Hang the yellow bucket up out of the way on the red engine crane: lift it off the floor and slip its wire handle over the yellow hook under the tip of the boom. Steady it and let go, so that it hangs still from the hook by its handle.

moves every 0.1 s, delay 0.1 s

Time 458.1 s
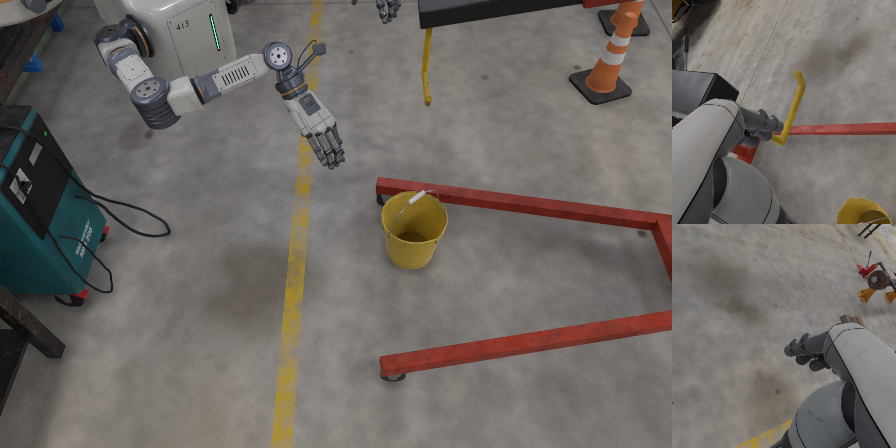C554 R484719466501600500569499427096t515488623i521606624m504606625r487607622l472604602e403682460 L514703571500600499431501573096t515512623i521394624m504394625r487393622l472396602e479704628

hold
R500501500 L500501500
R500503500e500503500 L500503500e500503500
R500507500e500507500 L500507500e500507500
R500510500e500511500 L500510500e500510500
R500513500e500513500 L500513500e500513500
R500516500e500516500 L500516500e500516500
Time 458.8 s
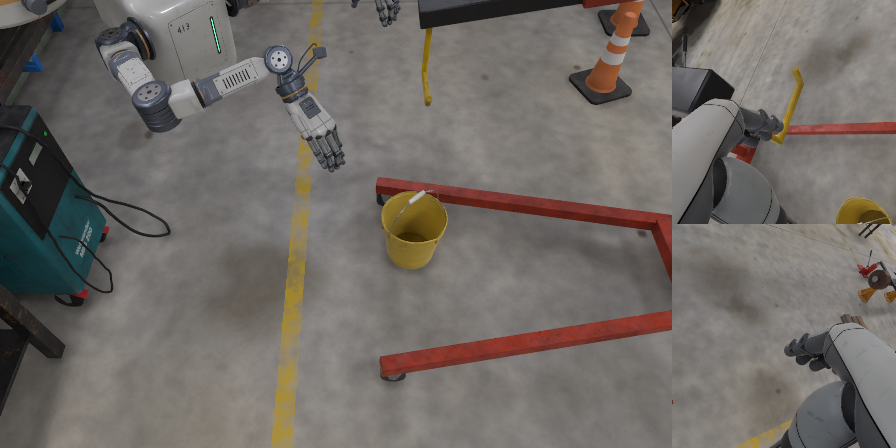C554 R484722466501600500569500427096t515488623i521606624m504606625r487607622l472604602e403684460 L514706571500600499431501573096t515512623i521394624m504394625r487393622l472396602e479706628

R500519500e500518500 L500519500e500519500
R500522500e500521500 L500522500e499522500
R500523500e500521500 L500523500e498522500
R500521500e500519500 L500521500e499520500
R500520500e500519500 L500520500e500519500
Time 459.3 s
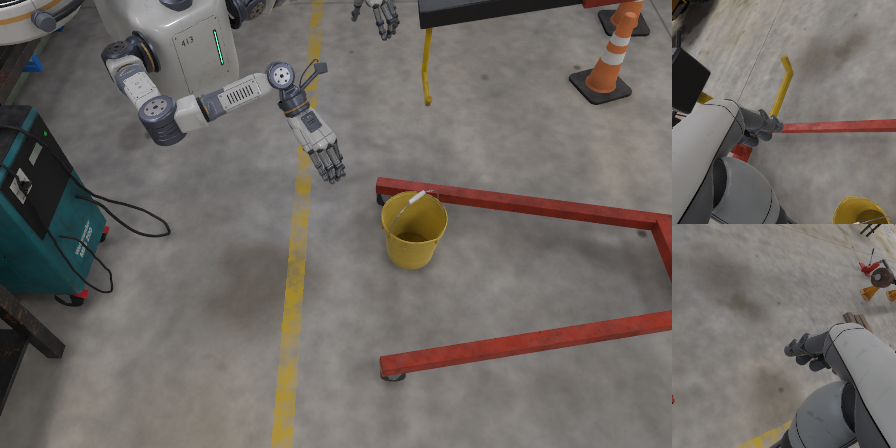C554 R484733466501600500569500427096t515488623i521606624m504606625r487607622l472604602e403695460 L514716571500600499431501573096t515512623i521394624m504394625r487393622l472396602e478717629

R500519500e500520500 L500519500e501519500
R500520500e500521500 L500520500e501521500
R500522499e500522500 L500522500e500522500
R500522500e500522500 L500523500e500522500
R500521500e500522500 L500521500e500521500
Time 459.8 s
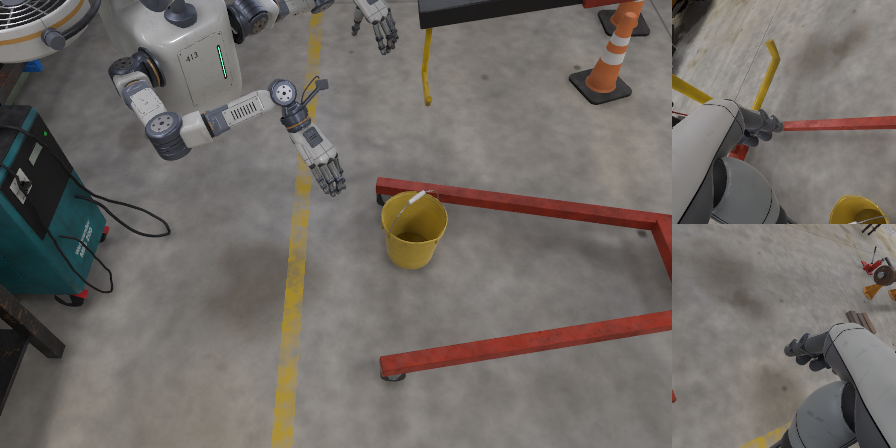C554 R484744466501600500569499427096t515488623i521606624m504606625r487607622l472604602e403706460 L514728571500600499431501573096t515512623i521394624m504394625r487393622l472396602e478728629

R500522500e500522500 L500521500e500521500
R500521500e500521500 L500520500e500521500
R500521500e500521500 L500522500e500521500
R500520500e500521500 L500521500e500521500
R500520500e500520500 L500520500e501520500
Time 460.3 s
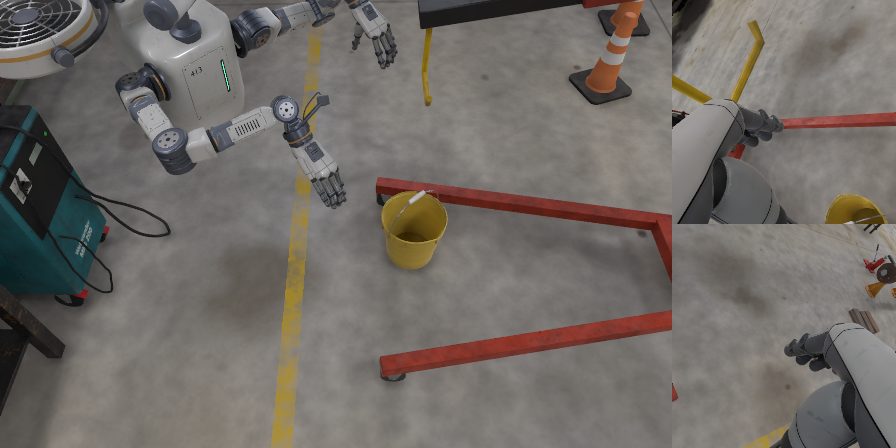C554 R484756466501600500569499427096t515488623i521606624m504606625r487607622l472604602e403717460 L514739571500600499431501573096t515512623i521394624m504394625r487393622l472396602e478740629

R500521500e500521500 L500520500e500521500
R500521500e500520500 L500520500e500520500
R500520500e500520500 L500520500e500520500
R500520500e500520500 L500520500e500520500
R500519500e500519500 L500520500e500520500
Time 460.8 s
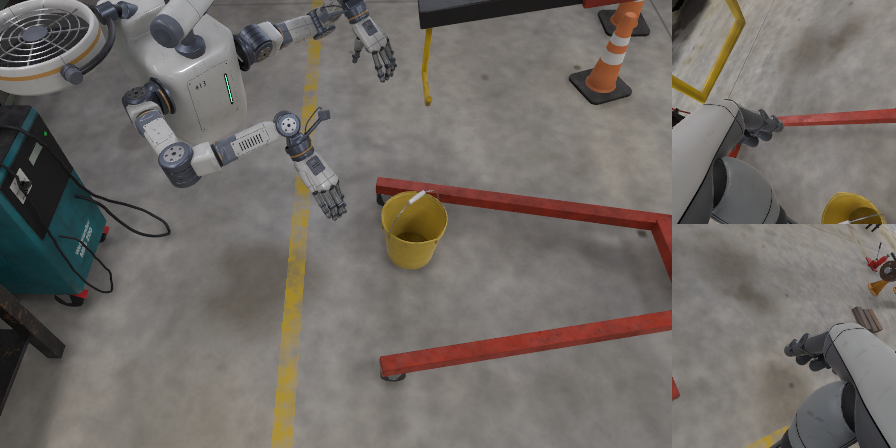C554 R484767466501600500569499427096t515488623i521606624m504606625r487607622l472604602e403729460 L514751571500600499431501573096t515512623i521394624m504394625r487393622l472396602e478751629

R500520500e500520500 L500520500e500520500
R500519500e500520500 L500519500e500520500
R500519500e500519500 L500519500e500519500
R500520500e500520500 L500520500e500520500
R500520500e500520500 L500519500e500519500
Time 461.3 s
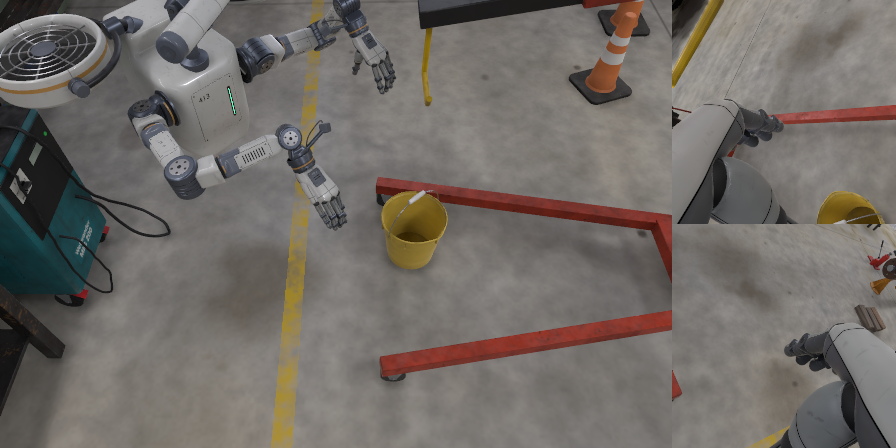C554 R484778466501600500569499427096t515488623i521606624m504606625r487607622l472604602e403739460 L514761571500600499431501573096t515512623i521394624m504394625r487393622l472396602e478762629

R500519500e500519500 L500519500e500519500
R500518500e500518500 L500519500e500519500
R500519500e500519500 L500519500e500519500
R500518500e500518500 L500518500e500518500
R500520500e500519500 L500519500e500519500
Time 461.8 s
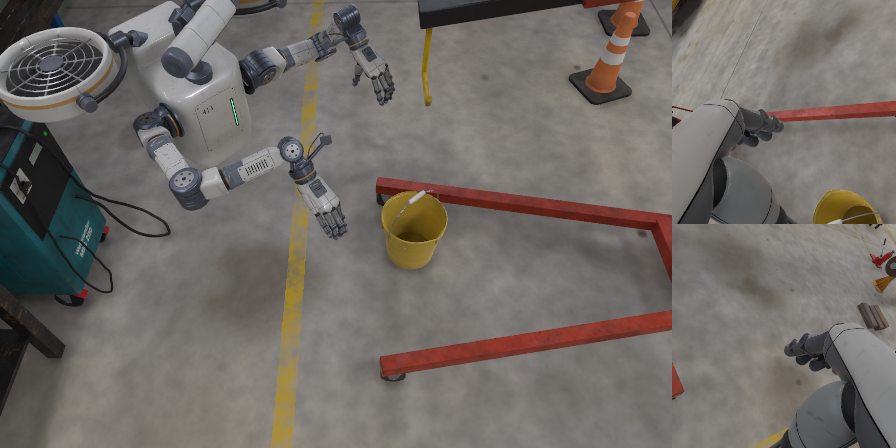C554 R484788466501600500569499427096t515488623i521606624m504606625r487607622l472604602e403750460 L514772571500600499431501573096t515512623i521394624m504394625r487393622l472396602e478772629

R500519500e500519500 L500519500e500519500
R500519500e500519500 L500519500e500519500
R500519500e500519500 L500519500e500519500
R500520500e500520500 L500520500e500519500
R500519500e500519500 L500519500e500519500
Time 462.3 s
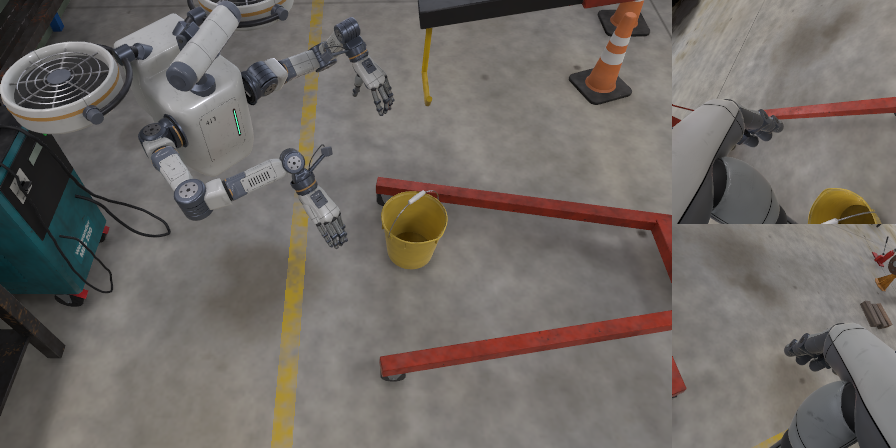C554 R484799466501600500569499427096t515488623i521606624m504606625r487607622l472604602e403760460 L514782571500600499431501573096t515512623i521394624m504394625r487393622l472396602e478783629

R500519500e500519500 L500519500e501519500
R500520500e500520500 L500520500e500520500
R500521500e500521500 L500521500e500521500
R500520500e500520500 L500520500e500520500
R500519500e500520500 L500519500e500519500
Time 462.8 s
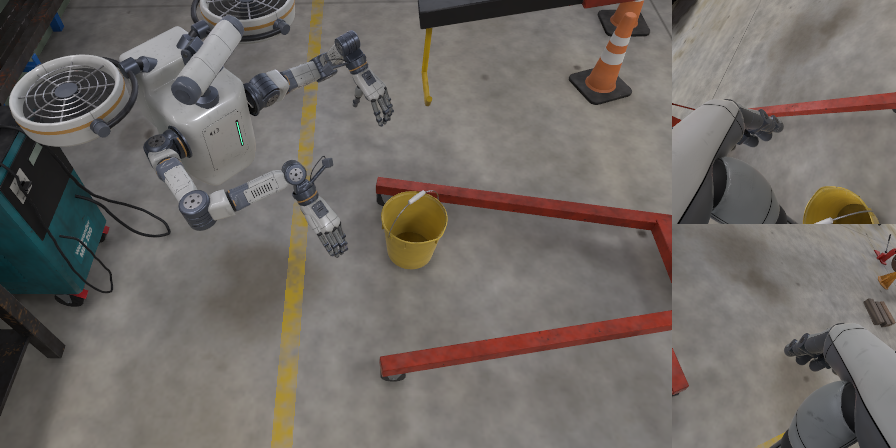C554 R484810466501600500569500427096t515488623i521606624m504606625r487607622l472604602e403771460 L514793571500600499431501573096t515512623i521394624m504394625r487393622l472396602e478793629

R500517500e500519500 L500518500e501518500
R500515500e500518501 L500515500e502517499
R500512500e500514500 L500511500e502513499
R500508500e500508500 L500508500e501508500
R500505500e500506500 L500506500
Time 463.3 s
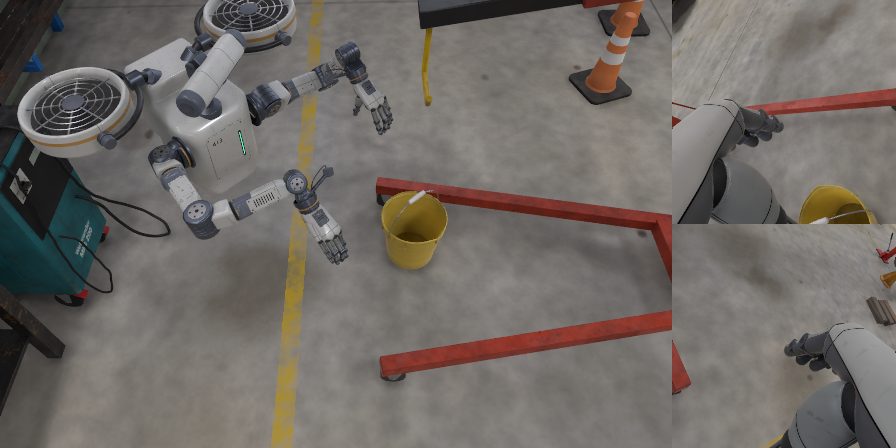C554 R484818466501600500569500427096t515488623i521606624m504606625r487607622l472604602e403780460 L514801571501600499431501573096t515512623i521394624m504394625r487393622l472396602e479802628

Re500502500
hold
hold
hold
R500502500 L500502500
R500505500e500505500 L500505500e500505500
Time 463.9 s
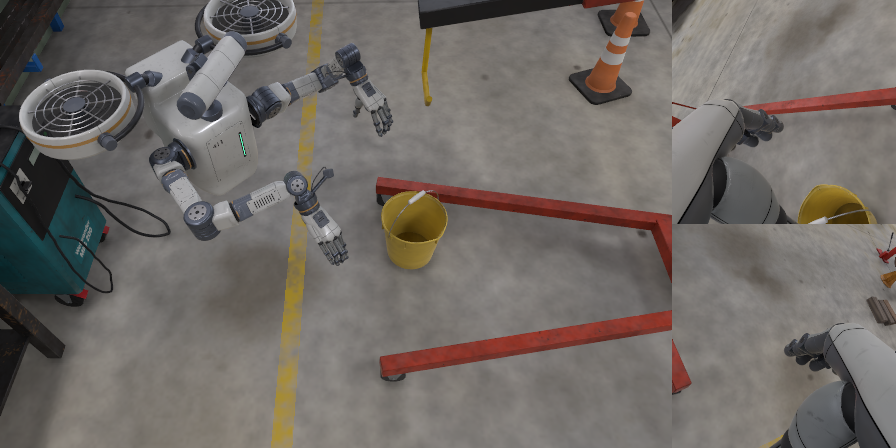C554 R484819466501600500569499427096t515488623i521606624m504606625r487607622l472604602e403782460 L514803571500600499431501573096t515512623i521394624m504394625r487393622l472396602e479804628

R500509500e500510500 L500509500e501509500
R500513500e500513500 L500512500e501513500
R500515500e500516500 L500515500e500516500
R500519500e500519500 L500519500e499519500
R500524500e500522500 L500524500e498523500
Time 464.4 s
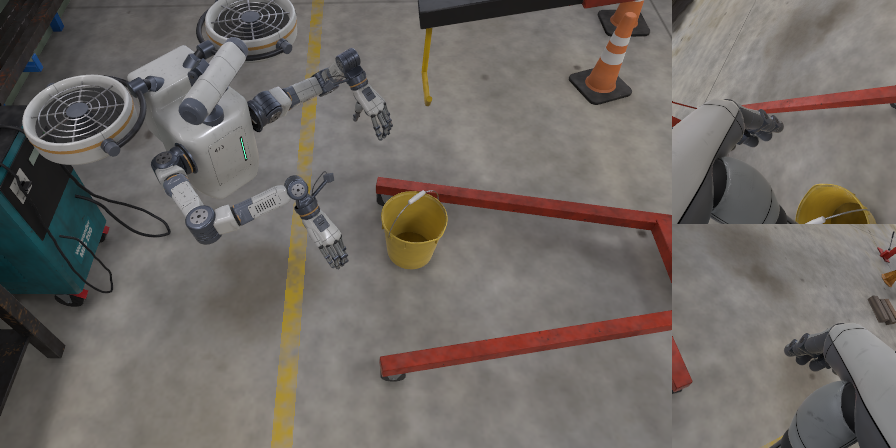C554 R484824466501600500569499427096t515488623i521606624m504606625r487607622l472604602e403787460 L514808571500600499431501573096t515512623i521394624m504394625r487393622l472396602e479809628

R500524500e500521500 L500524500e498523500
R500521500e500519500 L500520500e499520500
R500519500e500518500 L500518500e500518500
R500519500e500519500 L500519500e500519500
R500519500e500519500 L500520500e500520500
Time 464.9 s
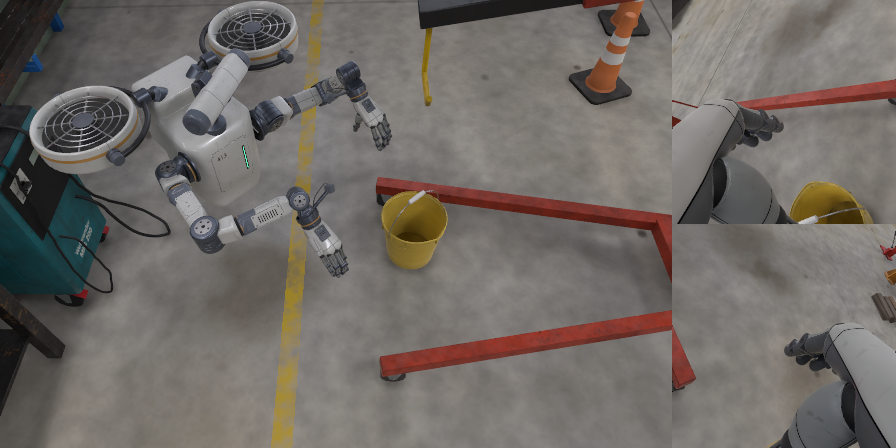C554 R484838466501600500569500427096t515488623i521606624m504606625r487607622l472604602e403800460 L514821571500600499431501573096t515512623i521394624m504394625r487393622l472396602e478822628

R500518500e500519500 L500519500e500519500
R500517500e500518500 L500518500e500517500
R500519500e500519500 L500518500e500518500
R500519500e500519500 L500518500e500518500
R500519500e500518500 L500518500e500518500
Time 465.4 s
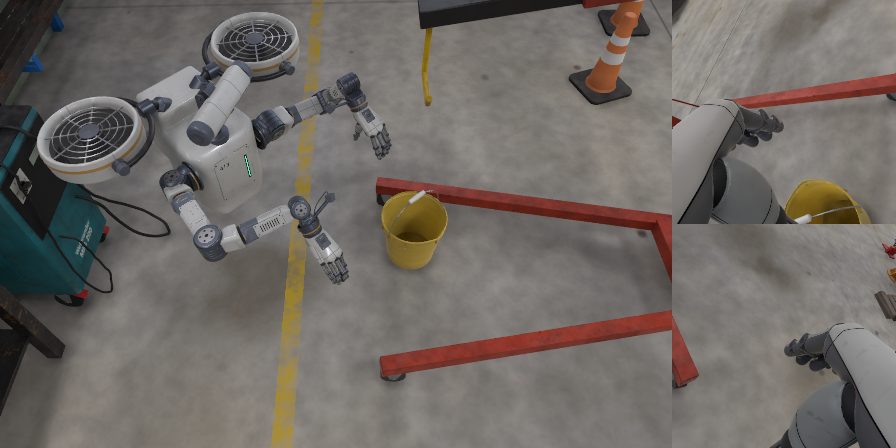C554 R484847466501600500569499427096t515488623i521606624m504606625r487607622l472604602e403808460 L514830571500600499431501573096t515512623i521394624m504394625r487393622l472396602e478831629

R500519500e500518500 L500519500e500519500
R500519500e500519500 L500520500e500520500
R500518500e500519500 L500519500e500519500
R500519500e500519500 L500519500e500518500
R500520500e500519500 L500519500e500519500
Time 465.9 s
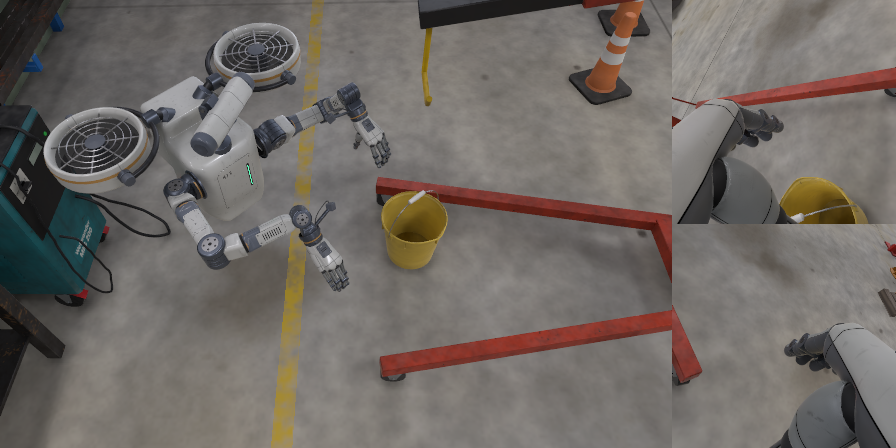C554 R484857466501600500569499427096t515488623i521606624m504606625r487607622l472604602e403818460 L514840571500600499431501573096t515512623i521394624m504394625r487393622l472396602e478841629

R500520500e500520500 L500519500e500520500
R500517500e500518500 L500517500e501518500
R500519500e500520500 L500520500e500520500
R500520500e500520500 L500520500e500520500
R500520500e500519500 L500520500e500519500
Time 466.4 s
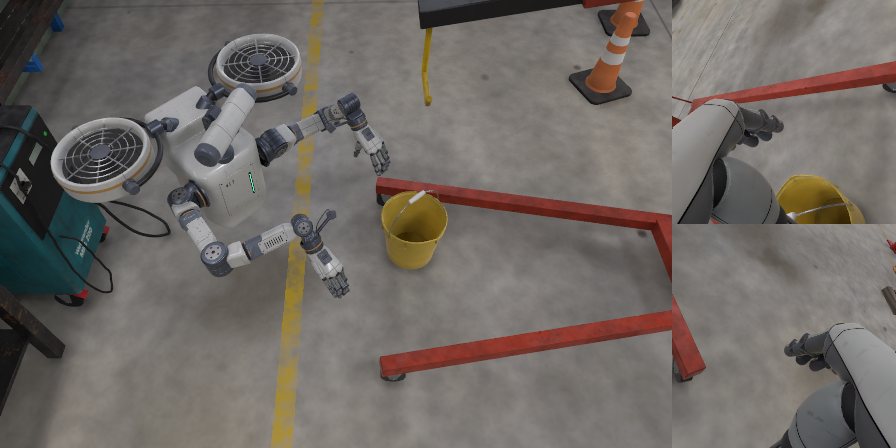C554 R484867466501600500569499427096t515488623i521606624m504606625r487607622l472604602e403829460 L514851571500600499431501573096t515512623i521394624m504394625r487393622l472396602e478851629

R500520500e500520500 L500520500e500520500
R500519500e500520500 L500520500e500520500
R500520500e500520500 L500520500e500520500
R500521500e500520500 L500520500e500520500
R500520500e500520500 L500520500e500520500
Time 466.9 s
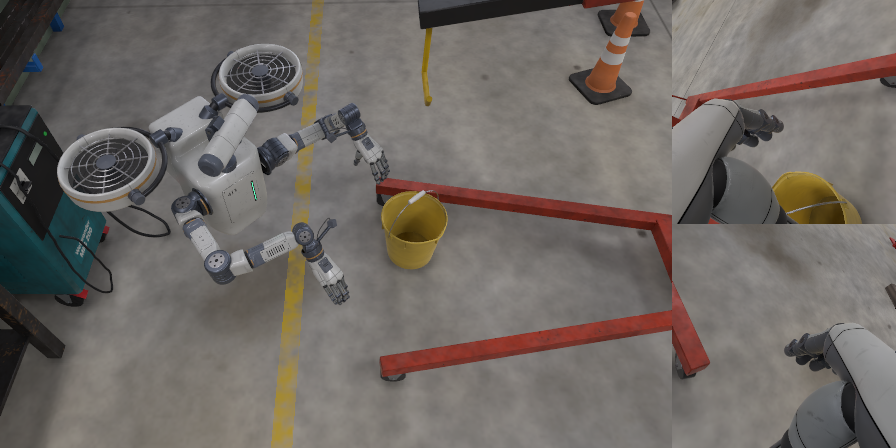C554 R484878466501600500569499427096t515488623i521606624m504606625r487607622l472604602e403840460 L514862571500600499431501573096t515512623i521394624m504394625r487393622l472396602e478862629

R500519500e500520500 L500520500e500520500
R500519500e500520500 L500519500e501519500
R500521500e500521500 L500520500e500520500
R500521500e500520500 L500521500e500520500
R500520500e500520500 L500520500e500520500
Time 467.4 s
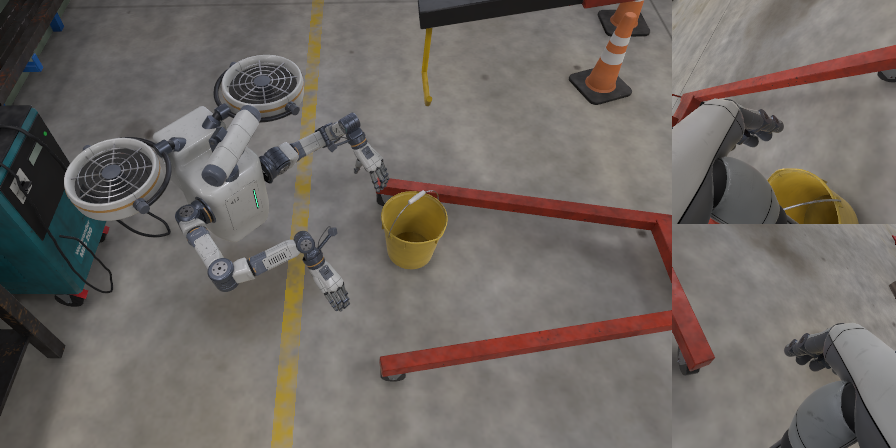C554 R484889466501600500569499427096t515488623i521606624m504606625r487607622l472604602e403851460 L514873571500600499431501573096t515512623i521394624m504394625r487393622l472396602e478873629

R500519500e500520500 L500520500e500520500
R500518500e500519500 L500518500e501519500
R500515500e500518500 L500515500e502517499
R500512500e500514500 L500511500e502513499
R500508500e500508500 L500507500e501508500
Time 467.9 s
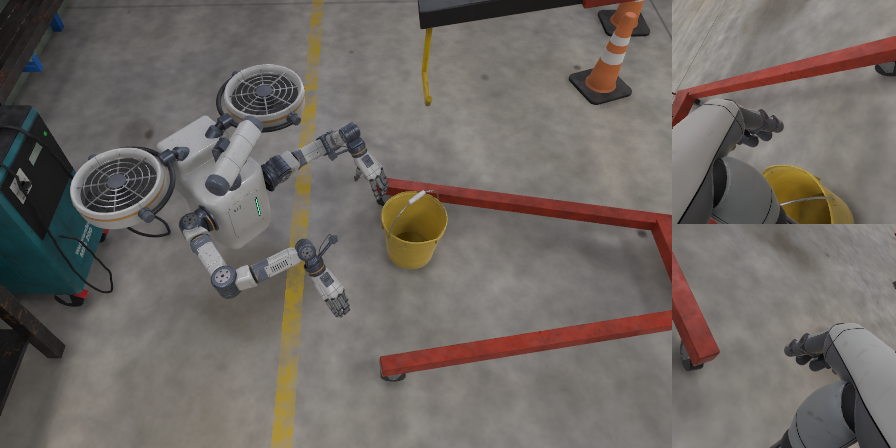C554 R484900466501600500569499427096t515488623i521606624m504606625r487607622l472604602e403863460 L514883571500600499431501573096t515512623i521394624m504394625r487393622l472396602e479885628

Re500504500 L500504500
hold
hold
hold
hold
R499501499 L504504503t500491501i500509501m500509500r500510500l500507504
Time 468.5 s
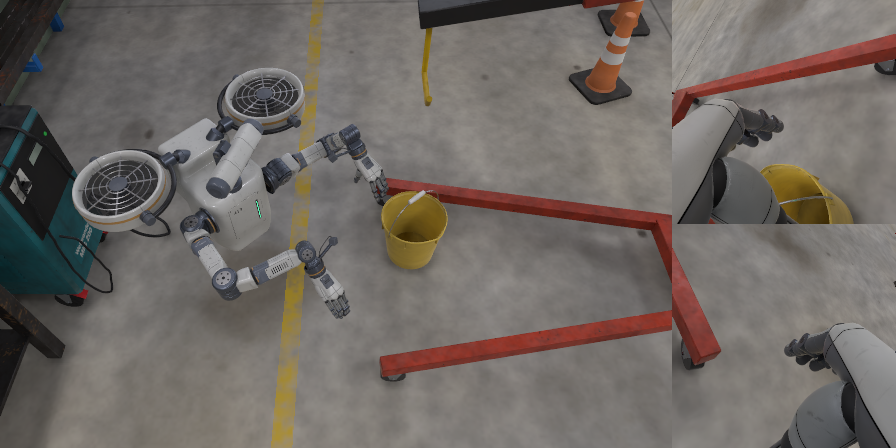C554 R484901466501600500569499427096t515488623i521606624m504606625r487607622l472604602e403864460 L514885571500600499431501573096t515512623i521394624m504394625r487393622l472396602e479886628

R497501499 L509507506499501499500t500489501i500512501m500512500r500512500l500509505
R494501499 L517511510498502498500t500493501i500506500m500511500r500510500
R492501499 L524514514497502497500t500495500i500503500m500505500
R489500499 L531518520496503497500t500493501i500504501m500501500
R486500498 L537521523496503496500t500498500i500502500r500501500
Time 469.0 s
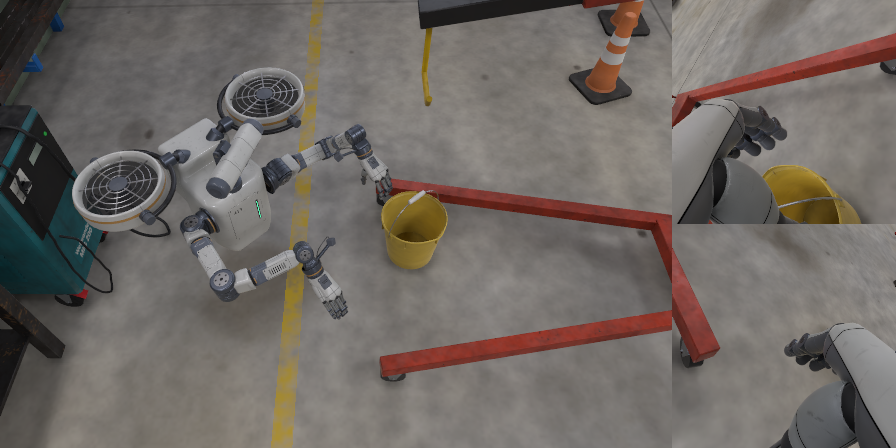C554 R482902466501600500569499427096t515488623i521606624m504606625r487607622l472604602e401864459 L521889575502600497433504574082t515502625i521405625m504406625r488405622l472404607e477890629

R482500498 L540523525496504495500t500495500i500503500m500502500
R480500497 L541524526495504495500t500502499i500499499m500501500
R480500497 L539523525495503495500i500499500e500501500
R480501498 L539522525496503495500t500503500m500499500
R482500498 L539522525496503495500
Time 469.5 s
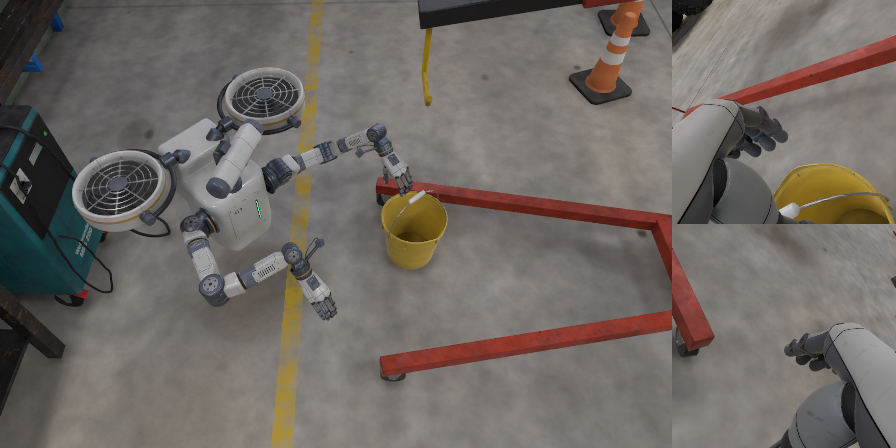C554 R472901465501600500569499427096t515488623i521606624m504606625r487607622l472604602e392864455 L543901587508599487439516578076t515498624i521407625m504407625r488406622l472405607e475895628

R484500498 L538521524496503495500
R488500498 L534518522497503496500
R490500499 L529515520497502496500
R493500499 L520510514498501497500
R496500499 L512505509
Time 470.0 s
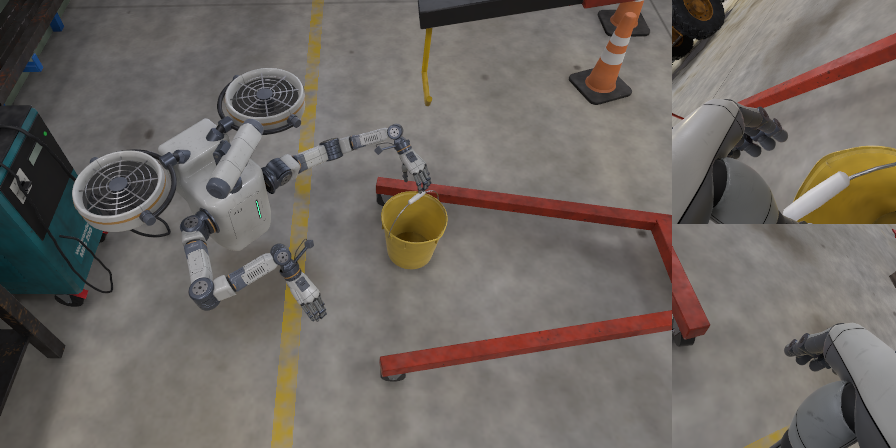C554 R464901464501600500569499427096t515488623i521606624m504606625r487607622l472604602e385865452 L562912597514597478446526580078t515500625i521407626m504407625r488406622l472405607e482887625

L506501505500500499500
L503500502
L501500500
hold
Lt500495500i500505500m500506500r500506500l501504502
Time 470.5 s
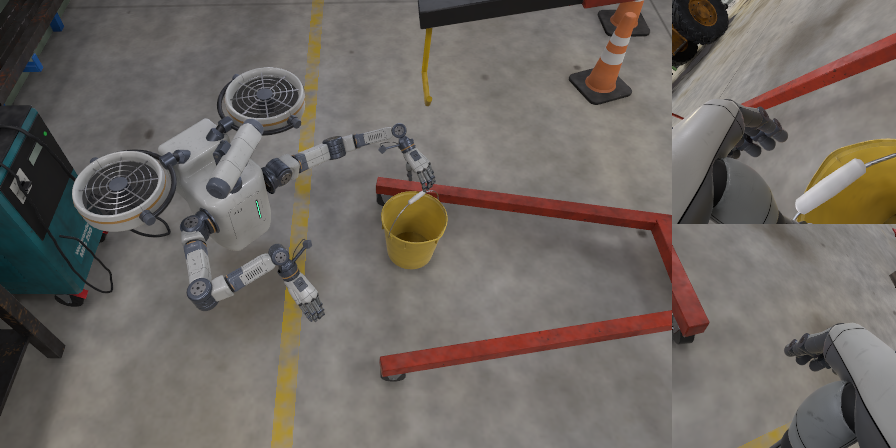C554 R463901464501600500569499427096t515488623i521606624m504606625r487607622l472604602e384865452 L566914599515596477447527580078t515500625i521407626m504407625r488406622l472405607e484884623

L500503499t500489500i500511500m500512500r500512500l501510502
L500506498t500489500i500511500m500512500r500512500l501511502
L500512497t500489500i500511500m500512500r500512500l500511500
L500518495t500490500i500511500m500511500r500510500
L500523493t500491500i500505500m500505500r500505500l499503498
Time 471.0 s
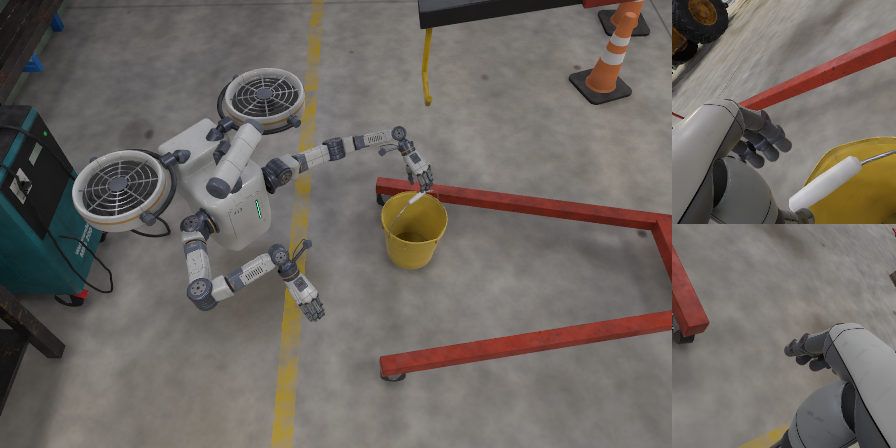C554 R463901464501600500569499427096t515488623i521606624m504606625r487607622l472604602e384865452 L566918598515596477446527580050t515486625i521421626m504422625r488422622l473421611e484886623

L500526493500501499500t500498500i500505500m500504500r500504500
L499524494t500497500r500502500l500503500
L500520495t500497499i500504499
L500513496t500498500i500501500
L500509498
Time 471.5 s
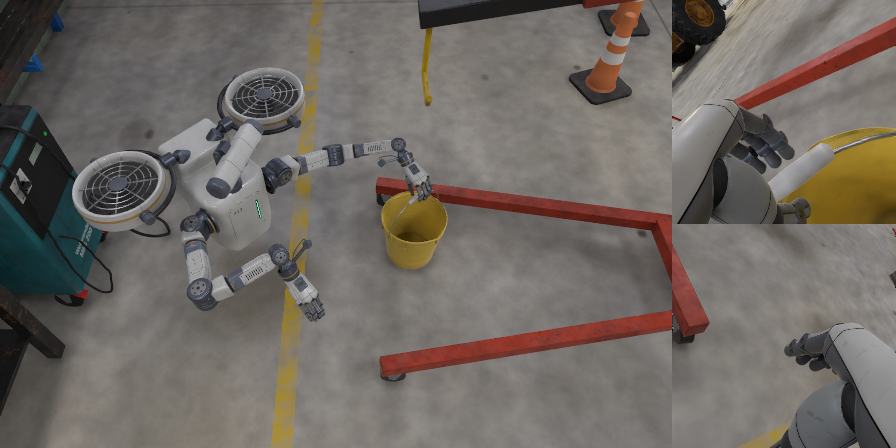C554 R463901464501600500569499427096t515488623i521606624m504606625r487607622l472604602e384865452 L565929595515596477447528580035t515479624i521429625m504428625r488427622l473424609e483892621

L500504499
hold
L500500500
Lt500494500i500506500m500505500r500505500l500504500
hold
Lt500495500i500506500m500505500r500505500l500504500
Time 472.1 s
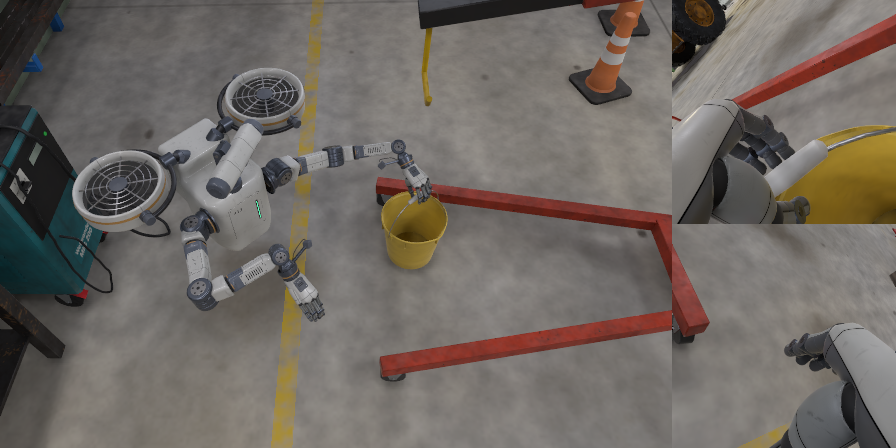C554 R463901464501600500569499427096t515488623i521606624m504606625r487607622l472604602e384865452 L565931594516596477447528580028t515475625i521432626m504432625r488431622l473428609e483893621

Lt500495500i500506500m500505500r500505500l500505500
Lt500495500i500506500m500505500r500505500l500505500
Lt500495500i500506500m500505500r500505500l500505500
Lt500495500i500507500m500505500r500505500l500505500
Lt500495500i500507500m500505500r500505500l500505500
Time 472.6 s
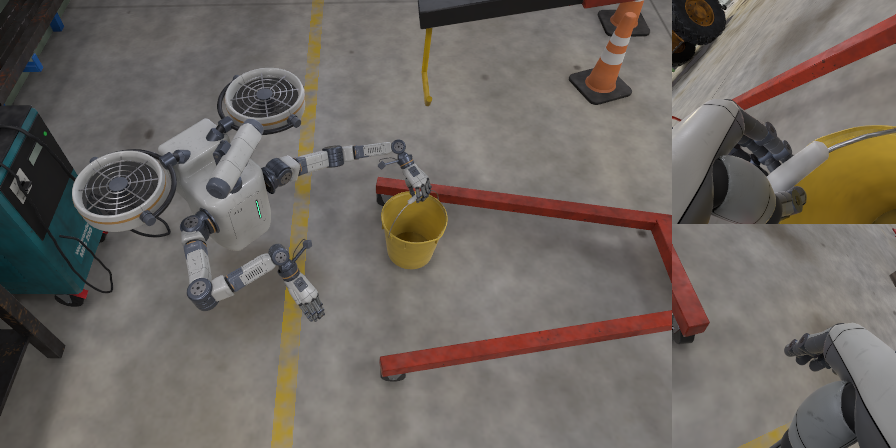C554 R463901464501600500569499427096t515488623i521606624m504606625r487607622l472604602e384865452 L565931594516596477447528580015t515469625i521440626m504438625r488438622l473434609e483893621

Lt499500500i500502500m500505500r500505500l500505500
Li500501499m500505500r500505500l500505500
Lm500506500r500505500l500505500
Lm500506499r500506500l500505500
Lt500492498i500505499m500500499r500506500l500507500
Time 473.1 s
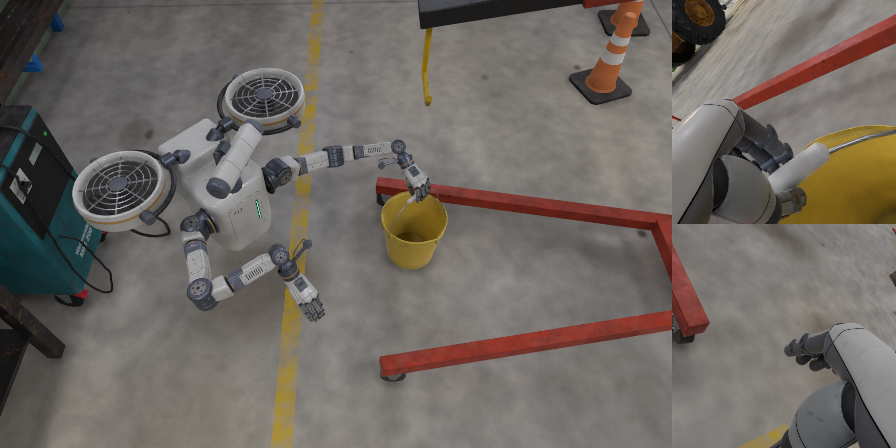C554 R463901464501600500569499427096t515488623i521606624m504606625r487607622l472604602e384865452 L565931594516596477447528580011t515470625i521442626m504446626r488445622l472442609e483893621

Lt501485496i500508498m500500499r500502499
Lt502480494i499509497m500502498r500503498
Lt502481494i499509497r501504498
Lm500503498r501503499
Ll502501499
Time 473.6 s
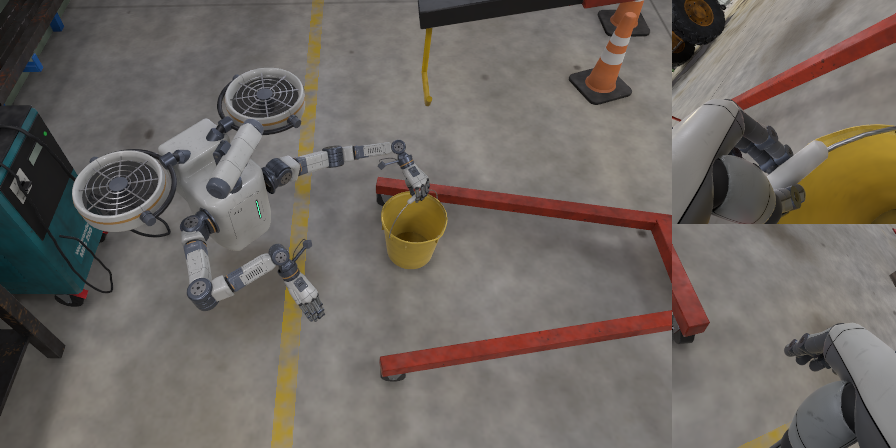C554 R463901464501600500569499427096t515488623i521606624m504606625r487607622l472604602e384865452 L565931594515596477447528580007t516467624i521444626m504446625r487447622l471448610e483894621

Lt500483495i499510496r500503499
Lt500484495
hold
hold
hold
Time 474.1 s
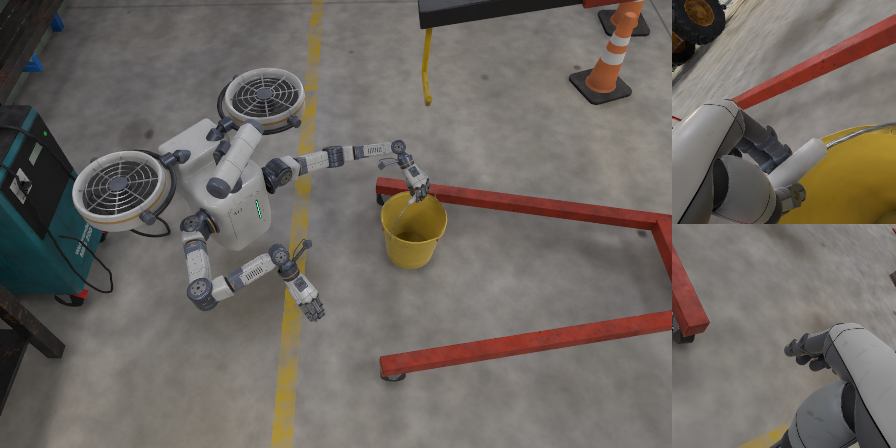C554 R463901464501600500569499427096t515488623i521606624m504606625r487607622l472604602e384865452 L565932594515596477447528580007t516466624i520443626m504446625r487448622l473448609e483894621

L500497500t499484495i500511496r501503499l499500500
L500496500
hold
hold
hold
hold
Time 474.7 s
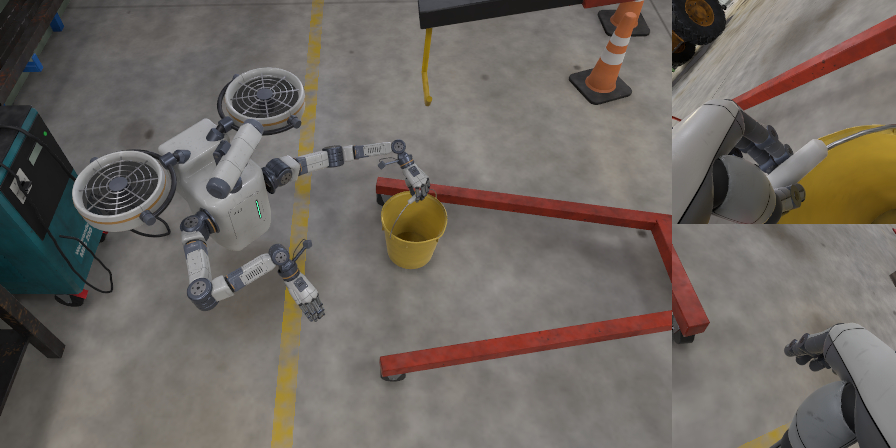C554 R463901464501600500569499427096t515488623i521606624m504606625r487607622l472604602e384865452 L565931594515596477447528580007t516466624i521444626m504446625r488448622l471448609e483893621

R500497500 L500496500m500502499l501501500
R500494500e500494500 L500492500e500490502
R500490500e500490500 L500488501e500486501
R500487500e500487500 L500485501e500485500
R500484500e500484500 L500482500e500483500
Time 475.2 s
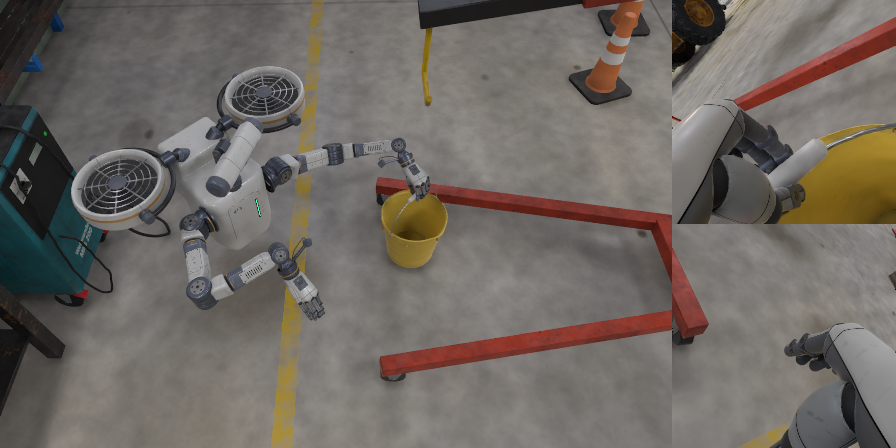C554 R463899464501600500569499427096t515488623i521606624m504606625r487607622l472604602e385862452 L565928594516596477447528580007t516466624i521444626m504446625r488448622l472448609e483890621

R500482500e500481500 L500479500e500480501
R500479500e500479500 L500477500e500479501
R500475500e500477500 L500474500e500478501
R500473500e500476500 L500472500e500477501
R500476500e500478500 L500474500t498484495m501502500r500504498l501501500e500477501
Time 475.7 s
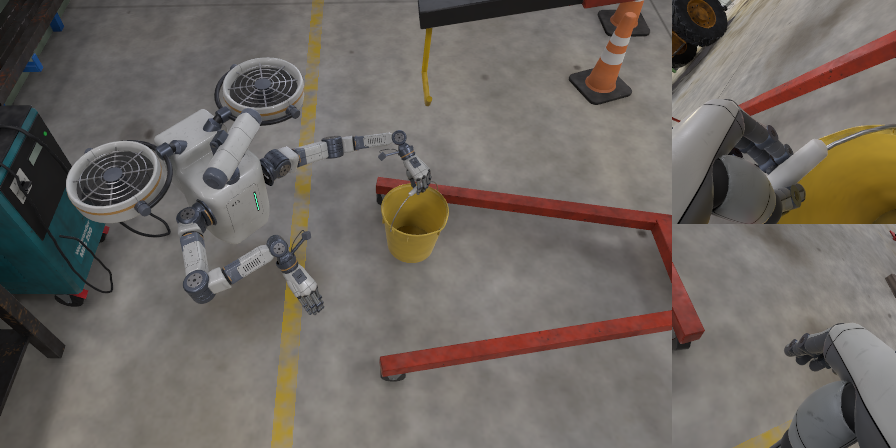C554 R463888464501600500569499427096t515488623i521606624m504606625r487607622l472604602e385852452 L565917594516596477447528580007t516466624i521444626m504446625r488448622l472448609e483880621

R500479500e500480500 L500478500e500479500
R500481500e500480500 L500479500e500479500
R500480500e500480500 L500479500e500479500
R499479500e500479500 L500478500e500479500
R499478500e500479500 L500477500e500479500
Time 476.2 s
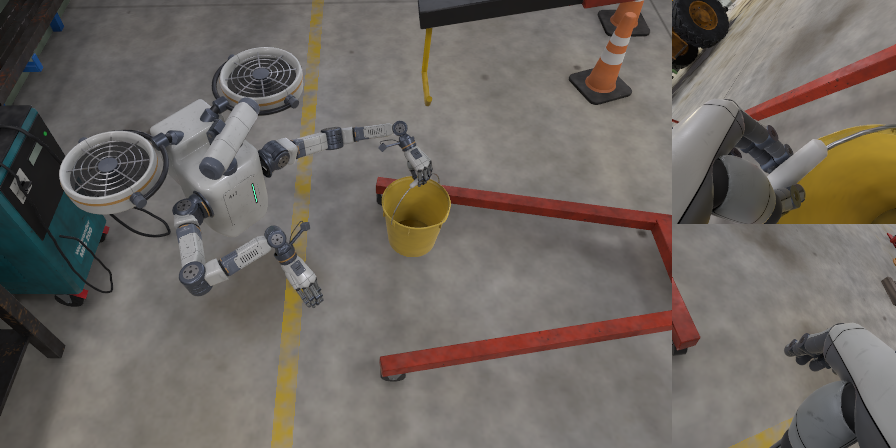C554 R463876464501600500569499427096t515488623i521606624m504606625r487607622l472604602e385840452 L565905594515596477447528580007t515467625i521444626m505446625r487449622l472448610e483868622

R500480500e500479500 L500478500e500479500
R500481500e500480500 L500479500e500479500
R500480500e500480500 L500478500e500479500
R500480500e500480500 L500478500e500479500
R500478500e500479500 L500477500e500478501
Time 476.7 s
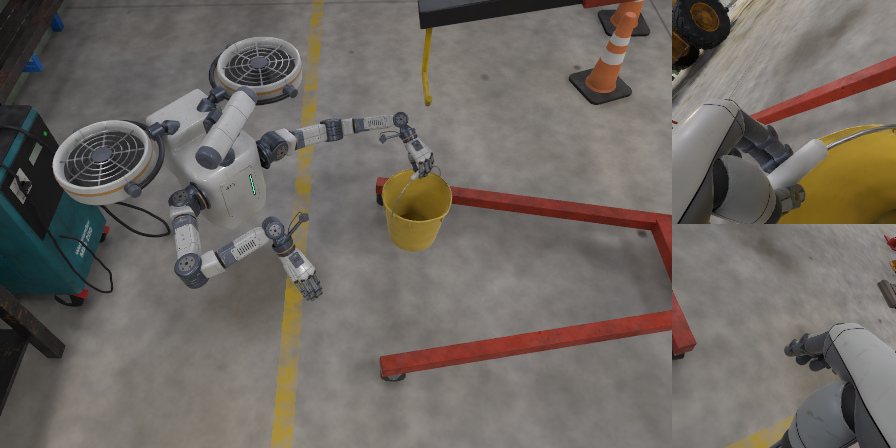C554 R463865464501600500569499427096t515488623i521606624m504606625r487607622l472604602e385829452 L565894594515596477447528580007t515467625i521444626m505446625r487449622l472448610e483857621

R500480500e500480500 L500479500e500480500
R500482500e500481500 L499480500e500481500
R500480500e500479500 L500477500e500479500
R499478500e500479500 L500477500t498484495m500501499r501505498l502501499e500478500
R499478499e500479500 L500477501e500478500
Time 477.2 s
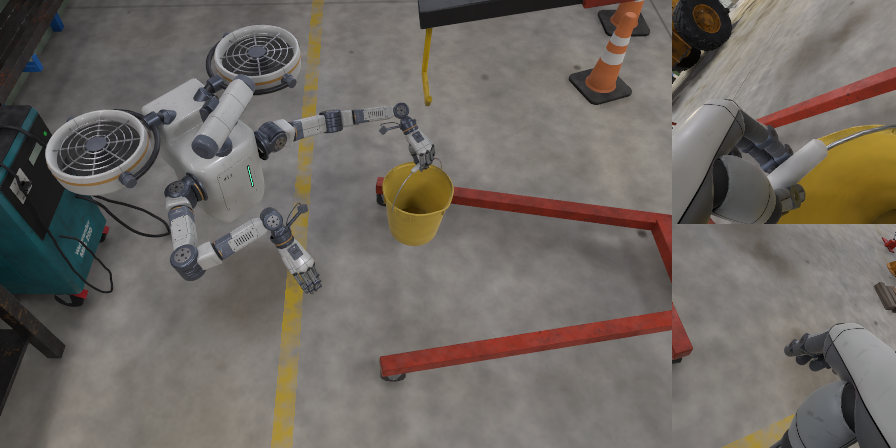C554 R463854464501600500569499427096t515488623i521606624m504606625r487607622l472604602e385818452 L565883594516596477447528580007t515467625i521444626m505446625r487449622l472448610e483846621

R500479499e500478500 L500477501e500478500
R500480500e500479500 L500478500e500479500
R500480500e500480500 L500480500l501500500e500479500
R500479500e500479500 L499478500e500478501
R500477500e500478500 L500475500e500477501
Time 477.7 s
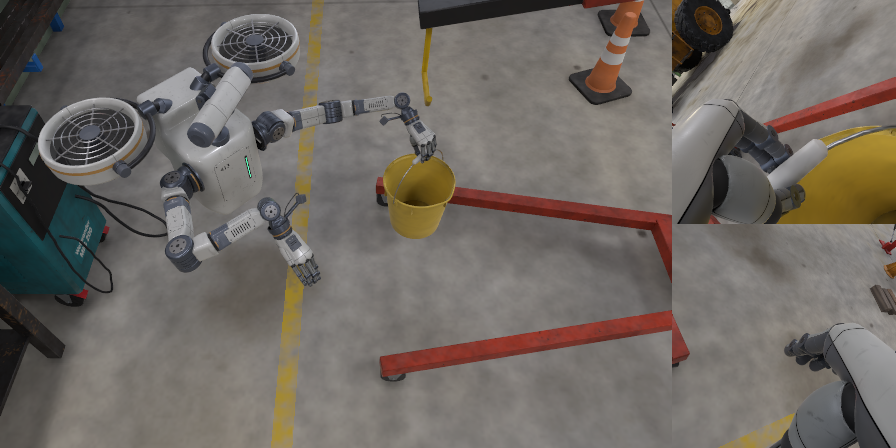C554 R463842464501600500569499427096t515488623i521606624m504606625r487607622l472604602e385806452 L565872594515596477447528580007t515467625i521444626m505446625r487449622l473448609e483835621

R500478500e500479500 L500476500e500478500
R500480500e500480500 L500479500l499500500e500479500
R500480500e500480500 L500479500e500479500
R499480500e500480500 L500479500e500480500
R499480500e500480500 L500478500e500480500
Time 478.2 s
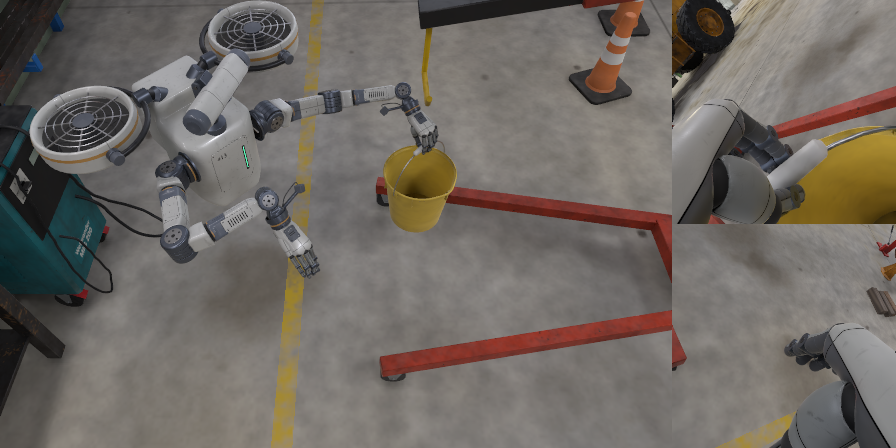C554 R463831464501600500569499427096t515488623i521606624m504606625r487607622l472604602e385795452 L565860594516596477447528580007t515467625i521444626m505446625r487449622l472447609e483823621

R500479500e500479500 L499477500i499511496l501501500e500479500
R500478500e500478500 L500476500e500478500
R500480500e500479500 L500479500e500479500
R500481500e500480500 L500479500e500479500
R500479500e500479500 L500478500m499500500e500478500
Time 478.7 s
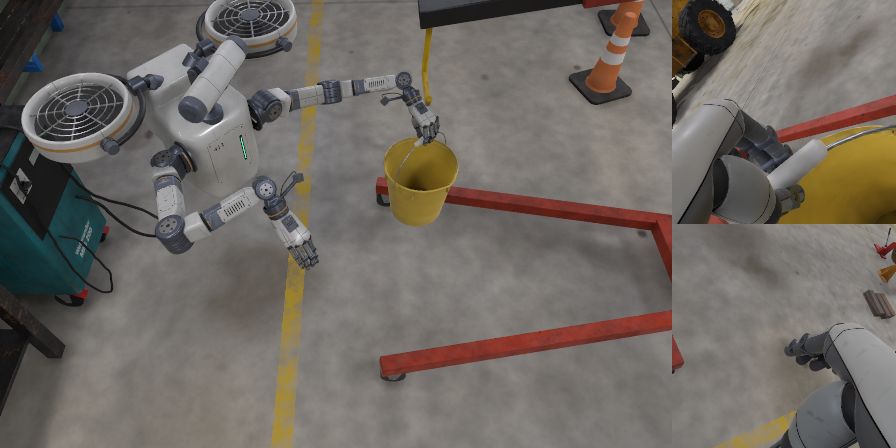C554 R463820464501600500569499427096t515488623i521606624m504606625r487607622l472604602e385784452 L565849594516596477447528580007t515467625i521444626m505446625r487449622l472448609e483812621

R499479500e500479500 L500477500e500478500
R499479500e500479500 L500477500e500478501
R500480500e500480500 L499478500e500480501
R500481500e500481500 L499480500e500480500
R500483500e500481500 L500482500e500479499
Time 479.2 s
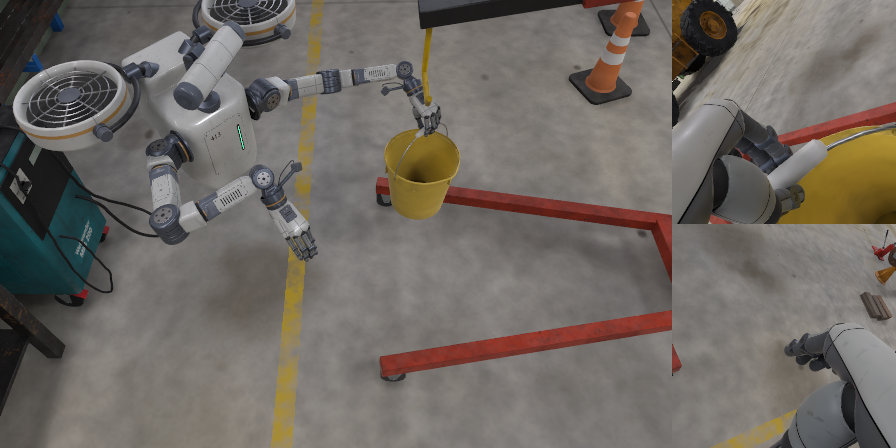C554 R463809464501600500568499427096t515488623i521606624m504606625r487607622l472604602e385772452 L565838594516596477447528580007t515467625i521444626m504446625r487449622l472448609e483801622

R499486500e499484500 L500485500e500482499
R500490500e500488500 L500488500t498485495r502505497e500489499
R500493500e500493500 L500491500e500493500
R500496500
L500496501m501503498r500504498
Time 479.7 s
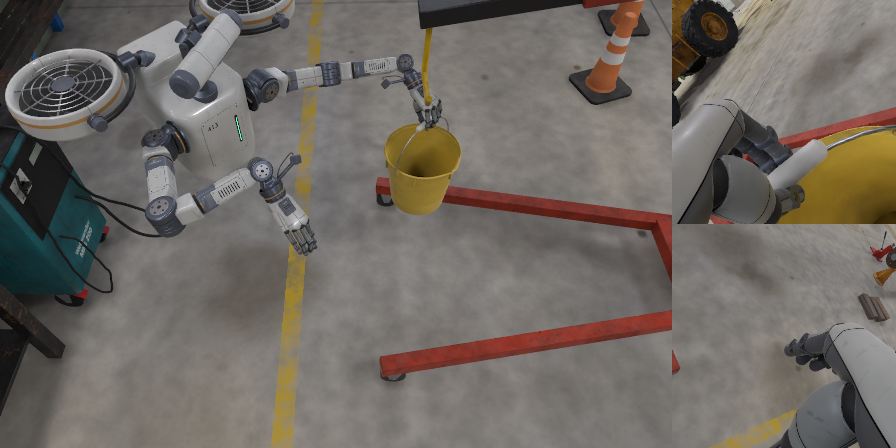C554 R463802464501600500568499427096t515488623i521606624m504606625r487607622l472604602e385765452 L565831594515596477447528580007t515467625i521444626m504446625r488449622l472448609e483793621

hold
hold
hold
hold
R500496500e500496500 L500495500e500495500
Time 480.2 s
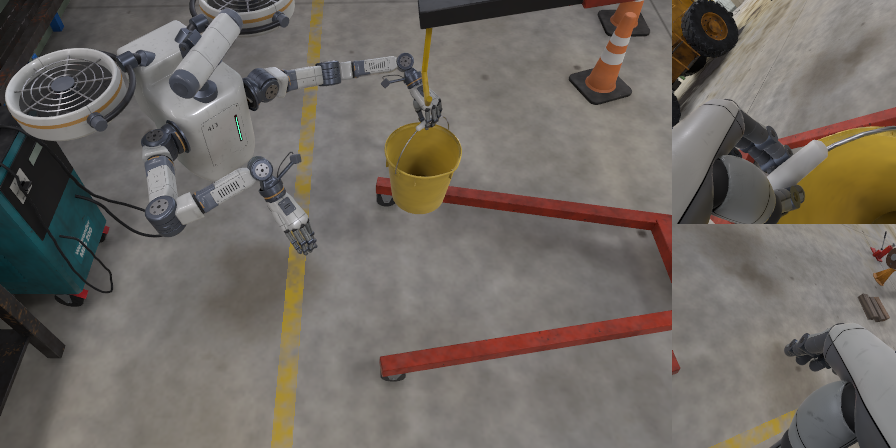C554 R463802464501600500569499427096t515488623i521606624m504606625r487607622l472604602e385765452 L565831595515596477447528580007t515467625i521444626m504447624r487449622l472448609e483793621

R500490500e500490500 L500489500e500490500
R499485500e500484500 L500483500e500484500
R499480500e499480500 L500478500e500480501
R500475499e500478500 L500473500e500478502
R500476499e500480500 L499475500e500479501
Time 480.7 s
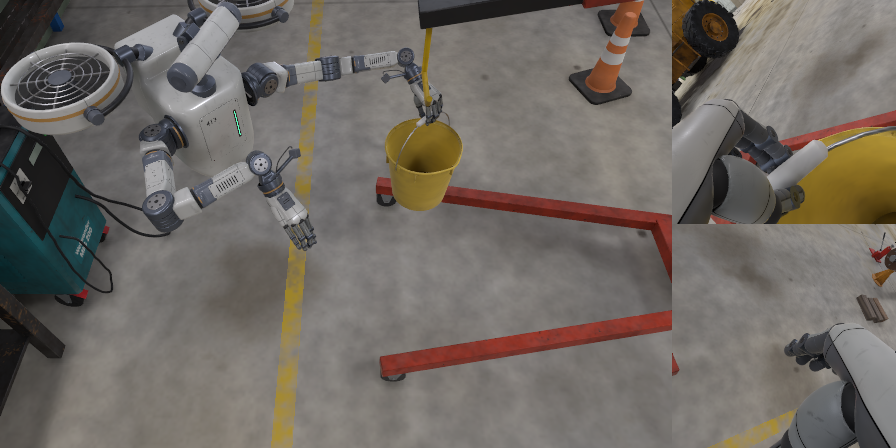C554 R463795464501600500569499427096t515488623i521606624m504606625r487607622l472604602e385759452 L565824595516596477447528580006t515467625i521444625m504447624r487449622l472448609e483787621

R500477500e500479500 L499476500e500479500
R499480500e500479500 L499479500e500479500
R500480500e500479500 L500478500t499485495m500501500r501505498l500501499e500478500
R500477500e500478500 L500476500e500477500
R500477500e500477500 L500475500e500477500
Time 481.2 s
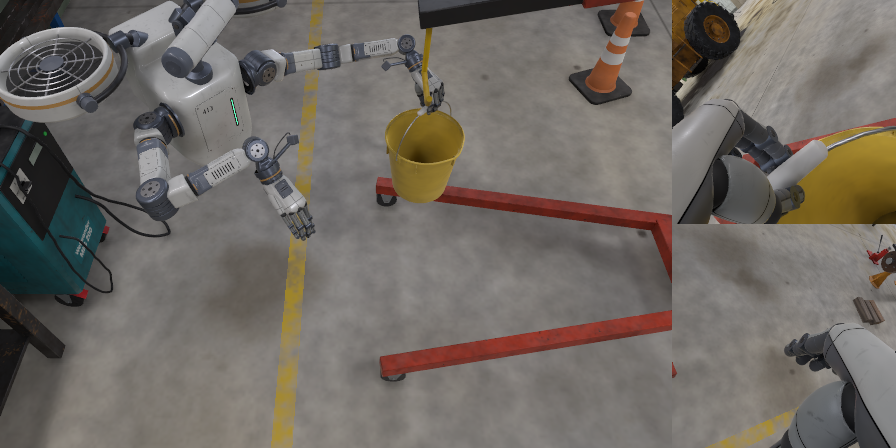C554 R463783464501600500569499427096t515488623i521606624m504606625r487607622l472604602e385747452 L565812595515596477447528580007t515467625i521444625m504447625r487449622l472448609e483775621

R499478500e500478500 L500477500e500477500
R499477500e500477500 L500476500e500476501
R500478500e500478500 L500476500e500477501
R500479500e500479500 L500478500e500479500
R500480500e500480500 L500479500e500480500
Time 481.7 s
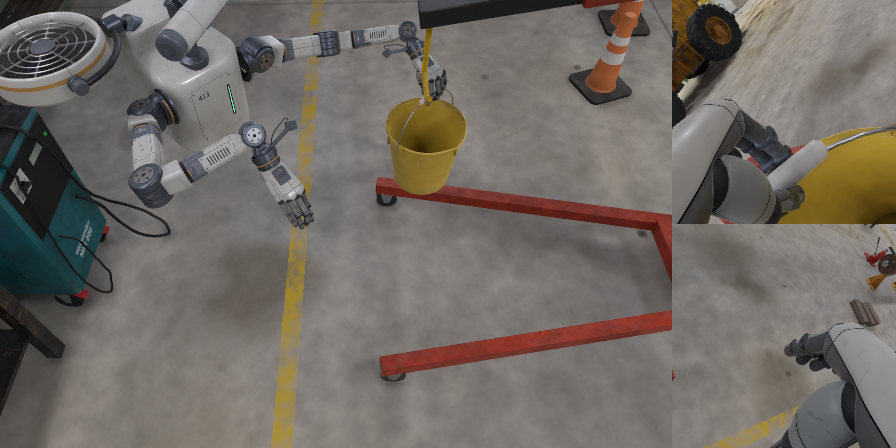C554 R463771464501600500568499427096t515488623i521606624m504606625r487607622l472604602e385735452 L565800594516596477447528580007t515467624i521444625m504447625r487450622l471448609e483763622

R500482500e500481500 L499480500e500481500
R499481500e500480500 L499478500e500479500
R499481500e500480500 L500479500e500478500
R500482499e499481500 L500482500e500480499
R500488500e500486500 L500487500e500485499
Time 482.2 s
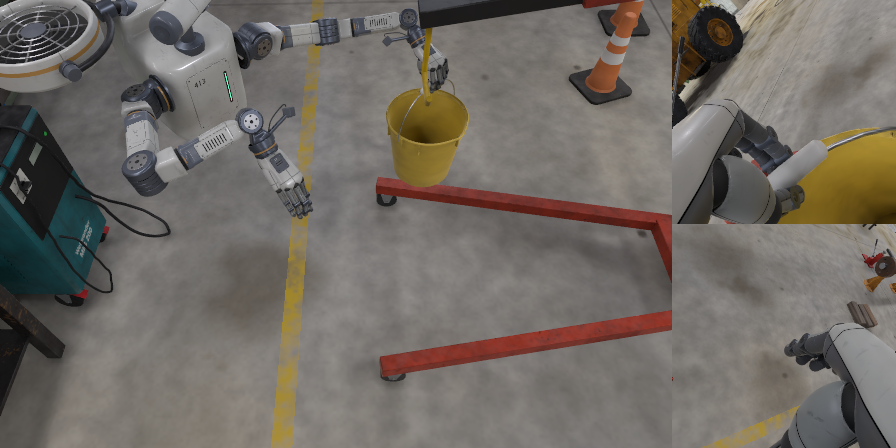C554 R463760464501600500569499427096t515488623i521606624m504606625r487607622l472604602e385724452 L565789594515596477447528580007t515467624i521444625m504447625r487450622l471448609e483752621

R499495500e500493500 L500493500
R499499500
hold
hold
hold
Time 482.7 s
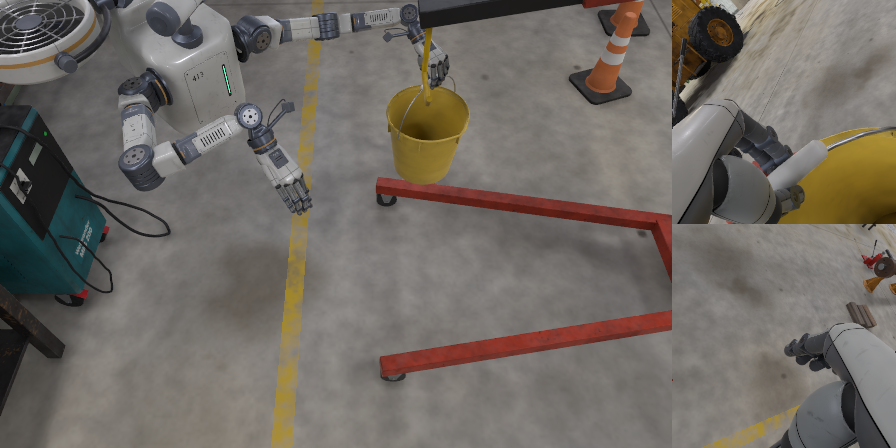C554 R463757464501600500569499427096t515488623i521606624m504606625r487607622l472604602e384720452 L565786594515596477447528580007t515467624i521444625m504447625r487450622l471448609e483748621

L498498497500499500500
L497498493500497500500l502500500
L494498486500495500500
L490497480500493500500
L486496474500489500500
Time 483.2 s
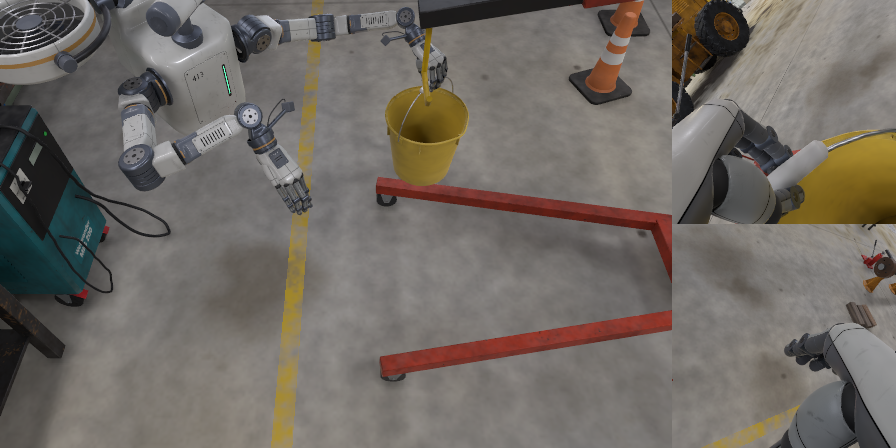C554 R463757464501600500569499427096t515488623i521606624m504606625r487607622l472604602e384720452 L563786590517596478443528577007t515467624i521445625m504447625r487450622l473447609e480751623

L484495469500487500500
L481495463499485500500
L479495458499483500500
L478494457499482499500t500485496m500501499l499500500
L478493458499483499500
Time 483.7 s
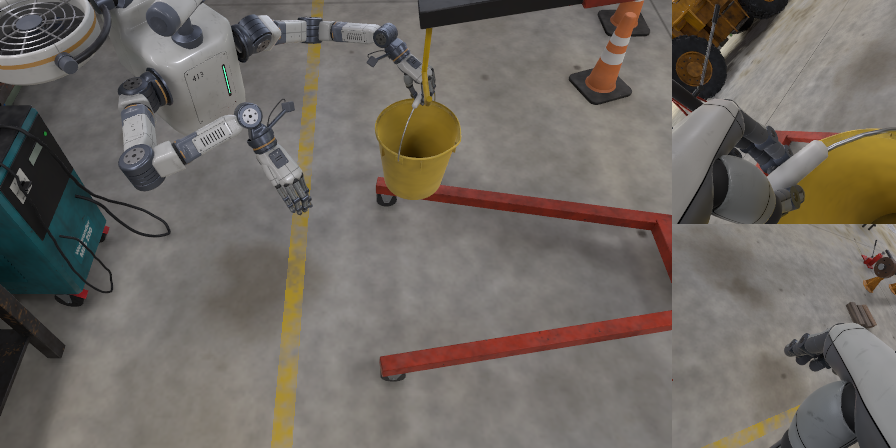C554 R463757464501600500569499427096t515488623i521606624m504606625r487607622l472604602e385720452 L554784573522596485423527558006t515467624i521445625m504447625r487450622l473448609e470756629

L479493461499483500500
L481492462499481500500
L484491466499481500500
L485490468500481499500
L486489471500481499500
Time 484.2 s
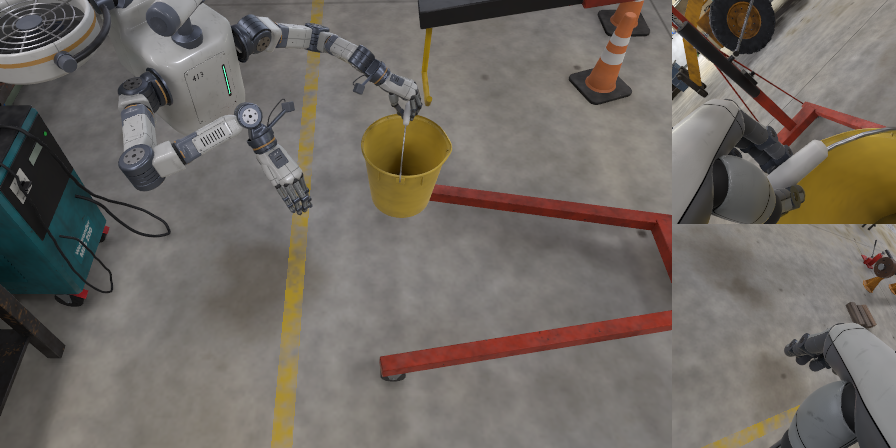C554 R463757464501600500569499427096t515488623i521606624m504606625r487607622l472604602e385720452 L543781553526596492408527529006t515467625i521445625m504447624r487450622l472447609e474759623

L487488473500481500500
L489488474500481500500
L490487474500482499500
L490485474500482499500
L492483475499484499500e510508446
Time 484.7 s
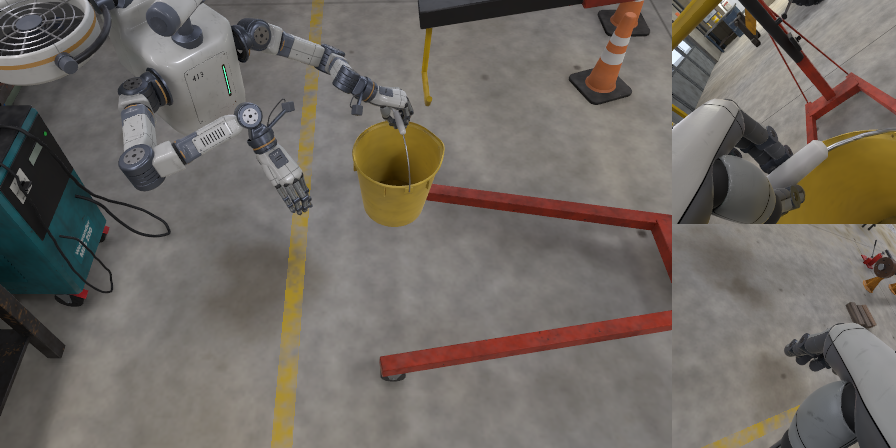C554 R463757464501600500569499427096t515488623i521606624m504606625r487607622l472604602e385720452 L536775539528596501404528495006t515467625i521445625m504447624r487450622l472447609e485764601

L497479472497491496500e493521441
L501480478497496495500e471535435
L498493496500494499500t501485495i500511495l501501500e455536434
L494504506503492503500e460524448
L495503504504493503500t500485495m500502499l500501500e482507472
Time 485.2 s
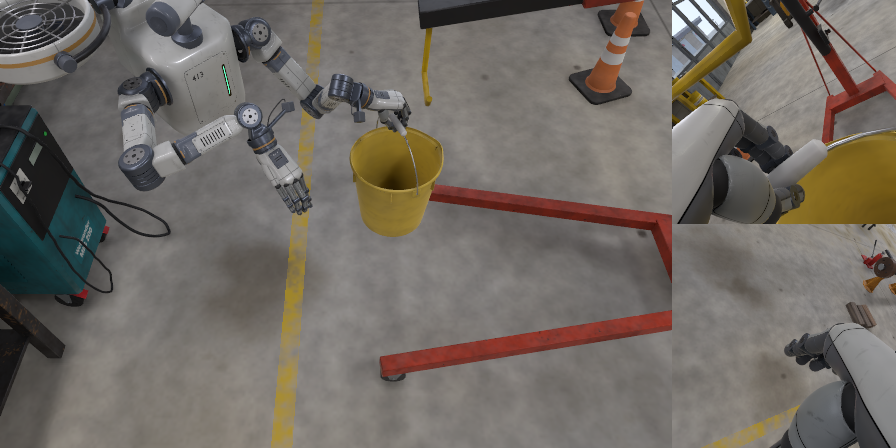C554 R463757464501600500569499427096t515488623i521606624m504606625r487607622l472604602e385720452 L533769530528596503407528478005t515466624i521446625m504447624r487451621l472448609e475777568

L498497498502494501500
L498492493501493499500
L495483484500490499500
L493471475499486499500e500477456
L493461472499483499500e492467442
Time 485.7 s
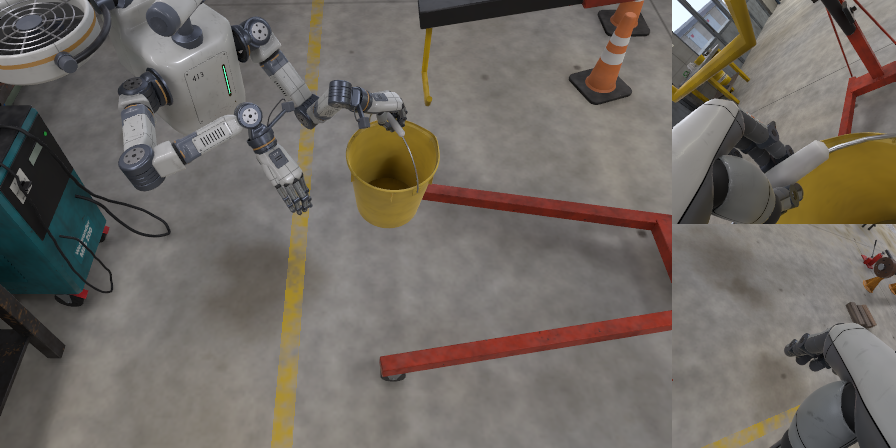C554 R463757464501600500569499427096t515488623i521606624m504606625r487607622l472604602e384720452 L531765526525596510411527465002t514465624i522447624m504449623r488452621l471448609e471776556

L495455473500482499500e489457440
L499452479500481499500t501488496i498508497l502502499e493449450
L502449485500482500500e497442459
L504450491500483500500e499441471
L506453495499485499500e502442481
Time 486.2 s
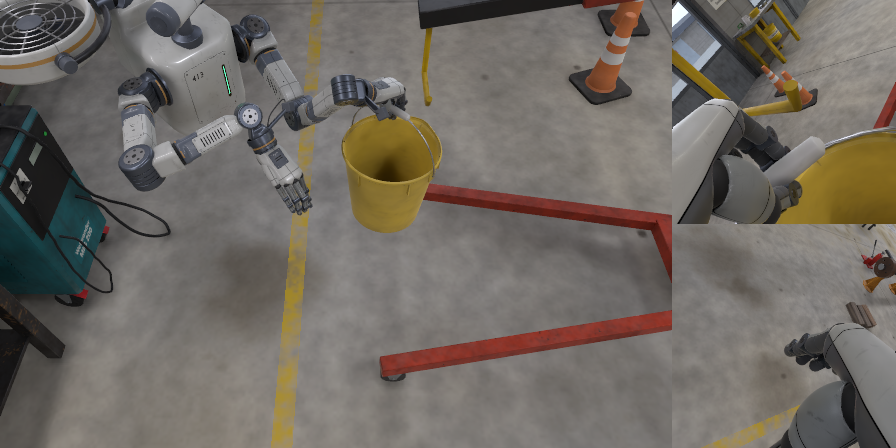C554 R463757464501600500569499427096t515488623i521606624m504606625r487607622l472604602e385720452 L529742515520596518427527438000t515463623i520447624m504449623r488453620l471448609e467752528

L507462498499488499500e503449490
L506470500500491499500e502458495
L504480500500495499500t501490497i500509497e501472498
L502488500500497500500
L500494500500499500500
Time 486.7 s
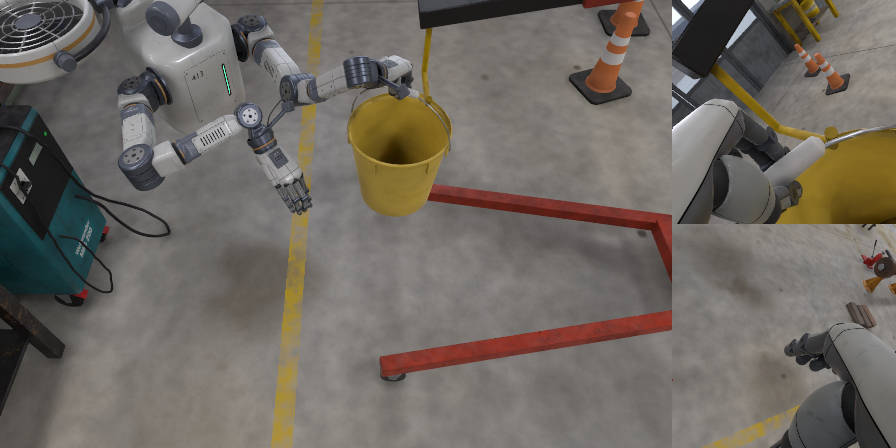C554 R463757464501600500569499427096t515488623i521606624m504606625r487607622l472604602e384720452 L532726513517596522439528426000t515463623i520448624m504449623r488453620l471449609e468727522

hold
hold
L500498500r500499500l502501500
hold
hold
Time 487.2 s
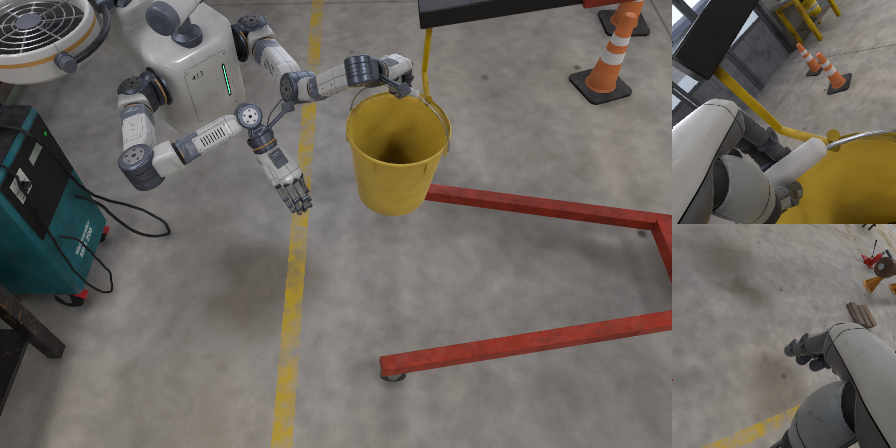C554 R463757464501600500569499427096t515488623i521606624m504606625r487607622l472604602e384720452 L532725513517596522439528426000t515464624i521448624m504449623r488453620l471449609e468726522

hold
L501499503500499500500
L504499506500498500500
L507499510500497500500t501489497i500507497r500499500l504502499
L511498514499496500500
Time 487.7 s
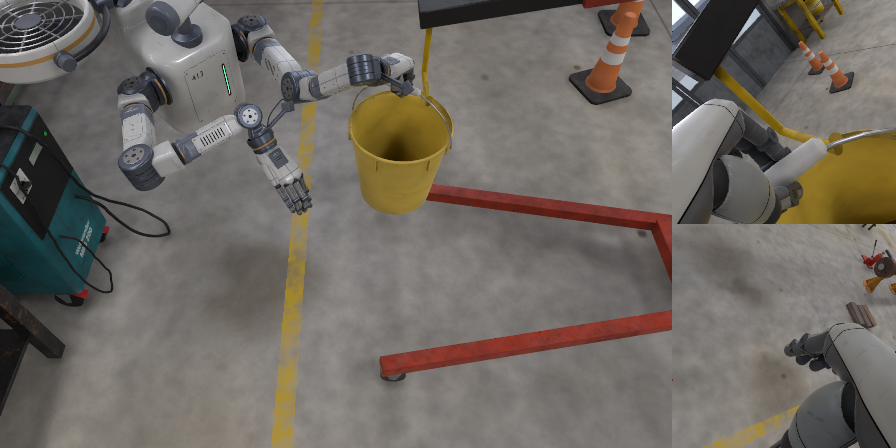C554 R463757464501600500569499427096t515488623i521606624m504606625r487607622l472604602e384720452 L533725515517596522441528425000t515464624i521448624m504449623r488452620l471448609e469725523

L515498520499496500500
L518498525500495500500e517500515
Re499500500 L520499527500494500500l501502499e520499517
L520500528500493500500
L517501524500493499500
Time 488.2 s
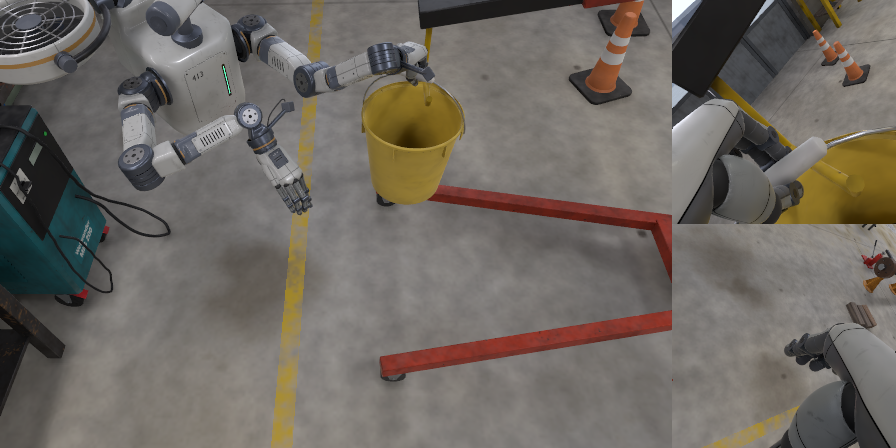C554 R463757464501600500569499427096t515488623i521606624m504606625r487607622l472604602e384720452 L543725527515596523448527419000t515463624i521448624m504449623r488451620l472449609e477724529

L514504519500494499500
L511508514500496500500
L508512511
L504515506
L502516503
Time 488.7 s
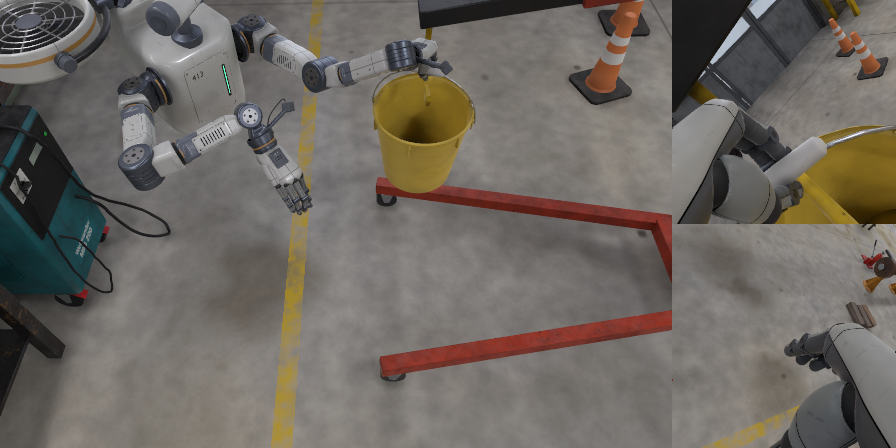C554 R463757464501600500569499427096t515488623i521606624m504606625r487607622l472604602e384720452 L550730535513596524454527415000t515464624i521448624m504449623r488451620l472449609e483725534

L501512501
L500507500
hold
hold
hold
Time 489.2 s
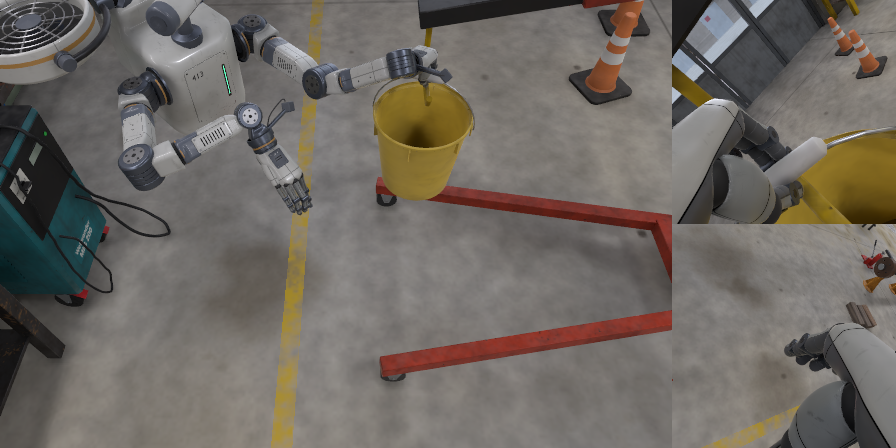C554 R463757464501600500569499427096t515488623i521606624m504606625r487607622l472604602e384720452 L550735536513596524454527415000t515464624i521448624m504449623r488451620l472449609e482730534

Li499506498l502502499
L499499500
L499500500
hold
hold
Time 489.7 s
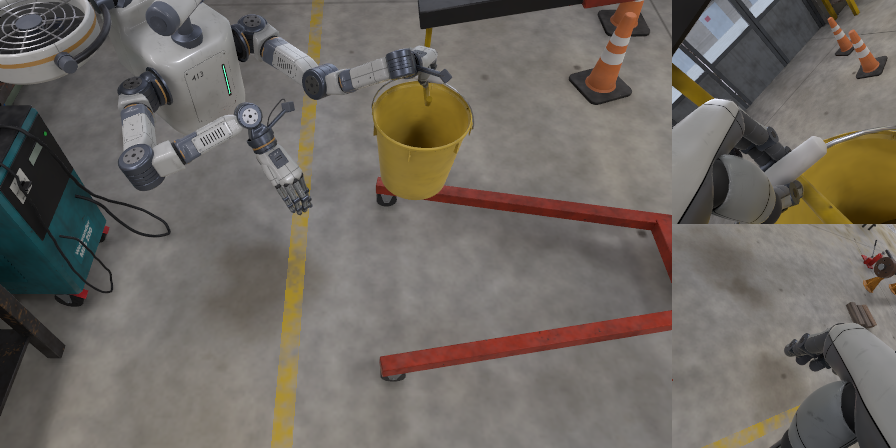C554 R463757464501600500569499427096t515488623i521606624m504606625r487607622l472604602e384720452 L550736536513596524454527415000t515463624i521447625m504449623r488451620l472450608e482730534

hold
L499500500
L499502500
L499504499
L500504499
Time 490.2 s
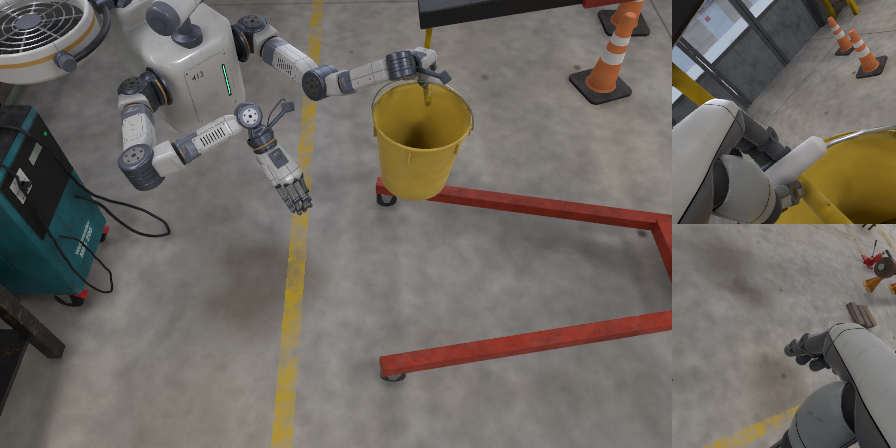C554 R463757464501600500569499427096t515488623i521606624m504606625r487607622l472604602e384720452 L550737536513596524454527415000t515463624i521447625m504449623r488451620l472450608e482731534

L500498500
hold
hold
hold
hold
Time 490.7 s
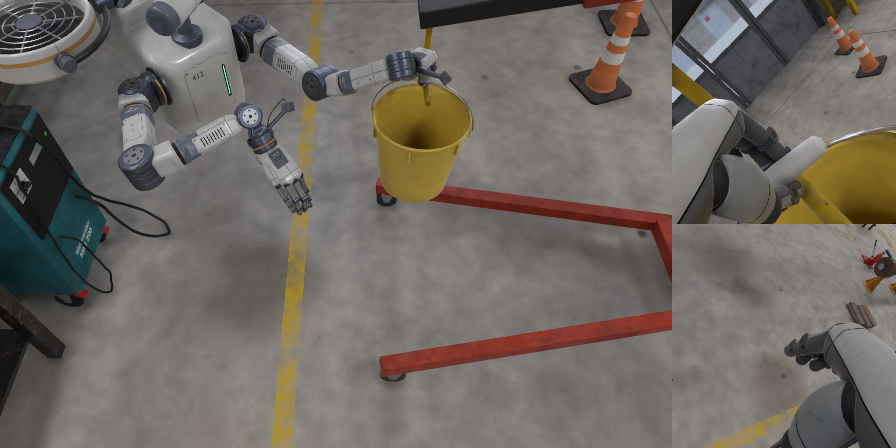C554 R463757464501600500569499427096t515488623i521606624m504606625r487607622l472604602e384720452 L550737535513596524454527415000t516463624i521447625m504449623r488451620l472449608e482731534

hold
L500500500t500492497i500506497l501501500
Lt500497499i500502499l501500500
Lt500501500i500499500m500499500r500499500l500499500
Lt500503500i500497500m500497500r500497500l499498500
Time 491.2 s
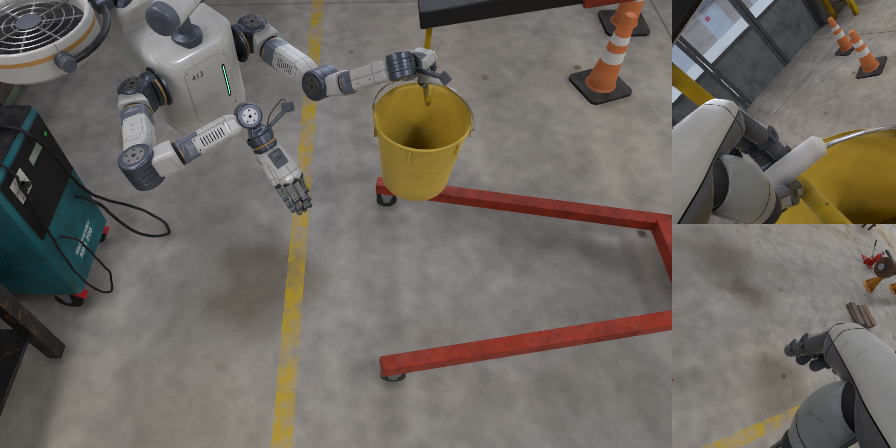C554 R463757464501600500569499427096t515488623i521606624m504606625r487607622l472604602e384720452 L550737536513596524455527415001t515463624i521447624m504449623r488451620l471449609e482731534

Lt500505500i500495500m500494500r500495500l500497500
Lt500517500i500484500m500482501r500483501l501476500
Lt500522500i500483500m500485501r499478501l501480501
Lt501520500i499480499m500484501r500481500
Lt500505500i500492500m500492501r500490500l501493500
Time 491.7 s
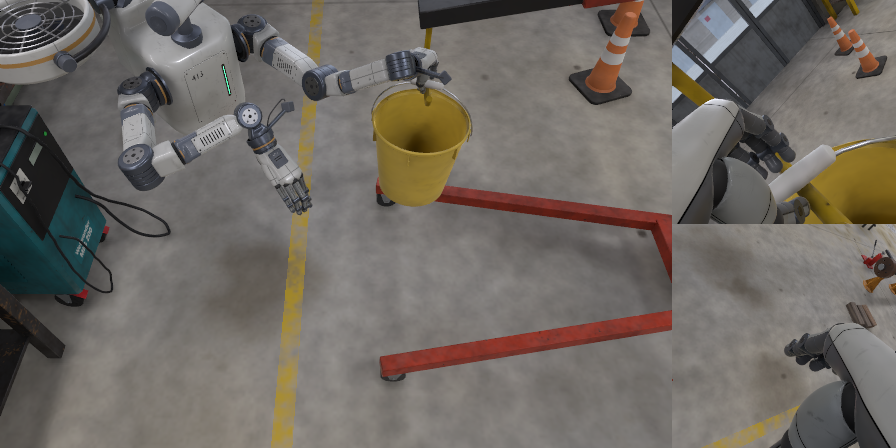C554 R463757464501600500569499427096t515488623i521606624m504606625r487607622l472604602e384720452 L550737535513596524455527415037t515482624i521429625m504432624r487431621l471428610e482731534

Lt500497501i500499501
L499499500t500494501i500504501l501497499
L499496500
L499491499
L499482499
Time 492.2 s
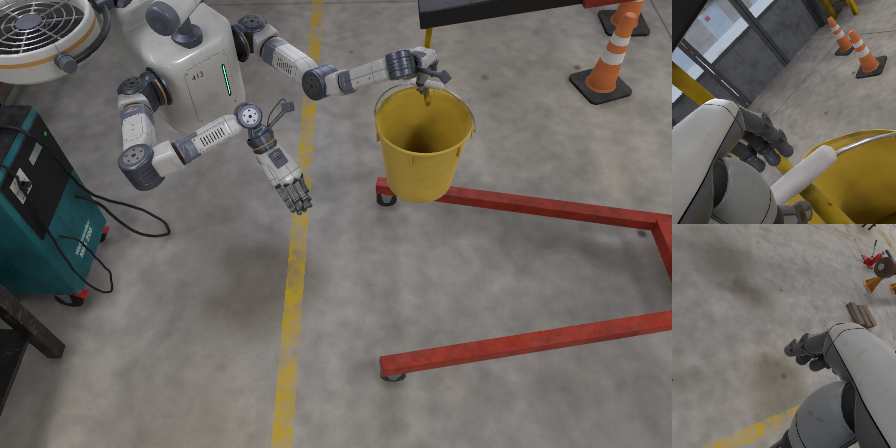C554 R463757464501600500569499427096t515488623i521606624m504606625r487607622l472604602e384720452 L550736535513596524454527415041t515482625i521425625m504426625r487425621l472423609e482731534

L498473498
L494470498
L488472498t499504500i500495500m500495500r500496500l500495500
L478478499500503500500t499516500i500484500m500483500r500485501l500487500e488504488
Re500500500 L469486501500507500500t500527499i500473500m500475501r500478501l500479496e482523482
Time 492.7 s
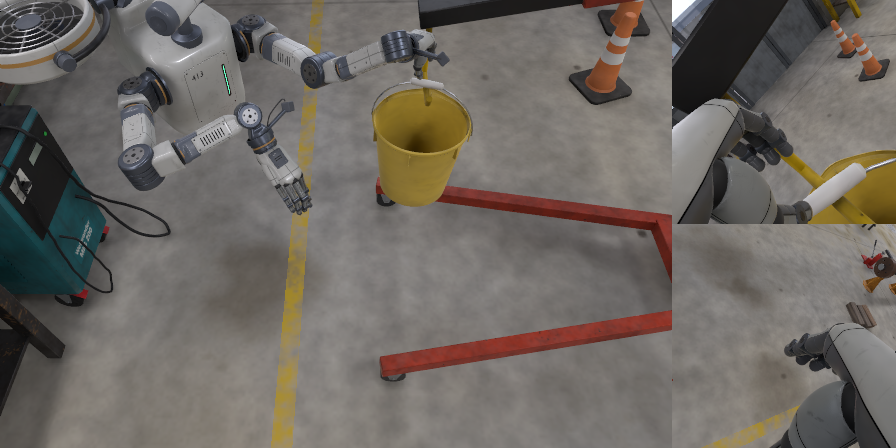C554 R463757464501600500569499427096t515488623i521606624m504606625r487607622l472604602e384720452 L546722535513596524454528416046t515483625i521423625m504423625r487422621l472420609e482721533

L460495503501508500500t500525498m500478500r500478500l500481494e478535482
L452497506501508499500t500516498m499482499r500485499e475534482
L448500506500508500500i500495499r500491499l500495497e472529483
L449501506501508501500r500495500l500497499e471523485
L454501505501507501500m500499500l500499500
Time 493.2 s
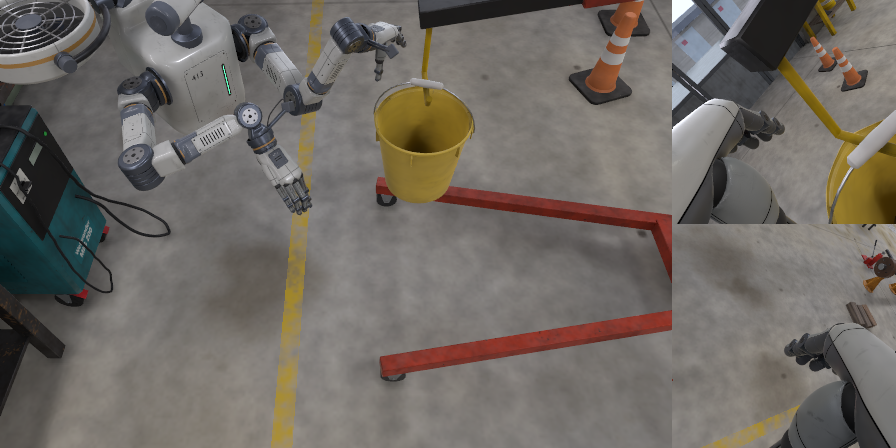C554 R463757464501600500569499427096t515488623i521606624m504606625r487607622l472604602e384720452 L523720538518596521442527423096t515512623i521397625m504394625r487395622l472398603e470736524

L462501504501506501500r500499500
L473501503501504501500l500499499
L484500502501503501500
L493500501
L498500500
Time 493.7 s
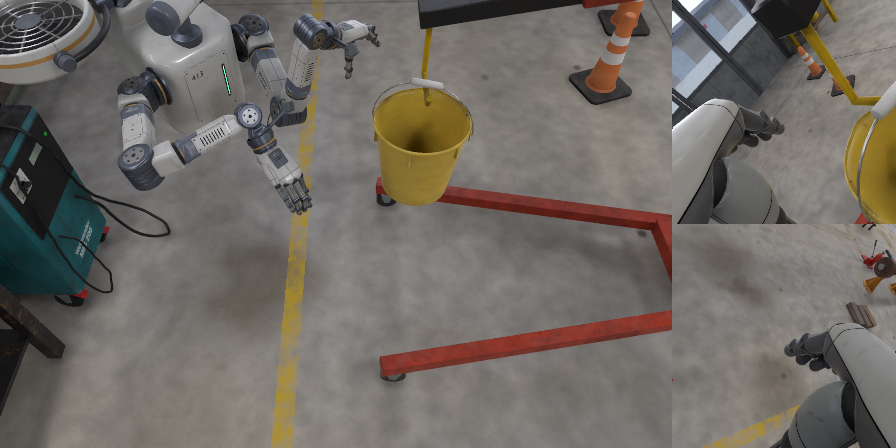C554 R463757464501600500569499427096t515488623i521606624m504606625r487607622l472604602e384720452 L508720541519596520435528430096t515512623i521397625m504393625r487393622l473398604e460742520

hold
hold
hold
hold
hold
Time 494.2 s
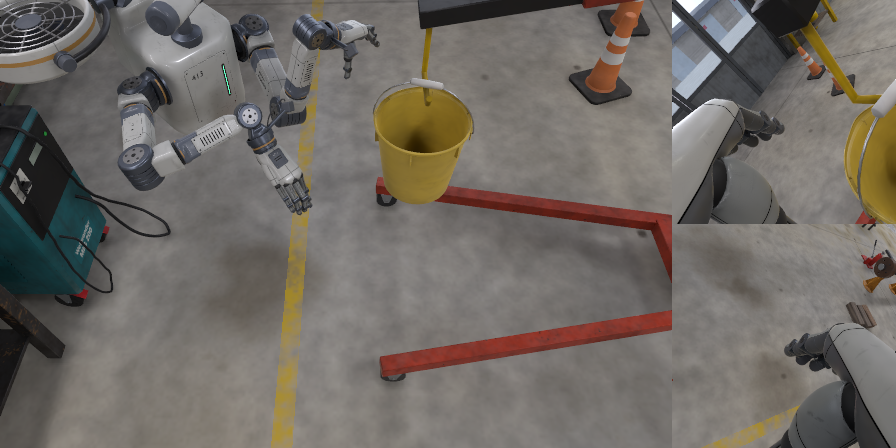C554 R463757464501600500569499427096t515488623i521606624m504606625r487607622l472604602e384720452 L507720541519596520435528430096t515512623i521397625m504393625r487393622l473399604e459743520

hold
hold
hold
hold
hold
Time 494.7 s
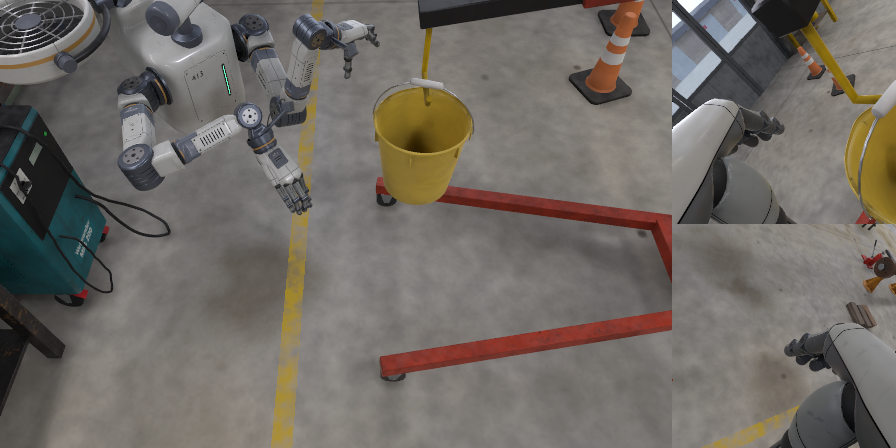C554 R463757464501600500569499427096t515488623i521606624m504606625r487607622l472604602e384720452 L508720541519596520435528430096t515512623i521397625m504393625r487393622l473399604e459742520

hold
hold
hold
hold
hold
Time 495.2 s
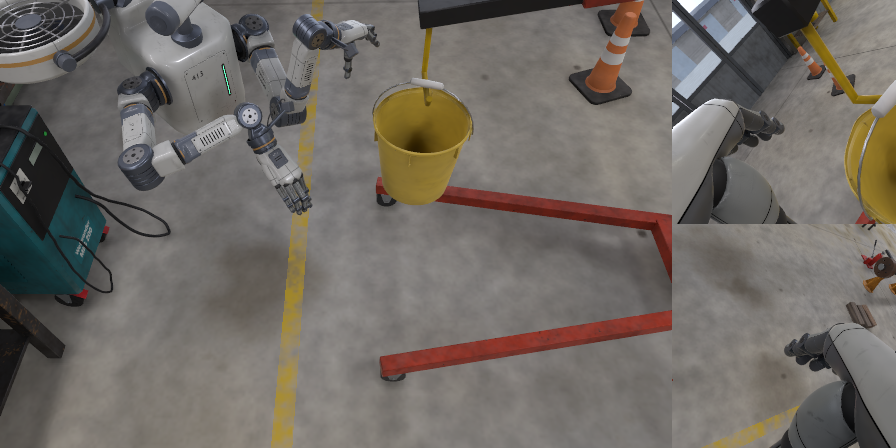C554 R463757464501600500569499427096t515488623i521606624m504606625r487607622l472604602e384720452 L508720541519596520435528430096t515512623i521397625m504393625r487393622l473399604e459742520

hold
hold
hold
hold
hold
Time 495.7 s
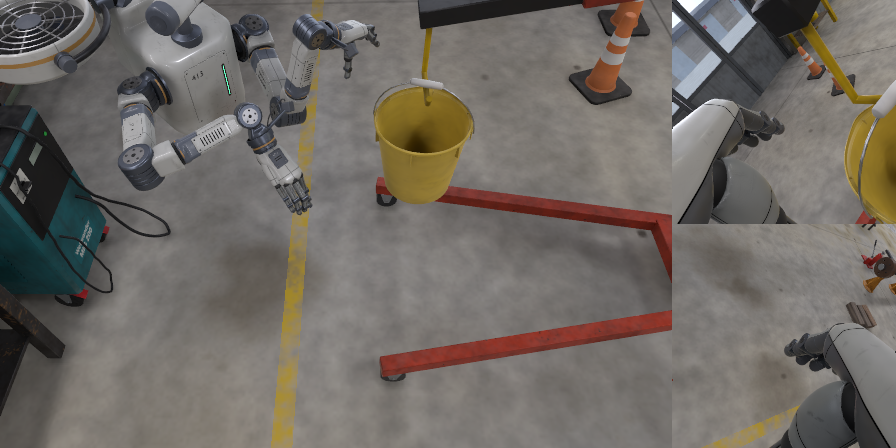C554 R463757464501600500569499427096t515488623i521606624m504606625r487607622l472604602e384720452 L508720541519596520435528430096t515512623i521397625m504393625r487393622l473399604e459742520

hold
hold
hold
hold
hold
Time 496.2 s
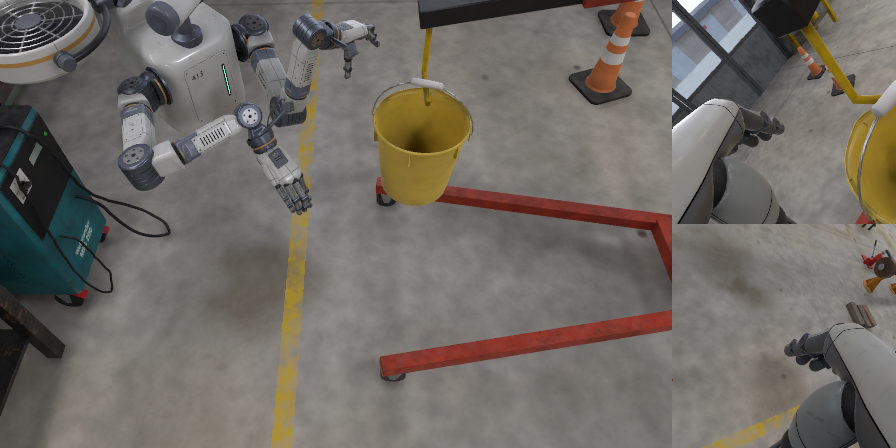C554 R463757464501600500569499427096t515488623i521606624m504606625r487607622l472604602e384720452 L508720541519596520435528430096t515512623i521397625m504393625r487393622l473399604e459742520

hold
hold
hold
hold
hold
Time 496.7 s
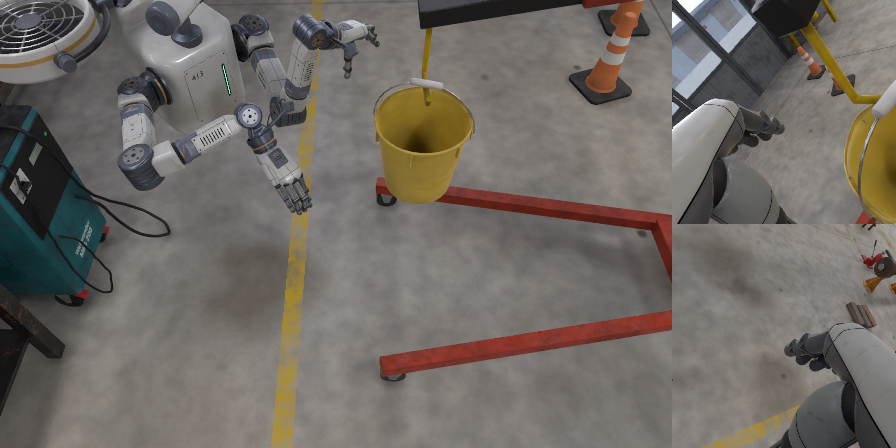C554 R463757464501600500569499427096t515488623i521606624m504606625r487607622l472604602e384720452 L508720541519596520435528430096t515512623i521397625m504393625r487393622l473399604e459742520

hold
hold
hold
hold
hold
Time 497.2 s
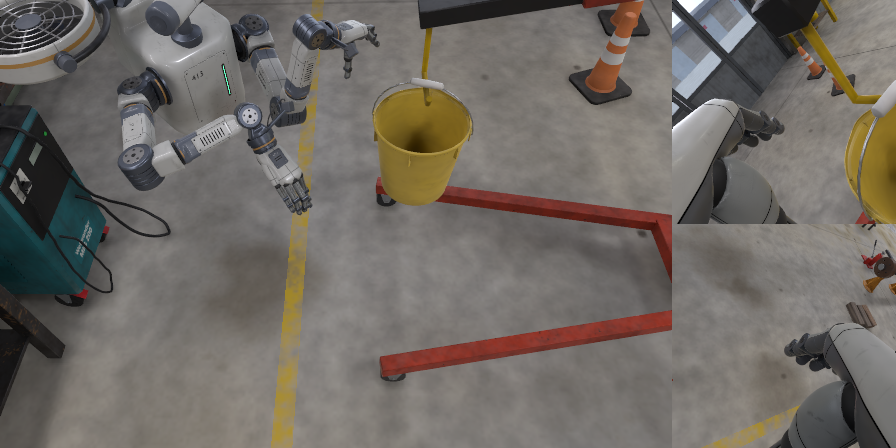C554 R463757464501600500569499427096t515488623i521606624m504606625r487607622l472604602e384720452 L508720541519596520435528430096t515512623i521397625m504393625r487393622l473399604e459742520

hold
hold
hold
hold
hold
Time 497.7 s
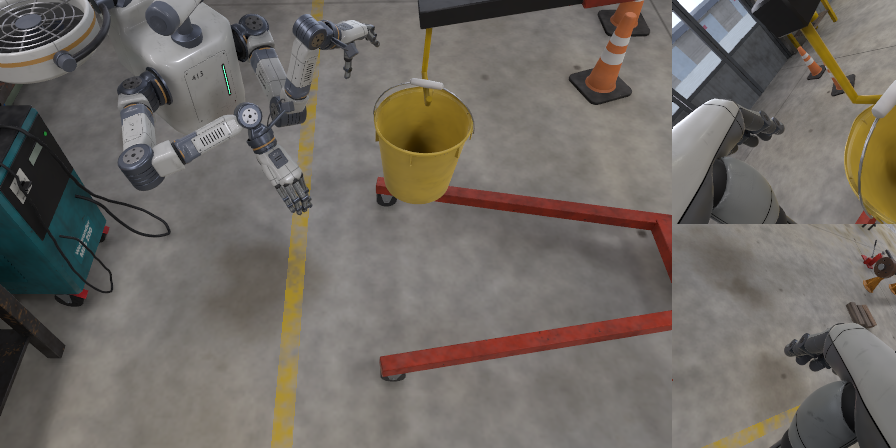C554 R463757464501600500569499427096t515488623i521606624m504606625r487607622l472604602e384720452 L508720541519596520435528430096t515512623i521397625m504393625r487393622l473399604e459742520

hold
hold
hold
hold
hold
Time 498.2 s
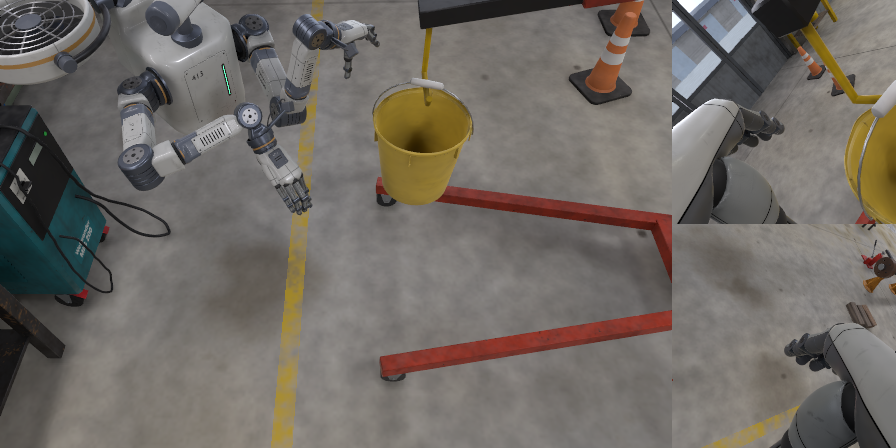C554 R463757464501600500569499427096t515488623i521606624m504606625r487607622l472604602e384720452 L508720541519596520435528430096t515512623i521397625m504393625r487393622l473399604e459742520

hold
hold
hold
hold
hold
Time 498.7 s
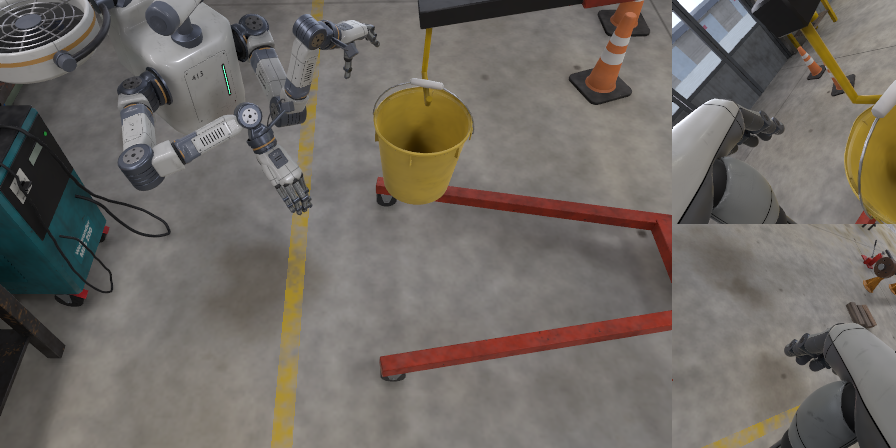C554 R463757464501600500569499427096t515488623i521606624m504606625r487607622l472604602e384720452 L508720541519596520435528430096t515512623i521397625m504393625r487393622l473399604e459742520

hold
hold
hold
hold
hold
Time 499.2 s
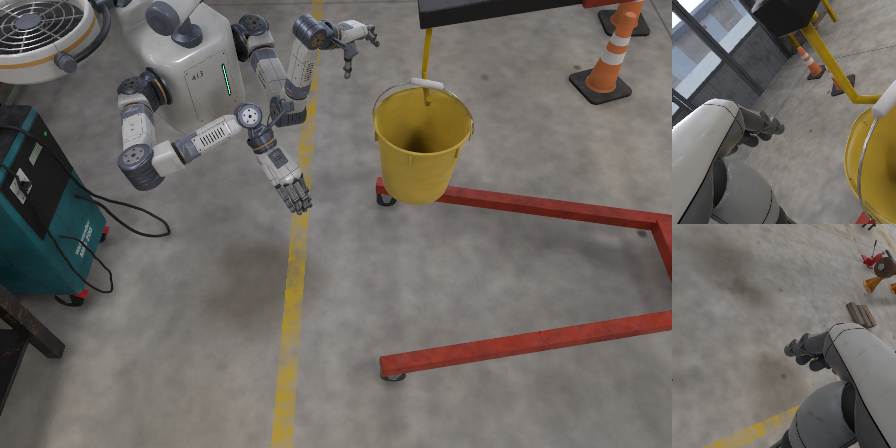C554 R463757464501600500569499427096t515488623i521606624m504606625r487607622l472604602e384720452 L508720541519596520435528430096t515512623i521397625m504393625r487393622l473399604e459742520

hold
hold
hold
hold
hold
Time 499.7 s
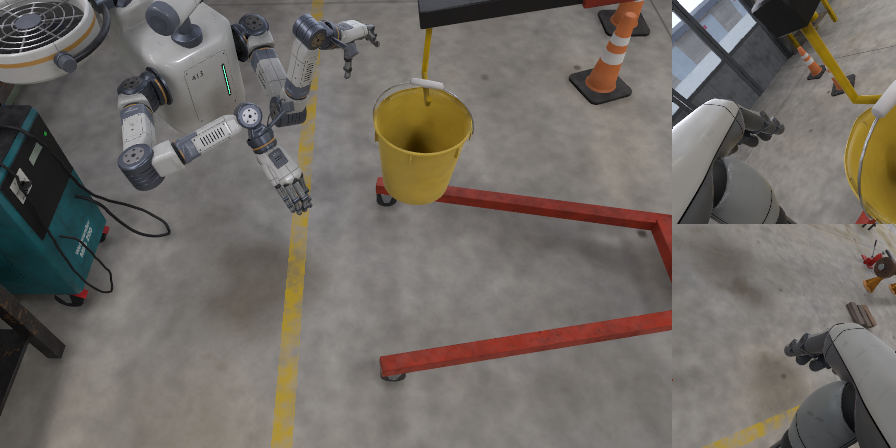C554 R463757464501600500569499427096t515488623i521606624m504606625r487607622l472604602e384720452 L508720541519596520435528430096t515512623i521397625m504393625r487393622l473399604e459742520

hold
hold
hold
hold
hold
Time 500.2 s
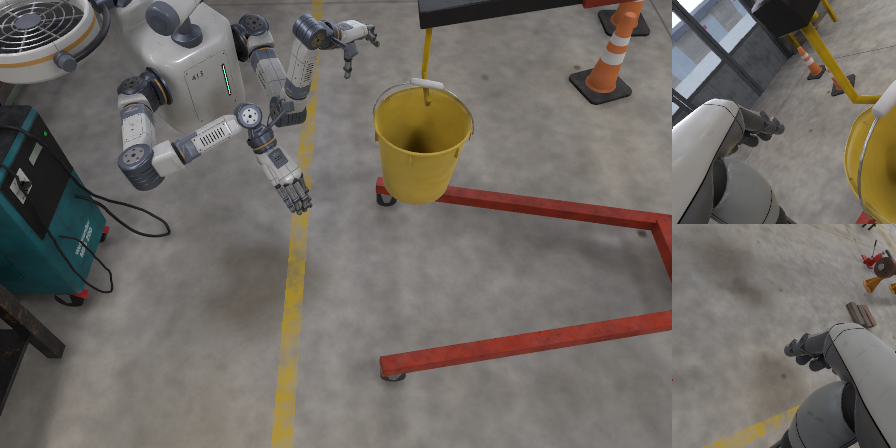C554 R463757464501600500569499427096t515488623i521606624m504606625r487607622l472604602e384720452 L508720541519596520435528430096t515512623i521397625m504393625r487393622l473399604e459742520

hold
hold
hold
hold
hold
hold
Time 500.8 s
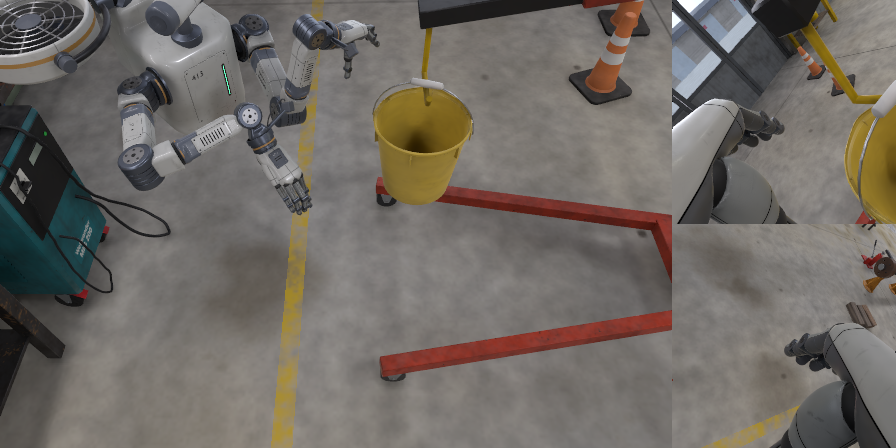C554 R463757464501600500569499427096t515488623i521606624m504606625r487607622l472604602e384720452 L508720541519596520435528430096t515512623i521397625m504393625r487393622l473399604e459742520

hold
hold
hold
hold
hold
hold
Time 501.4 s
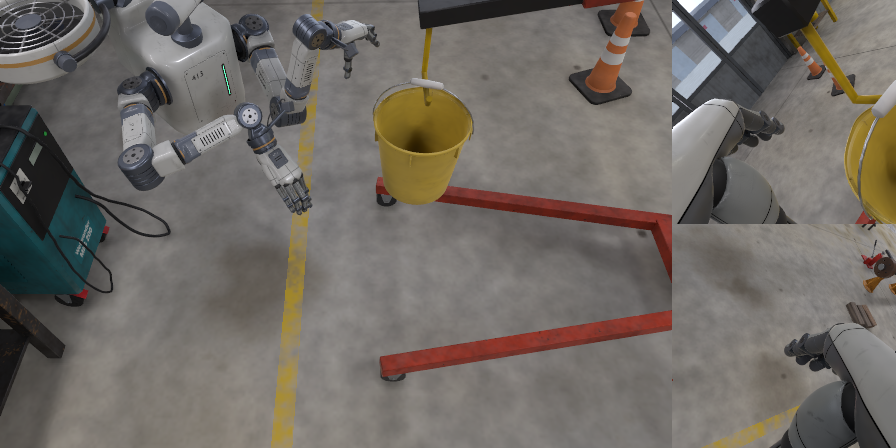C554 R463757464501600500569499427096t515488623i521606624m504606625r487607622l472604602e384720452 L508720541519596520435528430096t515512623i521397625m504393625r487393622l473399604e459742520

hold
hold
hold
hold
hold
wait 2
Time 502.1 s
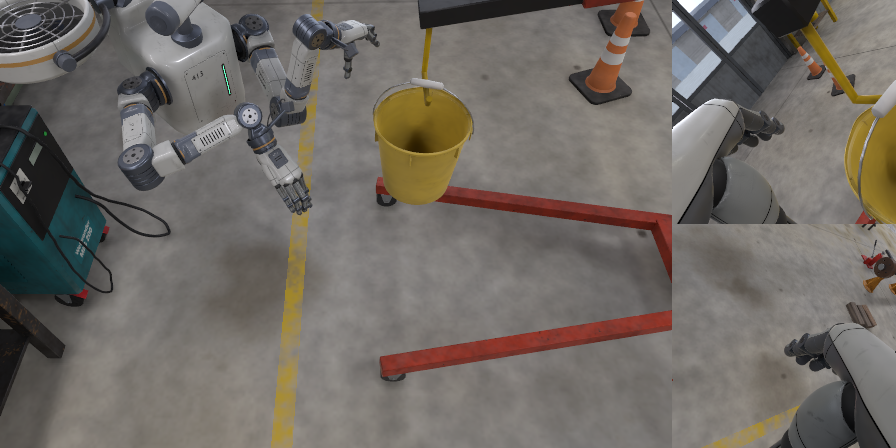C554 R463757464501600500569499427096t515488623i521606624m504606625r487607622l472604602e384720452 L508720541519596520435528430096t515512623i521397625m504393625r487393622l473399604e459742520

hold
hold
hold
hold
hold
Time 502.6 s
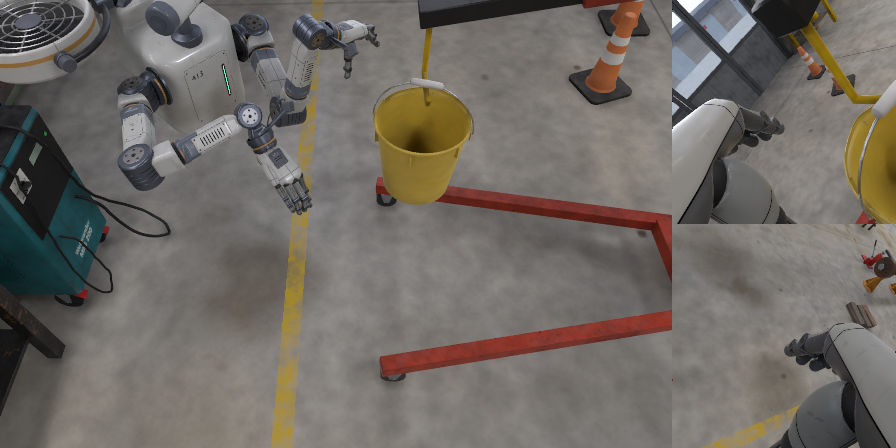C554 R463757464501600500569499427096t515488623i521606624m504606625r487607622l472604602e384720452 L508720541519596520435528430096t515512623i521397625m504393625r487393622l473399604e459742520

done
